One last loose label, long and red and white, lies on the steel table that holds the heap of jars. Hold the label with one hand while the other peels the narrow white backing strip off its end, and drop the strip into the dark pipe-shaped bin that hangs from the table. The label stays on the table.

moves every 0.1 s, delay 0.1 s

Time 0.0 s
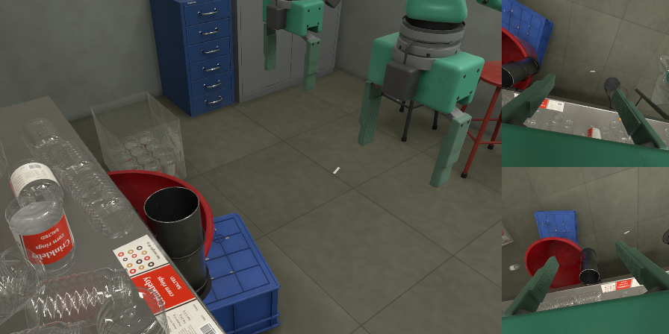C536 R518584439500600500558500418104e598542486 L548580362500600500558500418104e637538385

hold
B500495500
B500482500
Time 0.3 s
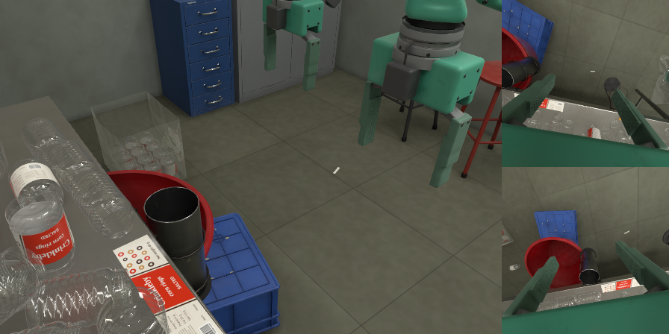C536 R518584440500600500558500418104e597542487 L548580362500600500558500418104e637538385

B500466500
B500454500
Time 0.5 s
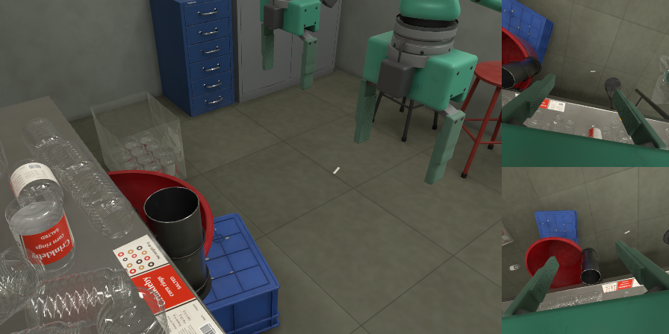C536 R514585445500600500558500418104e594542492 L544580368500600500558500418104e633538390

B500448501
B500450501
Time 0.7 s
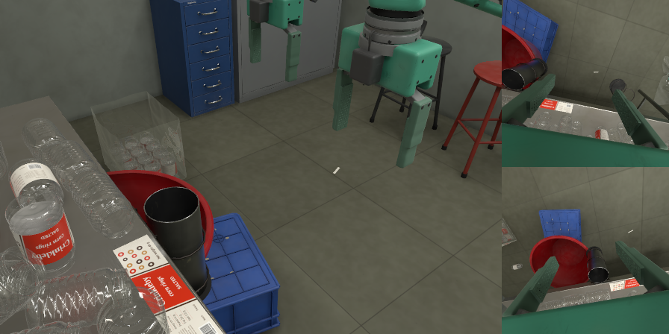C536 R507584454500600500558500419104e587542501 L537580377500600500558500418104e627538399

B500459500
B500474500
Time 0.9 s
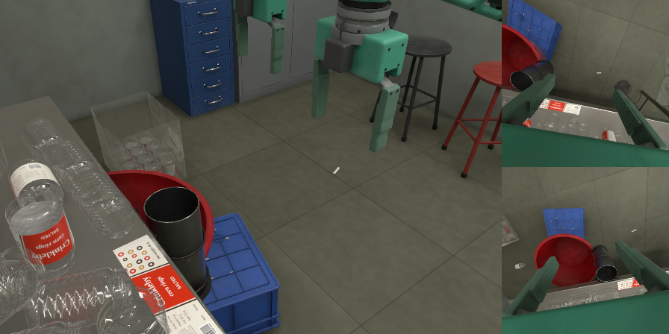C536 R501584463500600500558500419104e581542509 L531580386500600500558500418104e621538407

hold
hold
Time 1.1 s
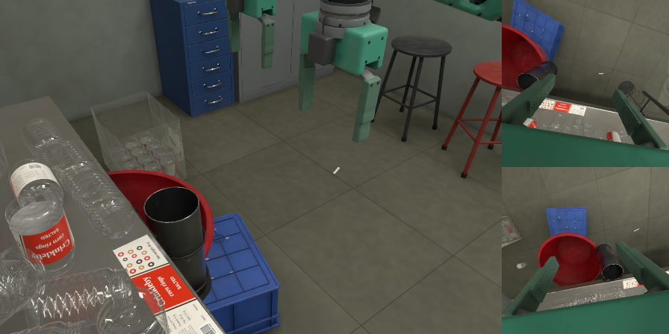C536 R500584465500600500558500419104e580542511 L529580388500600500558500419104e619538409

hold
hold
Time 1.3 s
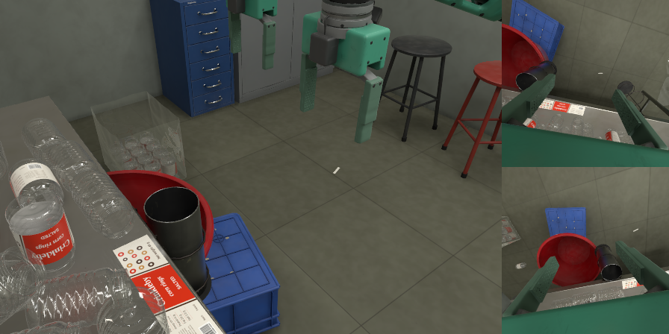C536 R501584464500600500558500419104e580542511 L531580387500600500558500419104e620538409

hold
hold
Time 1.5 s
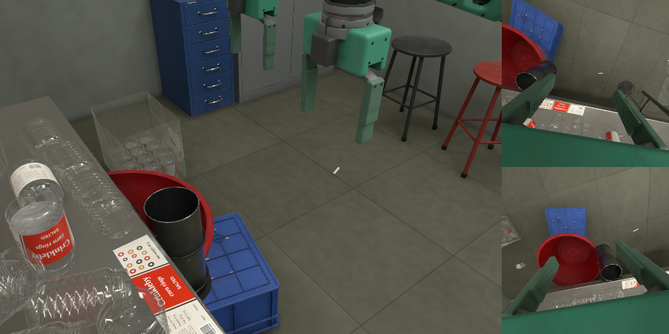C536 R500584464500600500558500419104e580542511 L530580387500600500558500419104e620538409

hold
R500502500 L500502500
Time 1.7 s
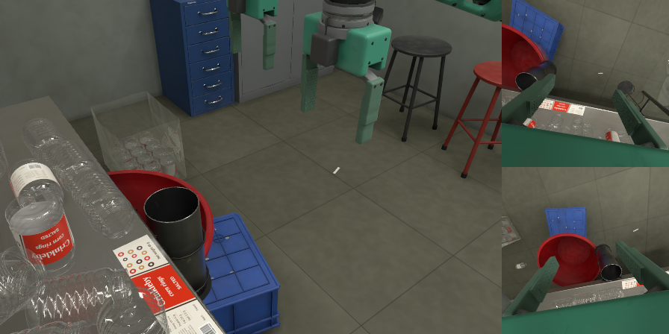C536 R500584464500600500558500419104e580542511 L530580387500600500558500419104e620538409

R500506500e500506500 L500506500e500506500
R500511500e500512500 L500511500e500512500
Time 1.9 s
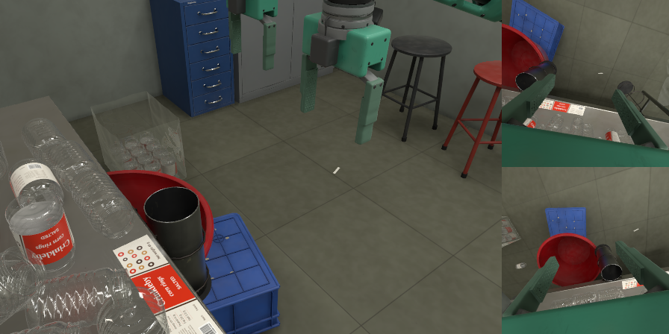C536 R500585464500600500558500419104e580542511 L530581387500600500558500419104e620539409

R500517500e500518500 L500517500e500518500
R500521500e500521500 L500521500e500521500
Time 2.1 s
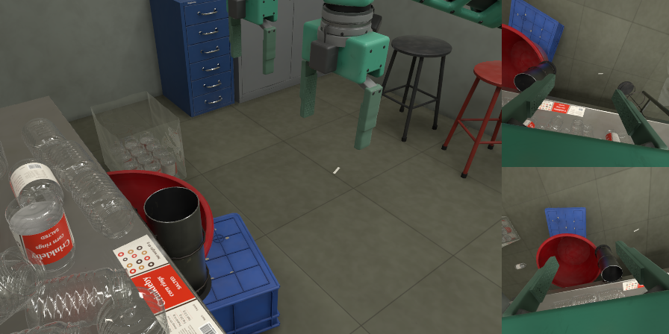C536 R500588464500600500558500419104e580544511 L530583387500600500558500419104e620541409

R500526500e501523500 L500526500e501523500
R500528500e501524500 L500528500e501524500
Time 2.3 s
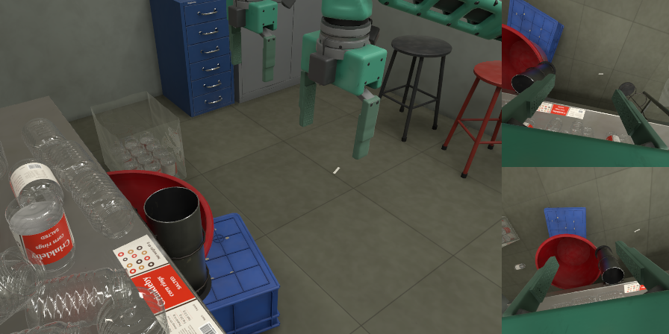C536 R500594464500600500558500419104e580550511 L530589387500600500558500419104e620547409

R500527500e501524500 L500527500e501525500
R500524500e500524500 L500524500e500524500
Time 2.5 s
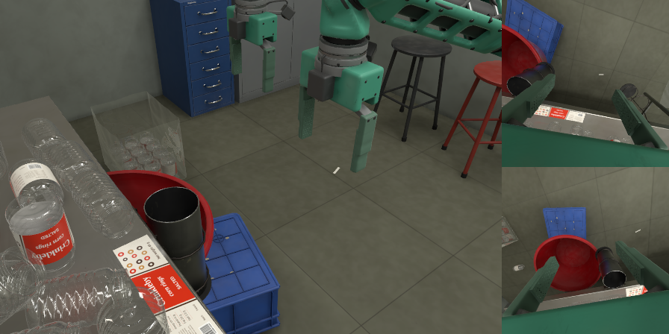C536 R500599464500600500558500419104e580555511 L530595387500600500558500419104e620552409

R500522500e500524500 L500522500e500524500
R500524500e500525500 L500524500e500524500
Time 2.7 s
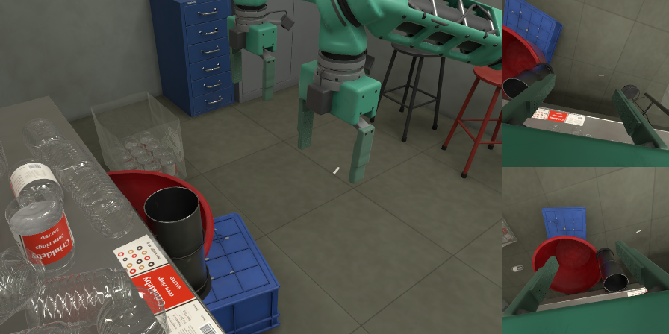C536 R500604464500600500558500419104e580560511 L530599387500600500558500419104e620557409

R500524500e500524500 L500525500e500525500
R500524500e500524500 L500525500e500524500
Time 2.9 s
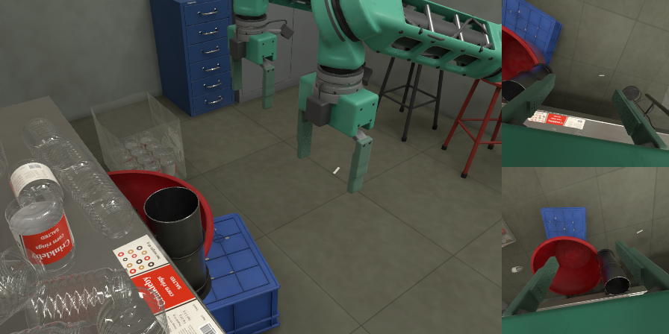C536 R500608464500600500558500419104e580563511 L530603387500600500558500419104e620559409

R500523500e500524500 L500523500e500524500
R500524500e500524500 L500523500e500524500
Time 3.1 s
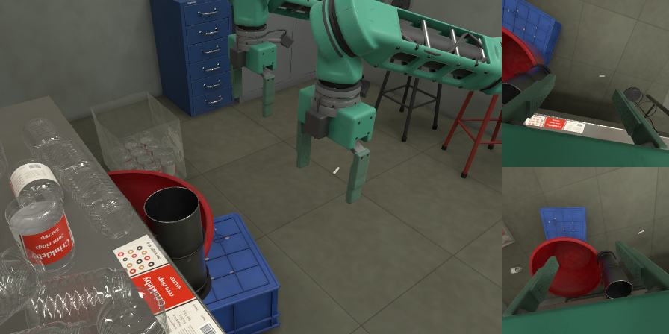C536 R500614464500600500558500419104e580570511 L530609387500600500558500419104e620567409

R500524500e500524500 L500523500e500524500
R500524500e500524500 L500524500e500523500
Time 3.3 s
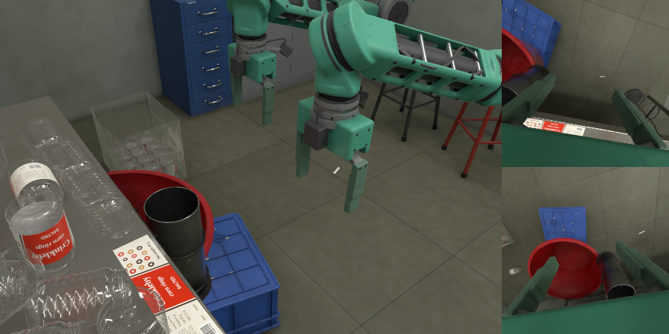C536 R500619464500600500558500419104e580575511 L530614387500600500558500419104e620572409

R500523500e500523500 L500523500e500523500
R500523500e500523500 L500523500e500523500
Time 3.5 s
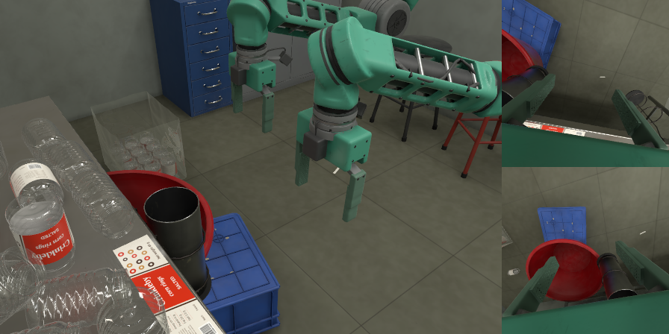C536 R500623464500600500558500419104e580580511 L530619387500600500558500419104e620576409

R500522500e500523500 L500522500e500523500
R500522500e500523500 L500522500e500523500
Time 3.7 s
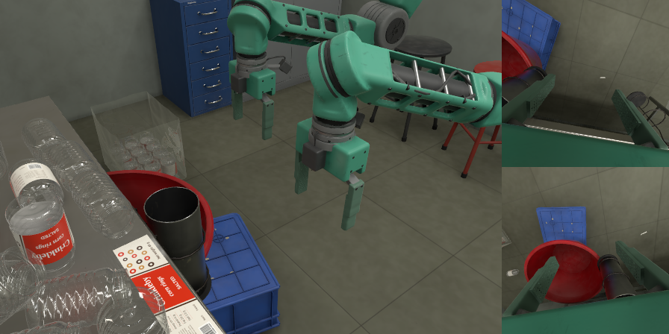C536 R500628464500600500558500419104e580584511 L530623387500600500558500419104e620581409

R500523500e500523500 L500523500e500523500
R500522500e500523500 L500522500e500523500
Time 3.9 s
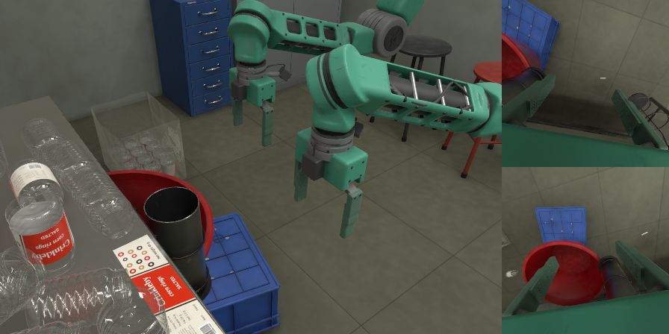C536 R500633464500600500558500419104e580589511 L530628387500600500558500419104e620586409

R500518500e499521500 L500518500e499521500
R500512500e499516500 L500512500e499516500
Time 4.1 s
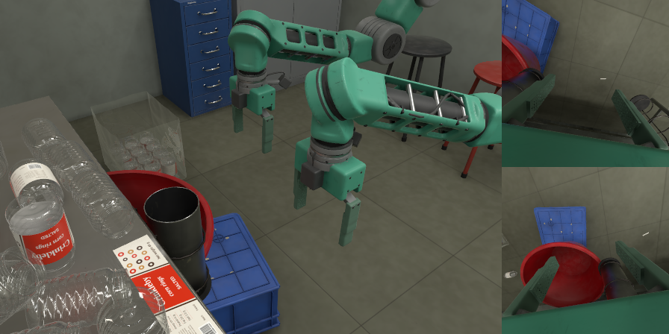C536 R500637464500600500558500419104e580593511 L530632387500600500558500419104e620590409

R500506500
hold
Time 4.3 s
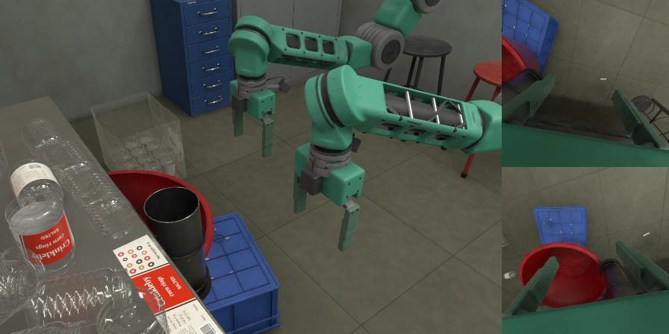C536 R500638464500600500558500419104e580595511 L530633387500600500558500419104e620592409

L500501500
hold
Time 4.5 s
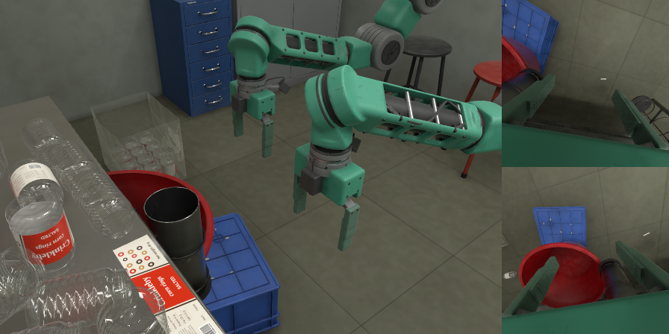C536 R500638464500600500558500419104e580595511 L530633387500600500558500419104e620592409

hold
hold
R495499495501497503460 L494500498498504500466
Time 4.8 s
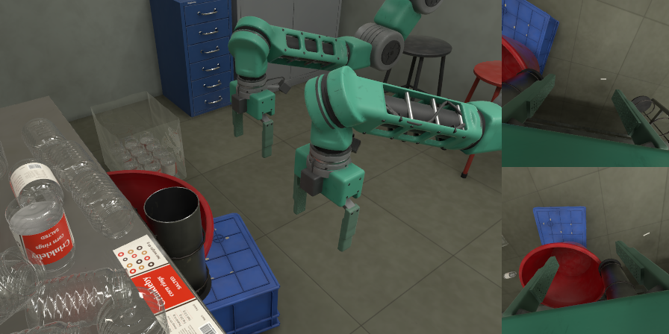C536 R500638464500600500558500419104e580595511 L530633387500600500558500419104e620592409

R490497489501493506460 L488500495495508501500
R485495482502489509460 L482499493492512502500
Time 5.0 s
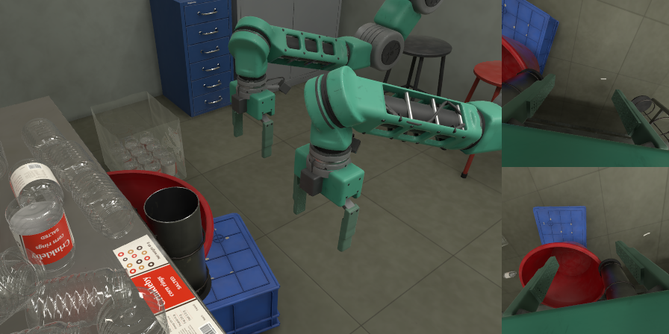C536 R499638463497600501560502420104e579595510 L529633387500600498555499417104e618591409

R482494478502487511500 L479500492490515502500
R481493476503487512460 L476499491490516502500
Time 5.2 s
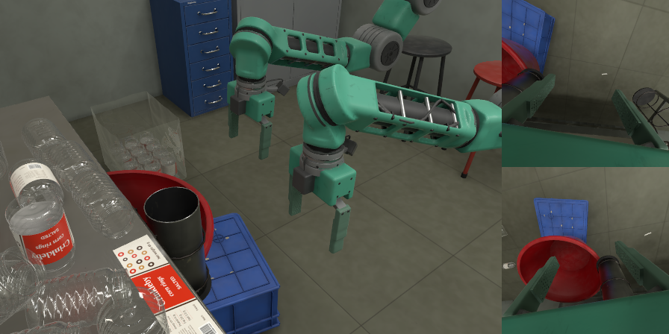C536 R497637460493600501565506424100e579595510 L526633385499600494550496413104e617591409

R480493476502487512460 L476500491490516502500
R480493476502486512460 L475499491490517503500
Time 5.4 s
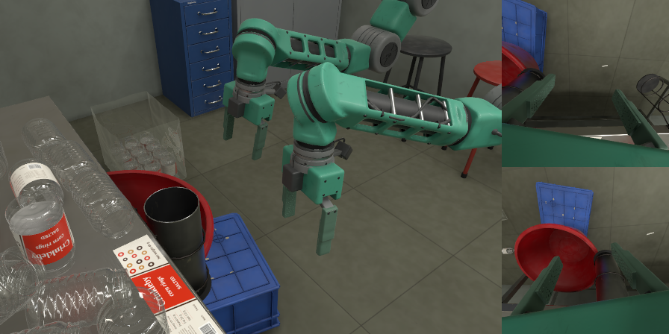C536 R492635454483598503572515432078e576596507 L520633383496599486537488408101e613590410

R481493476502486512460 L476499492489517503500
R481493477503486512465 L476498492489516503500
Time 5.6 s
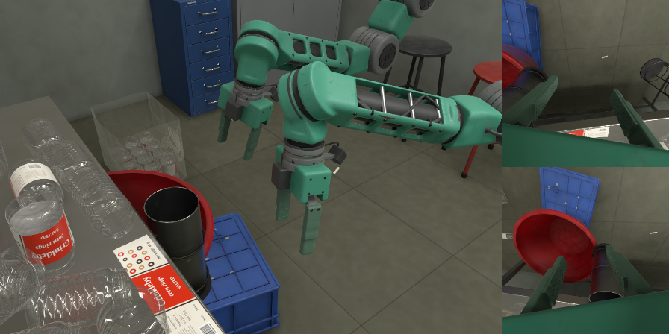C536 R488634449474597502577522440060e575596506 L515633381492598480527482405085e612589411

R480492476503486512500 L476499492489516502500
R480492475503486512500 L475499492490516502500
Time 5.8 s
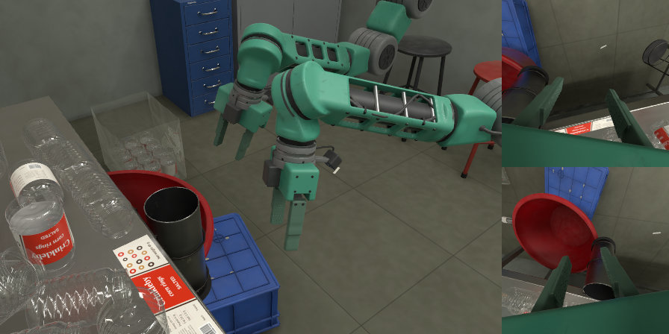C536 R484632445466594501580529448042e574596504 L511633380488596473516475404070e610589411

R481492475502486512500 L475499492490516502500
R482493475502486512500 L475499492490517503500
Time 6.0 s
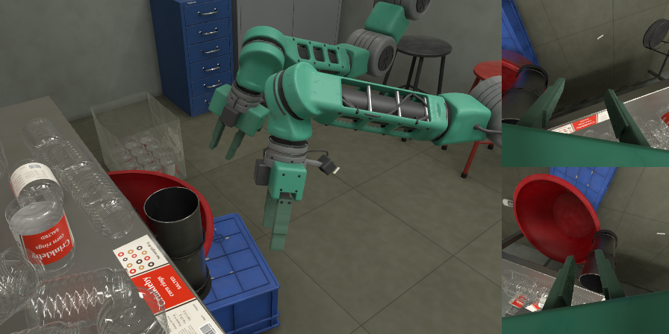C536 R480631440459591500582537457030e573597502 L505632378483593468506469405070e608588412

R482493475502486512500 L475499493490517502500
R481492475502486513500 L475499493490516502500
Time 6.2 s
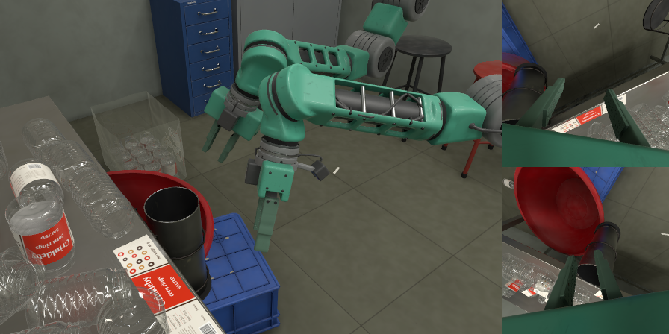C536 R476629435451587497583545465030e572597501 L500632377478591464495462408070e607588412

R481493475502486513500 L474499493489516503500
R481493475502486512500 L475500493489516503500
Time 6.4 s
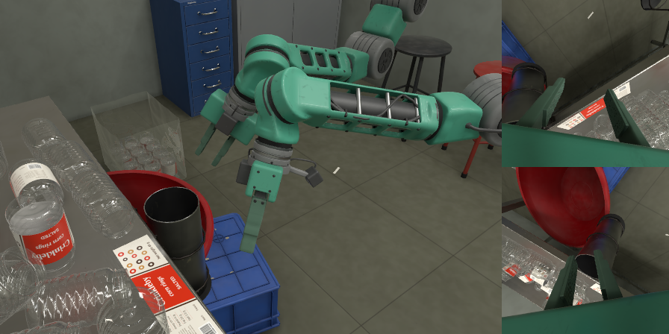C536 R472628430444583493581552474030e572597500 L495632375473588461485456412070e606587412

R483494474503486512500 L475500494490517502500
R482493473503486512500 L475500493490517502500
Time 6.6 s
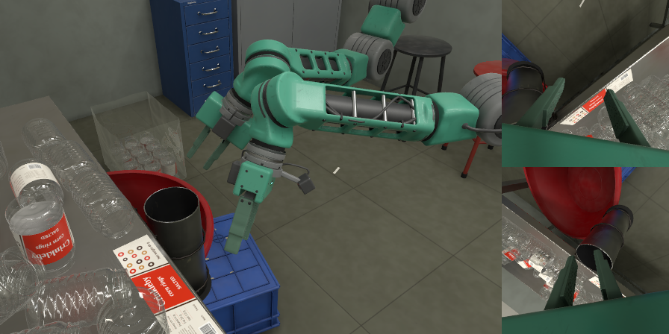C536 R469626425439578489579559483030e571597498 L490632374466584457476449417070e605587412

R482494473503486512500 L475501493490516503500
R482494474502485512500 L475501494489516503500
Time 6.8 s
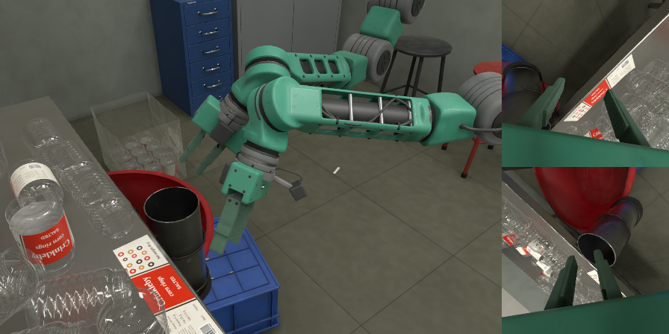C536 R465625419434573485575566492030e569597497 L485632373460581456468443424070e604587412

R483494475502485512500 L475501495490517502500
R483494475502486512500 L474501495490517502500
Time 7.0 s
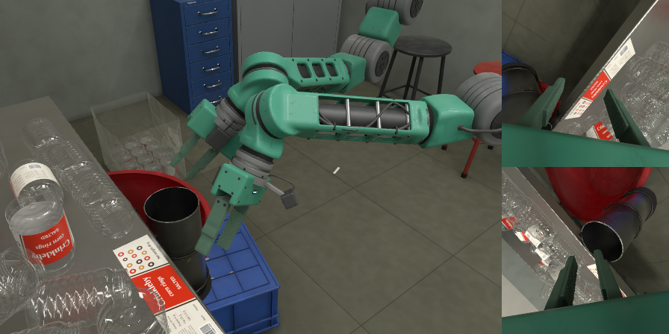C536 R461624414430568479569572501030e569597496 L480632372454577455461437433070e603587411

R483494473502486512500 L474501494490516503500
R484495473502486512500 L475501495490516503500
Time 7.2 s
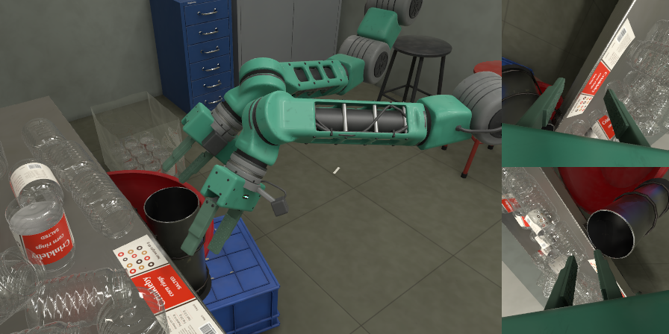C536 R458623409427562473563577509030e567597494 L475632371448573456454432443070e601586411

R485495475502486512500 L476501495490516502500
R486496478502488511500 L479502496491514502500
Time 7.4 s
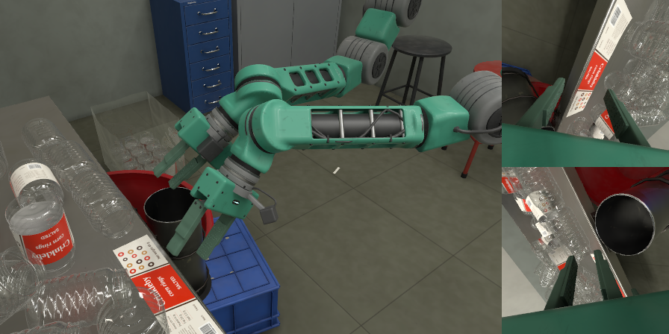C536 R454621403425557467555582516030e566597493 L470633370442569457449428453070e600585410

R489497483502491508500 L483501497493511502500
R494498490501495505500 L491501499496506501500
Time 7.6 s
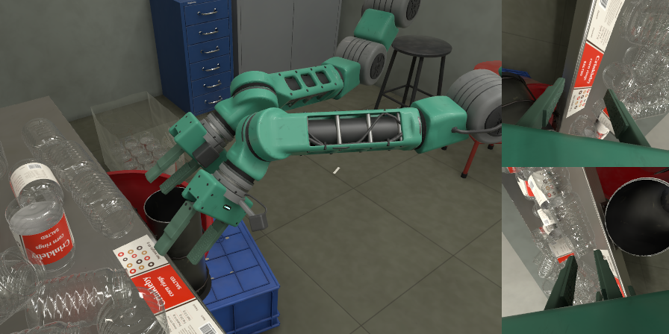C536 R452621399423552462547585521030e564597492 L465633369437566459446425462070e598584409

L497500500
hold
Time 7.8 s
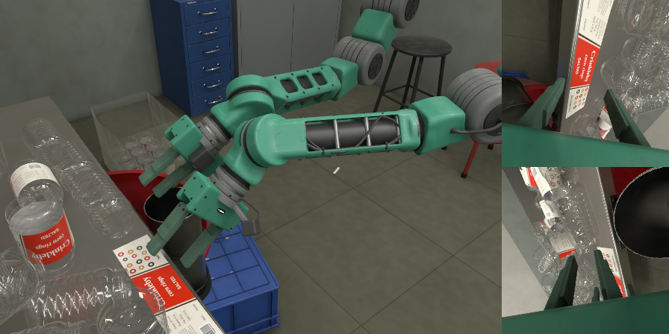C536 R450620397423550460544587523030e564597491 L464633369435564459446423466070e598584409

hold
hold
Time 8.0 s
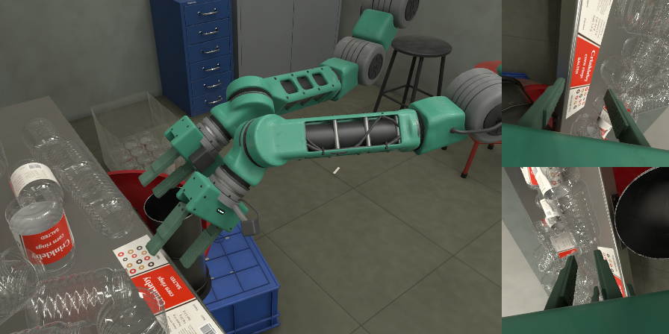C536 R451620398423550460544587523030e564597491 L464633369435564459445423466070e598584409

L496521499500501500500
L493541500
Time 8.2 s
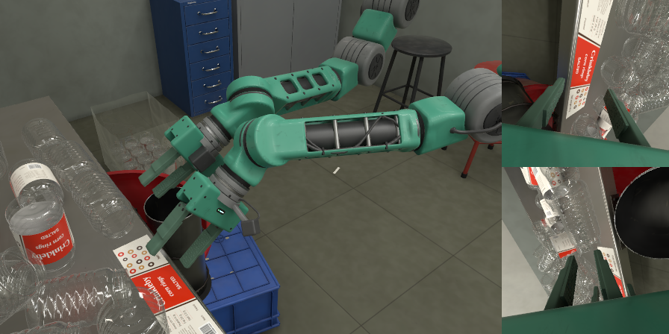C536 R451620398423550460544587523030e564597491 L464633369435564459446423466070e598584409

R500502499 L495543500501501500500
R502504498500499500500 L497524500
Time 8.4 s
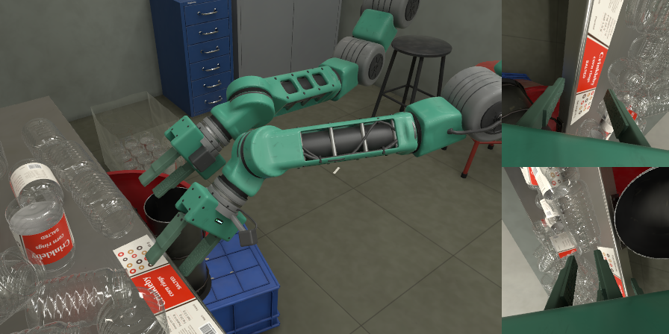C536 R451620398423550460544587523030e564597491 L463641369435565460445424466070e596583409

R504506495499498501500 L502512498
R508507492498498502500 L505507496
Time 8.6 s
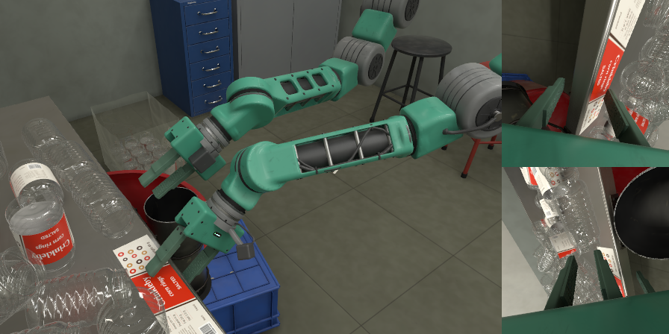C536 R451621397423550459544587523030e564597492 L462647369434564460445423466070e594581408

R513508487498497503500 L512505492500501499500
R519508481497495505500 L518505487
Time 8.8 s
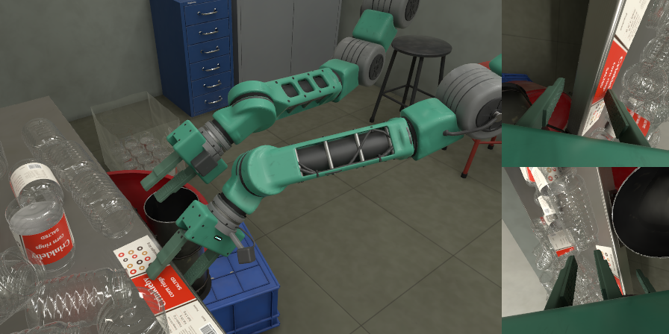C536 R453623395423548458542588523030e566598492 L462647368434564460446423467070e595583408

R526508474495494506500 L526505481500501499500
R530509470495493507500 L530505478
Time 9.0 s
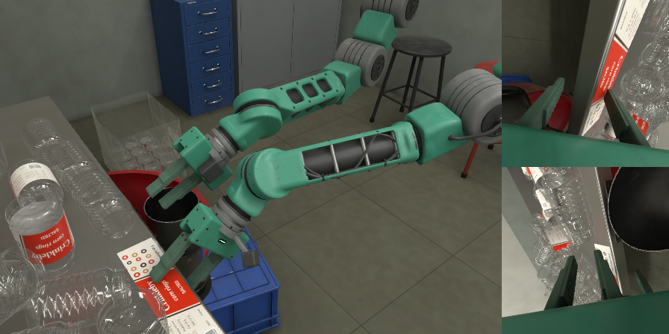C536 R456624391423544454538590522030e567599492 L466647365434564461445423467070e600587407

R531513467494492508500 L532505477501501499500
R530517468494492508500 L531505477501501499500
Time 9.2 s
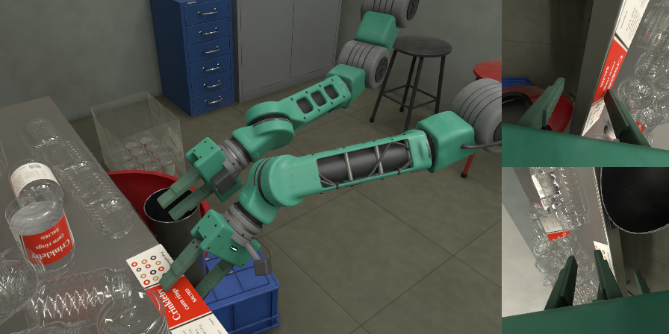C536 R463626384423538448532592521030e569600492 L471647360433563461445423468071e606590406

R527523472495493507500 L529505477
R523525476496494506500 L527505480500501499500
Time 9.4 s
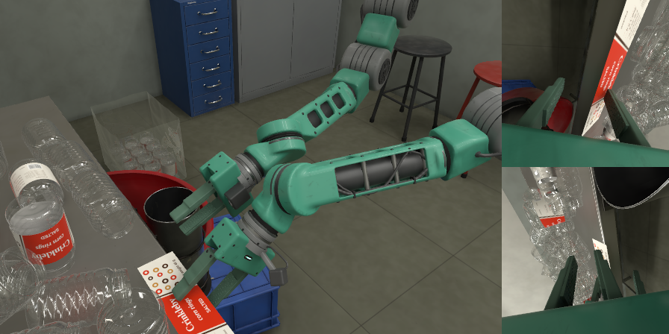C536 R468630378424532443526595518030e570602491 L477647356433563462445423468070e611593405

R516525484497496504500 L522505485
R510522491498498502500 L516505489
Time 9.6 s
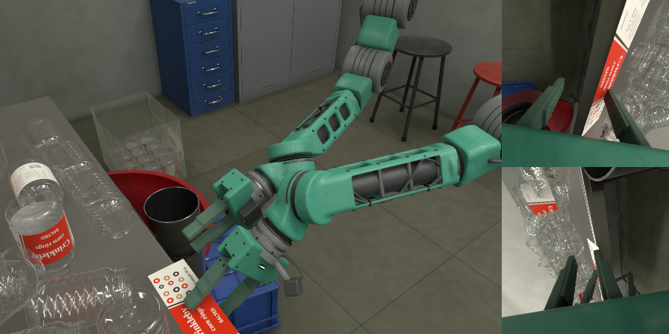C536 R472635373425528440522596517030e570603490 L481647352432563462445422469071e614595405

R504513497499499501500 L510504495501500498500
L505504498
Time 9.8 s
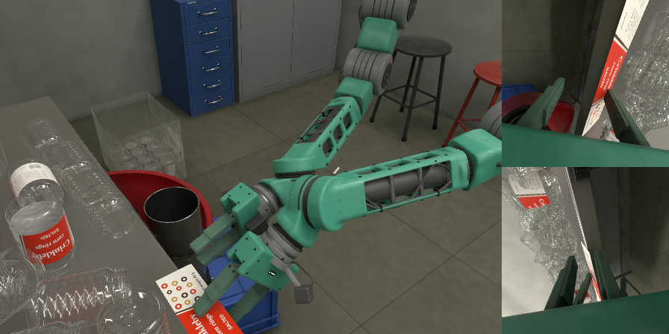C536 R474639372426526438520597516030e570603490 L484647350432563462445422469071e616596405

hold
R500500501
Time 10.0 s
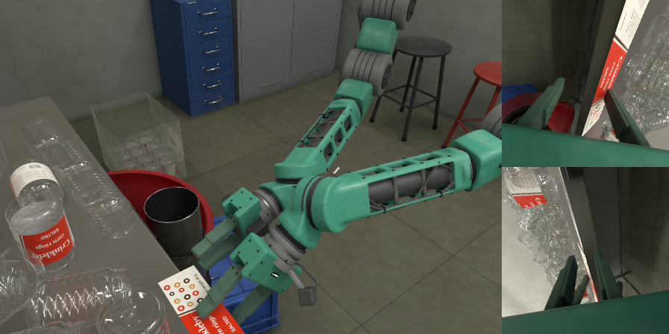C536 R474640372426526438520597516030e570603490 L484647349432563462445423469070e616596404

hold
R499499500 L501498500499500502460
R495498498 L500487500496500507460
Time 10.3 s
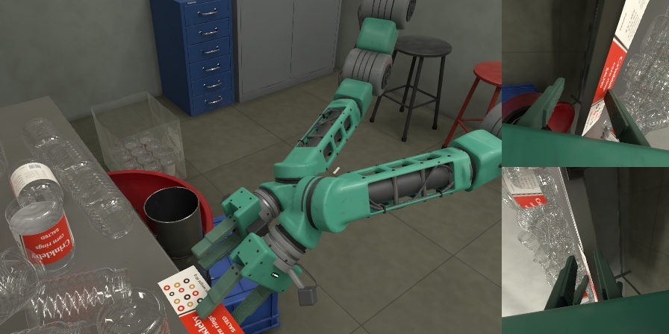C536 R474640372426526438520597516030e570603490 L484647349432563462445423469070e616596404

R492498496 L497479499493500512460
R489498494500501500500 L495481498492500515500
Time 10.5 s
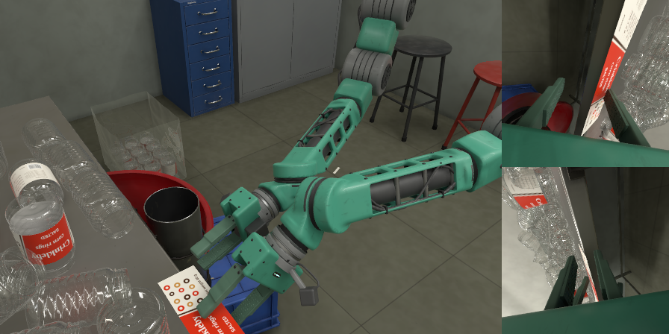C536 R473639371426526438520597516030e569603488 L484644349429558460450418472070e619598406

R487498493 L493490497491499516500
R488500491 L492495496490499516460
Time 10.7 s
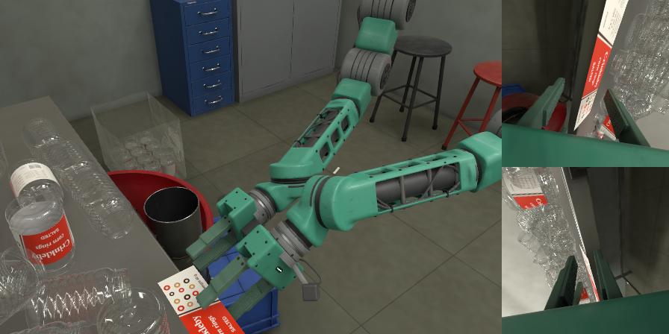C536 R470639370425526439520597516030e567602486 L483641349423548457458412476065e621599407

R489503492 L491497496491500515460
R491503493 L492498496493500512460
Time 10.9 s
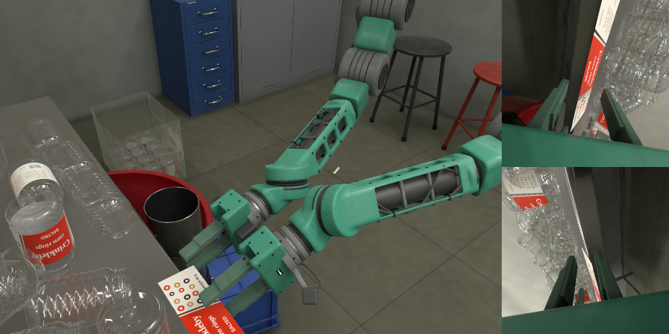C536 R468639369425526439520597516030e565600484 L481640348419536454468407482048e621600407

R494503495 L494499498496501508460
L497499500499501504466
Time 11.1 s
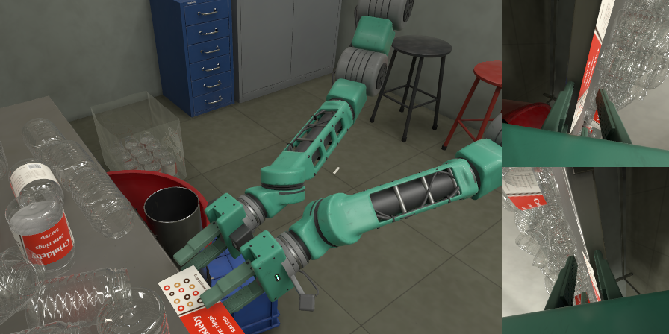C536 R466639367425526439520597516030e564600482 L480640347417528453475404486030e620601407

L497497499
hold
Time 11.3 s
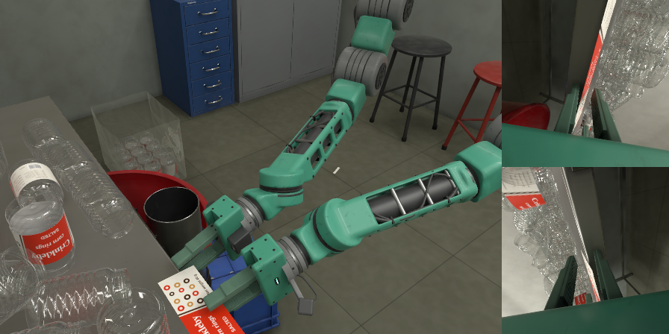C536 R466640367425526439520597516030e564599482 L480640348415526453477403487013e620601407

hold
hold
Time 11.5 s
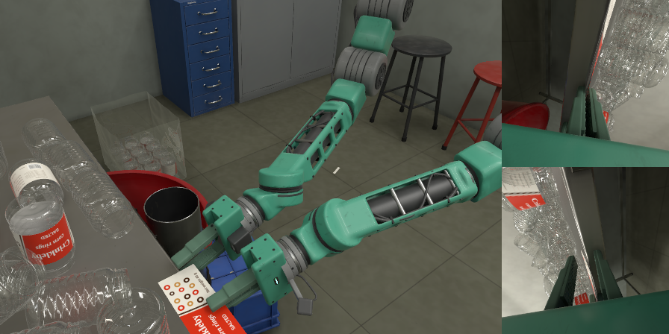C536 R466640367425526439520597516030e564599482 L479640348415526453478403487002e620601406

hold
R499499499
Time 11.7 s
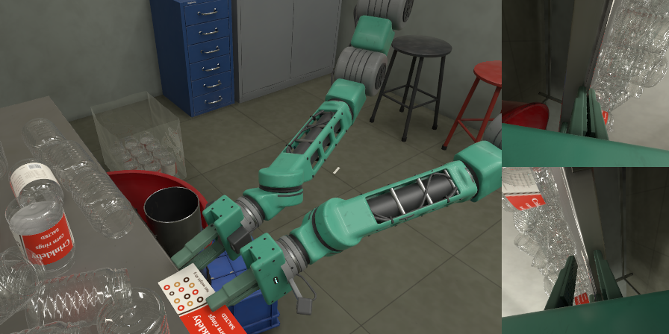C536 R466640367425526439520597516030e564599482 L479640348415526453478403487002e620601406

hold
R499499498
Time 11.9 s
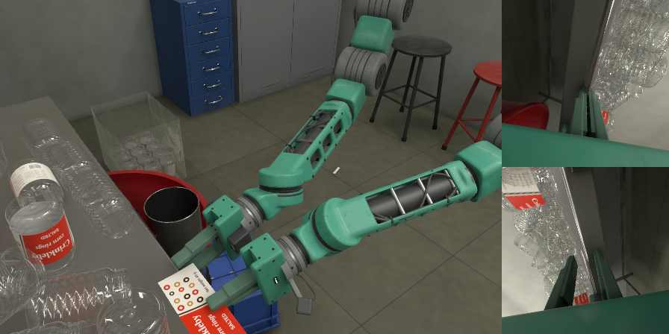C536 R466640367425526439520597516030e564599482 L479640348415526453478403487002e620601406

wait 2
R499499498500500500470
hold
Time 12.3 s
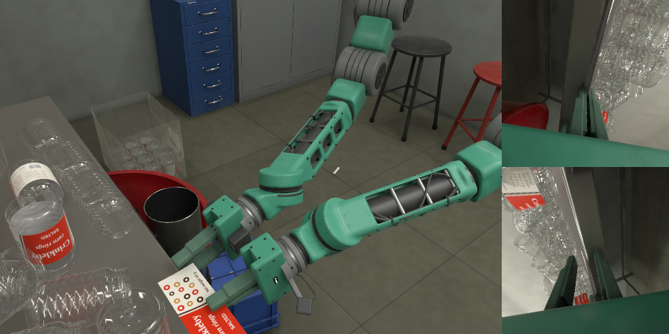C536 R466640367425526439520597516030e564599482 L479640348415526453478403487002e620601406

hold
hold
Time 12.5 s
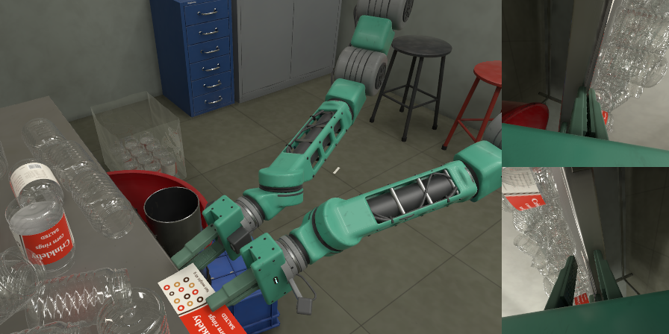C536 R466640367425526439521596516028e564599482 L479640348415526453478403487002e620601406

hold
hold
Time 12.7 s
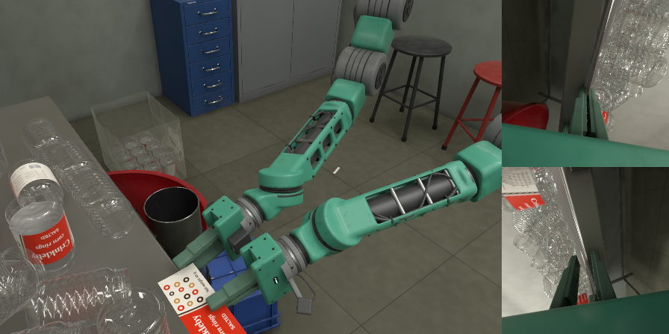C536 R466640367425526439520597516013e564599482 L479640348415526453478403487002e620601406

hold
R500501500
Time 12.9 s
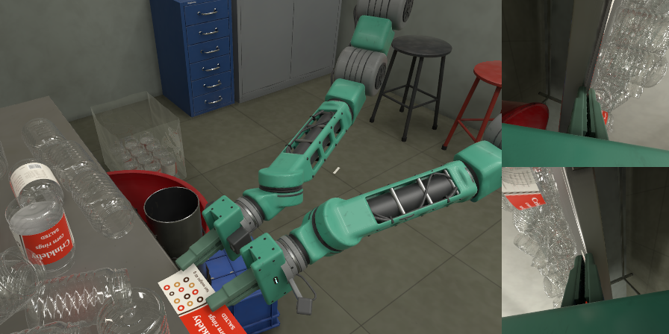C536 R466640367425526439520597516002e564599481 L479640348415526453478403487002e620601406

hold
hold
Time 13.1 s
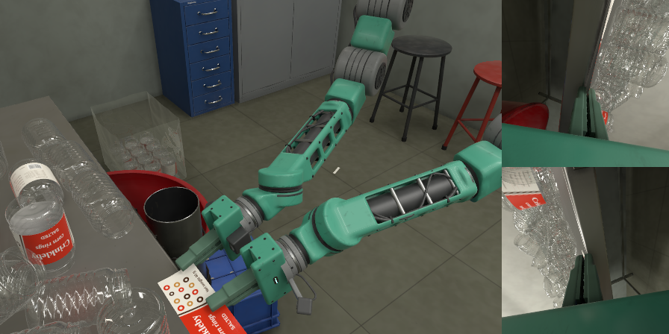C536 R466640367425526439520597516001e564599482 L479640348415526453478403487002e620601406

hold
hold
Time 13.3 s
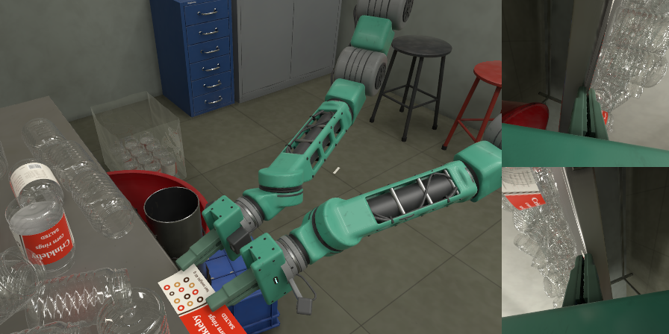C536 R466640367425526439520597516001e564599482 L479640348415526453478403487002e620601406

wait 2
R499497500502500498500 L500497498501499498500
R499493500504500495500 L500493498503499495500
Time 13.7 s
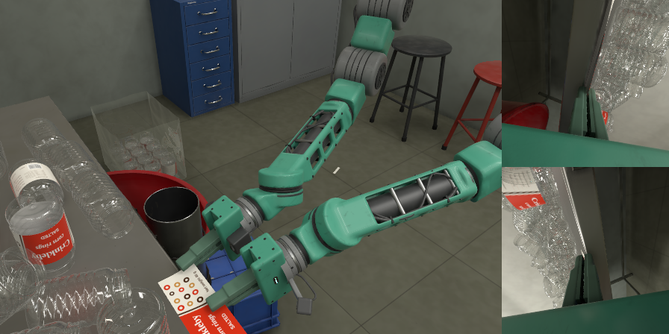C536 R466640367425526439521596516001e564599482 L479640348416526453477403487002e620601406

R499489501505500493500 L500490499505500492500
R499490503506500492500 L501490500506500491500
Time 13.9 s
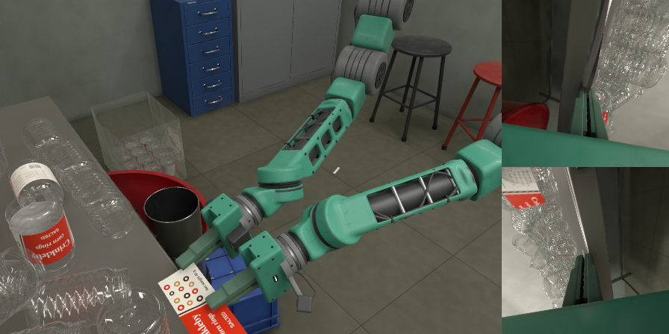C536 R466638366426531440524595519001e564597482 L479638347417530453474405484002e620600406

R496491507506500492500 L501491500506500492500
R493492510505500494500 L501493500505500494500
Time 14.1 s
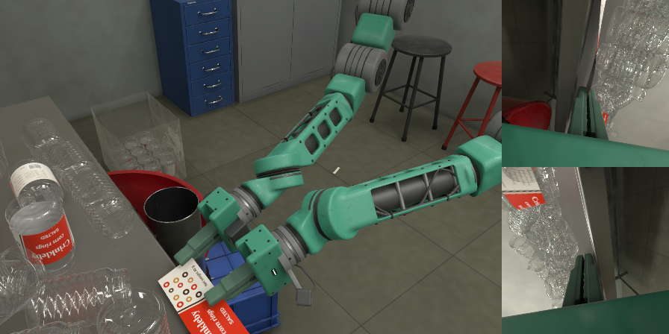C536 R466636367428537441529593523001e563596482 L479636348419537455468407481002e619598406

R490497515503500496500
R487501519 L503500497501499498500
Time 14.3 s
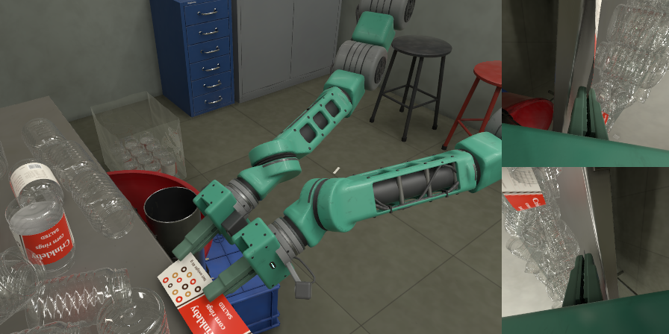C536 R465634368430541441532591525001e563595482 L479634349419541457465409478002e619597406

R484503523
R481503527
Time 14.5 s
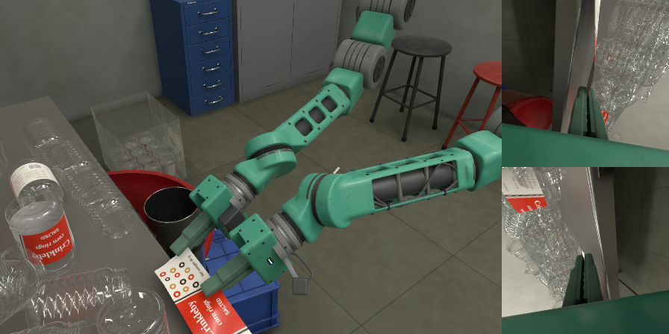C536 R464634370431542440533591526001e563595484 L478634350419542458465409478002e618597406

R478503530 L507503488
R482502526
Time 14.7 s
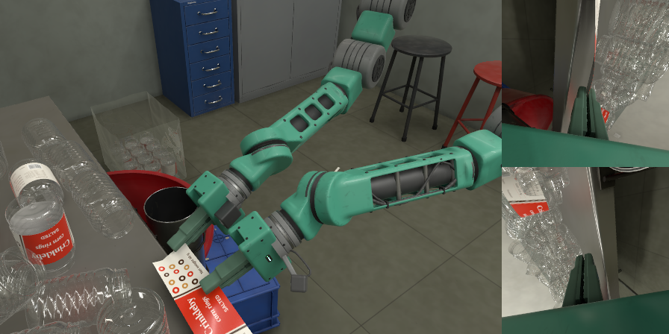C536 R461634373431542441533591526001e563596485 L479634349420542457465409478002e619597406

R485499520
R486500519
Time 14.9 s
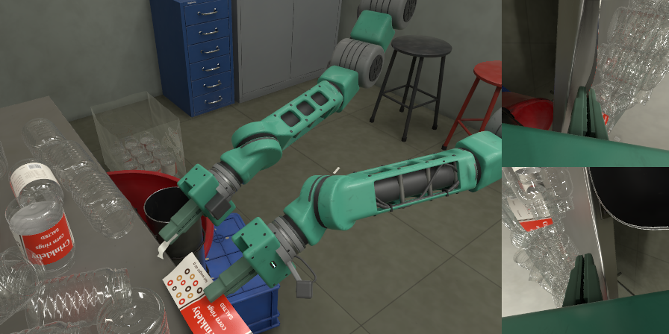C536 R457634380431542442534591526001e562596488 L480634348420542456464409477002e619598406

R488500516
R491500513
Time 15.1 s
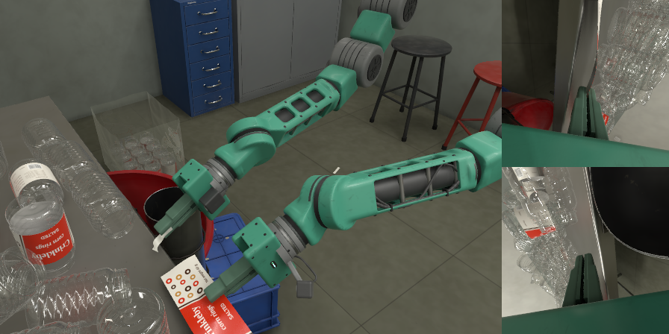C536 R454634384430543442534590526001e562597490 L480634347420542456464409477002e619598406

R495500507
hold
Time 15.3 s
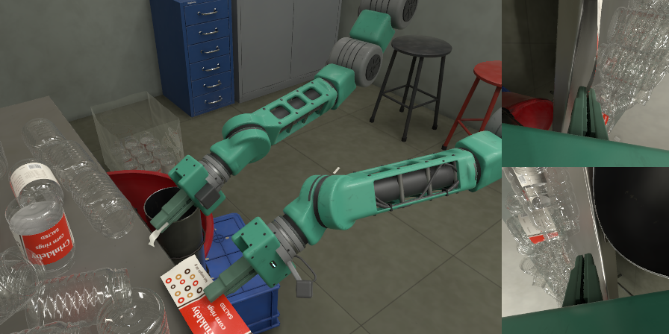C536 R453634386430542442534591526001e562597490 L480634348420542456464409477002e619598406

hold
R500500500
hold
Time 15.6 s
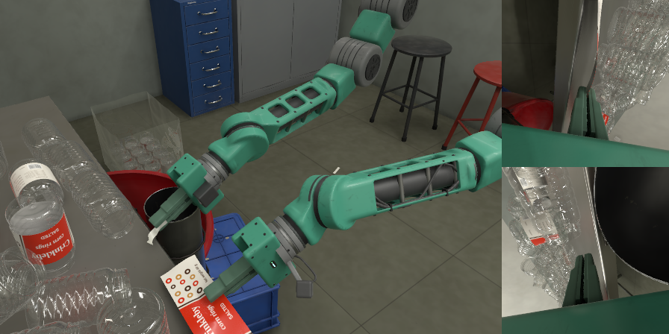C536 R452634386430542442534591526001e562597490 L480634348420542456464409477002e619598406

R500499505501501498500 L499500499500500499500
R501497512503503495500 L497501498501500498500
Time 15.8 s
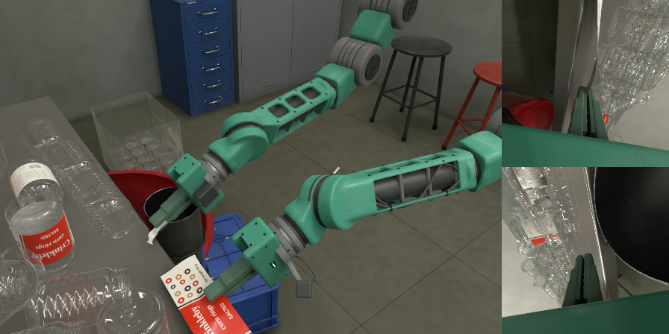C536 R452634386430543442534590526001e562597490 L480634348421542456464409477002e619598406

R502494521506505492500e504495506 L495502497501500496500e496498498
R504492530508506489500 L494503496502500495500
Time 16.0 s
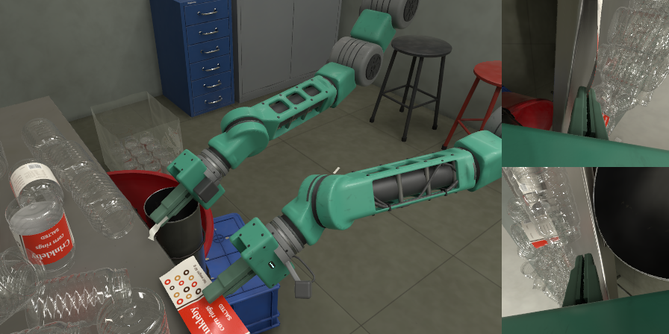C536 R453633391431549446540587528001e563596492 L479635347422544457462410477002e617597405

R504491535510507488500 L493503495503499495500
R505491536510507487500 L493503495503499494500
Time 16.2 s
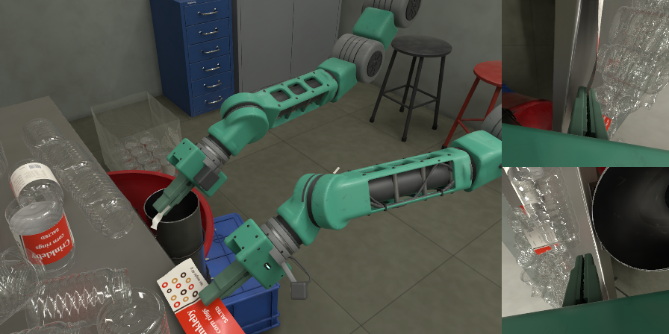C536 R454631398433557453548582531001e564595493 L477635346423548457459412475002e615596404

R505496534510507487500 L493503495502499494500
R505505533510507486500 L493502495502500494500
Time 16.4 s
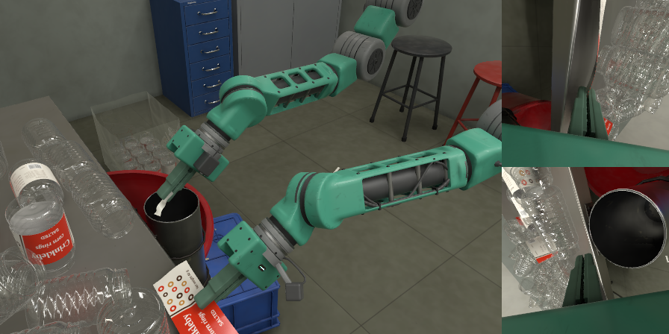C536 R455630404437566460556575534001e564594494 L476636345426552458456414474002e612594403

R505515529509507487500 L494503495503500495500
R505521521507505489500 L495502496502500496500
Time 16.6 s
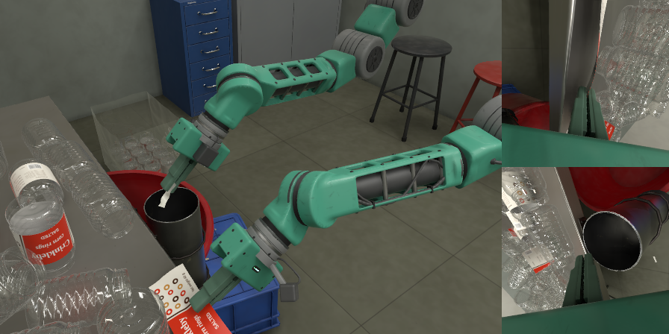C536 R456632409440572465563569535001e564593495 L475636344427554458453416473002e610593402

R503519513505503493500 L497502497501499497500
R501511507
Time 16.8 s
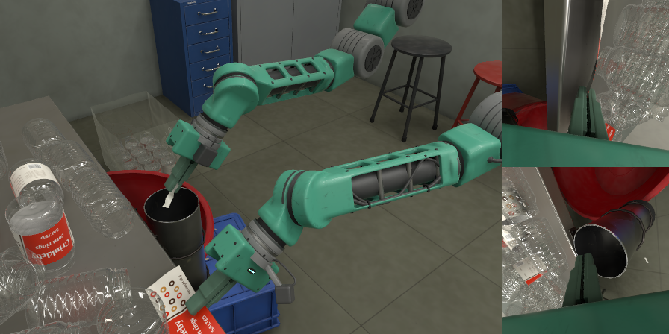C536 R457637413445578471569562536001e563593494 L474637343429557459451418471002e607590401

R500503502501501499500
hold
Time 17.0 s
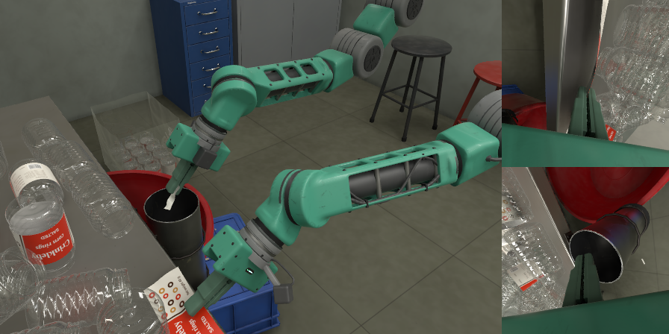C536 R457638414445579472570562536001e563593494 L474637343429557458451418471002e607590401

hold
hold
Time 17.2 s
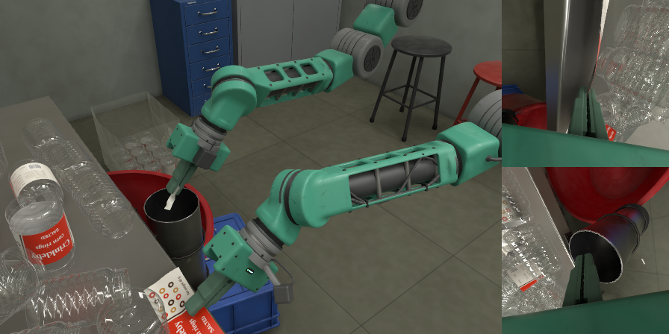C536 R457638414445579472570562536001e563593494 L474637343429557458451418471002e607590401

hold
R500500501
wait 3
R500500500500500500534 L500500500501500500518
hold
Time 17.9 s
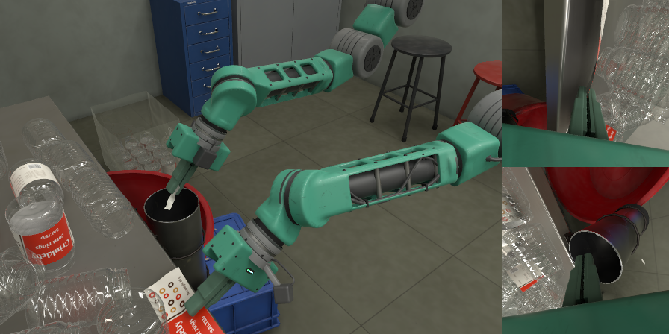C536 R457638414445579472570562536001e563593494 L474637343429557458451418471002e607590401

hold
hold
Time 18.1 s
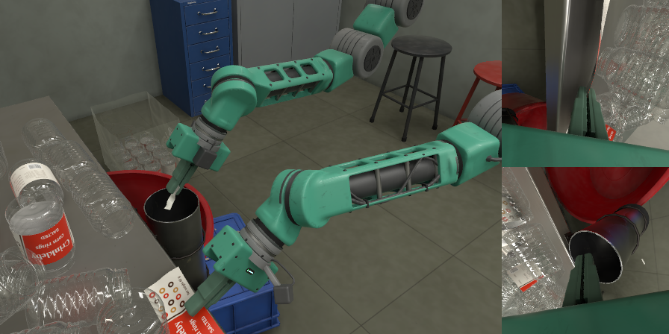C536 R457638414445579472570562536003e563593494 L474637343429557459451418470004e607590401

hold
hold
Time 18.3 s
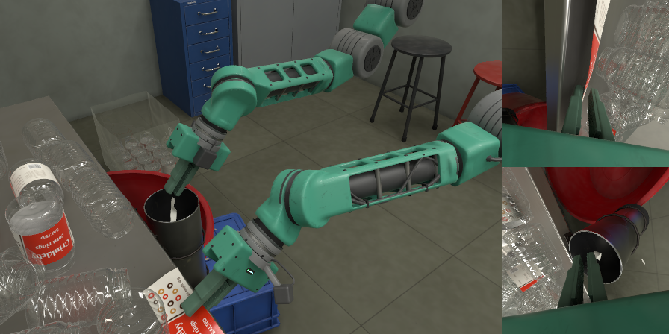C536 R457638414445579472570562536017e563593494 L474637343429557459451418470020e607590401

hold
hold
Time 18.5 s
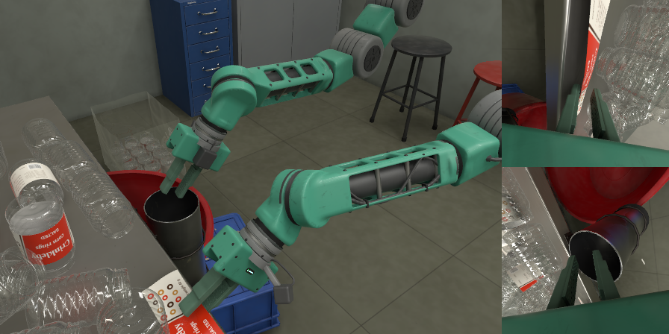C536 R457638414445579472570562536035e563593494 L474637343429557459451418470020e607590401

hold
hold
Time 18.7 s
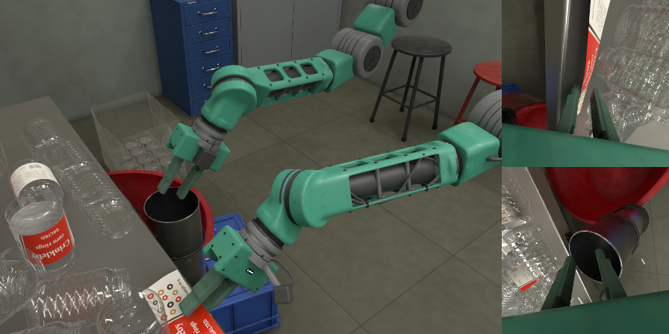C536 R457638414445579472570562536035e563593494 L474637343429557459451418470020e607590401

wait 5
R505492503 L508494505
R510483507 L518487511
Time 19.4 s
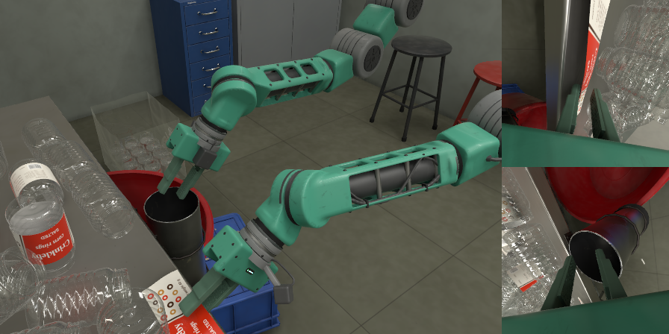C536 R457637414445579472570562536035e563593495 L474636343429557459451418470020e608591401

R515473511 L529480516501499498500
R518470513 L535476517502498496500
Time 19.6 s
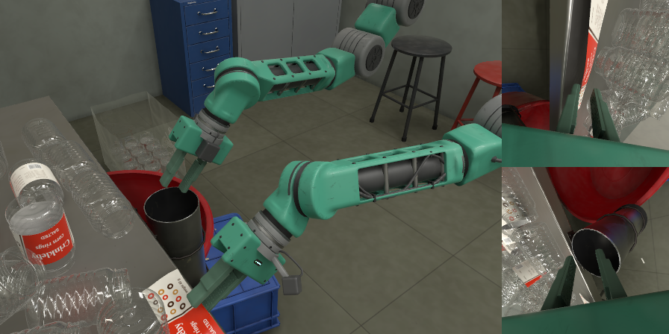C536 R460632416445579472570562536035e566593496 L480633347430558459450419470020e614594404

R518465513 L536469515503496495500
R518465513 L536468513503495494500
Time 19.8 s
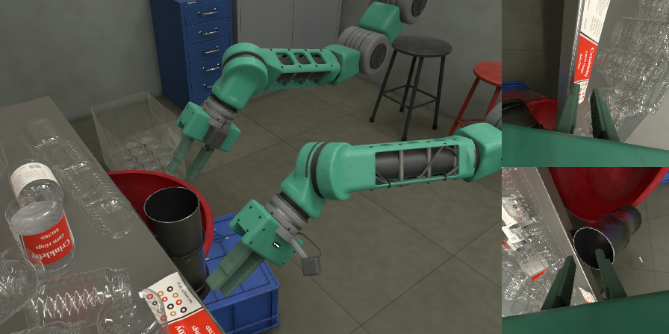C536 R464625419445579472570562536035e568593499 L487627350433561458448421467020e619596406

R516470512 L532472511504495495500
R512477509 L525479509503496495500
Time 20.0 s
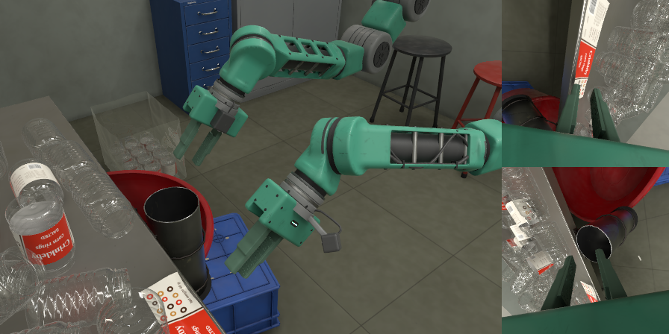C536 R468618422445579472570562536035e571592501 L494621352436565458447424464020e623597408

R507488505 L514488504502497497500
hold
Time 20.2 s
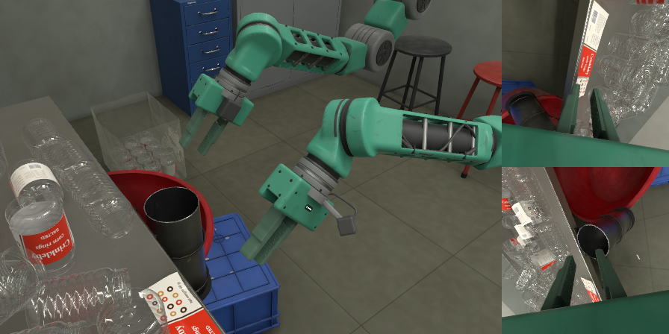C536 R469615423445579472570562536035e571592501 L498618353439567457446425461020e624597408

R500500500
Re499495499 L500500500e501492500
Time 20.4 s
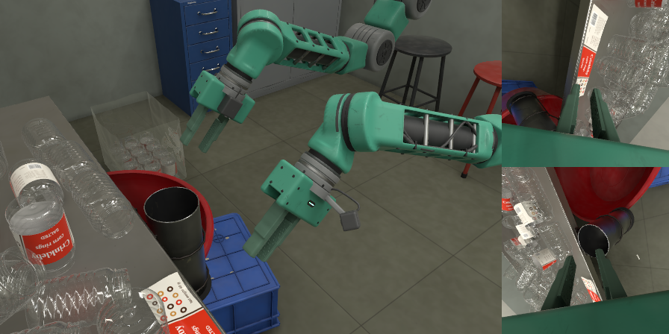C536 R469615423445579472570562536035e572592501 L498618353439567457446426461020e624597408

hold
hold
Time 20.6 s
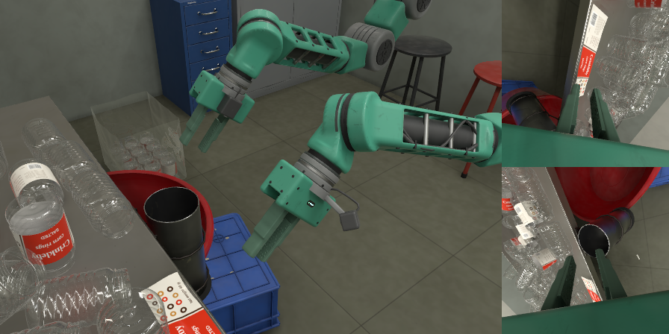C536 R469615423445579472570561536035e572592501 L498618353439567457446426461020e625595408

hold
hold
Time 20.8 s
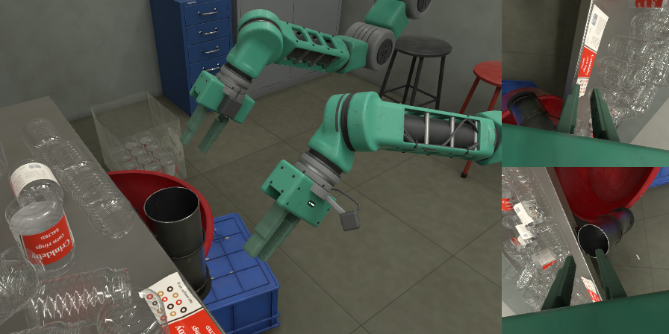C536 R469615423445579472570561536035e572592501 L498618353439567457446426461020e625595409

hold
hold
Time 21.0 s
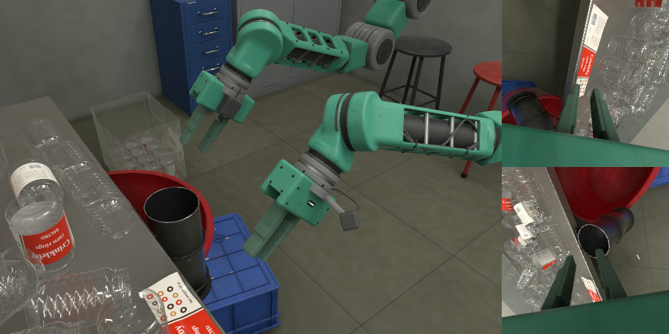C536 R469615423445579472570561536035e572592501 L498618353439567457446426461020e625595408

hold
hold
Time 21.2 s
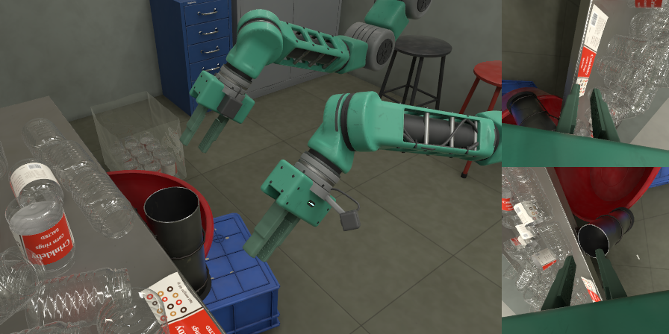C536 R469615423445579472570561536035e572592501 L498618353439567457446426461020e625595408

hold
hold
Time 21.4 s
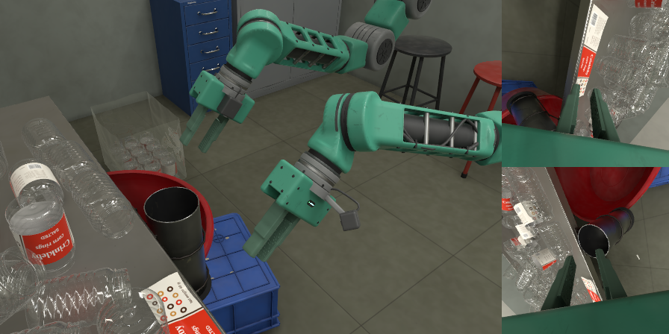C536 R469615423445579472570561536035e572592501 L498618353439567457446426461020e625595408

hold
hold
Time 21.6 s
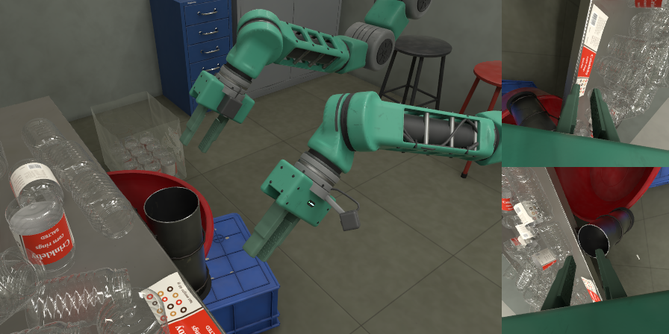C536 R469615423445579472570561536035e572592501 L498618353439567457446426461020e625595408

done
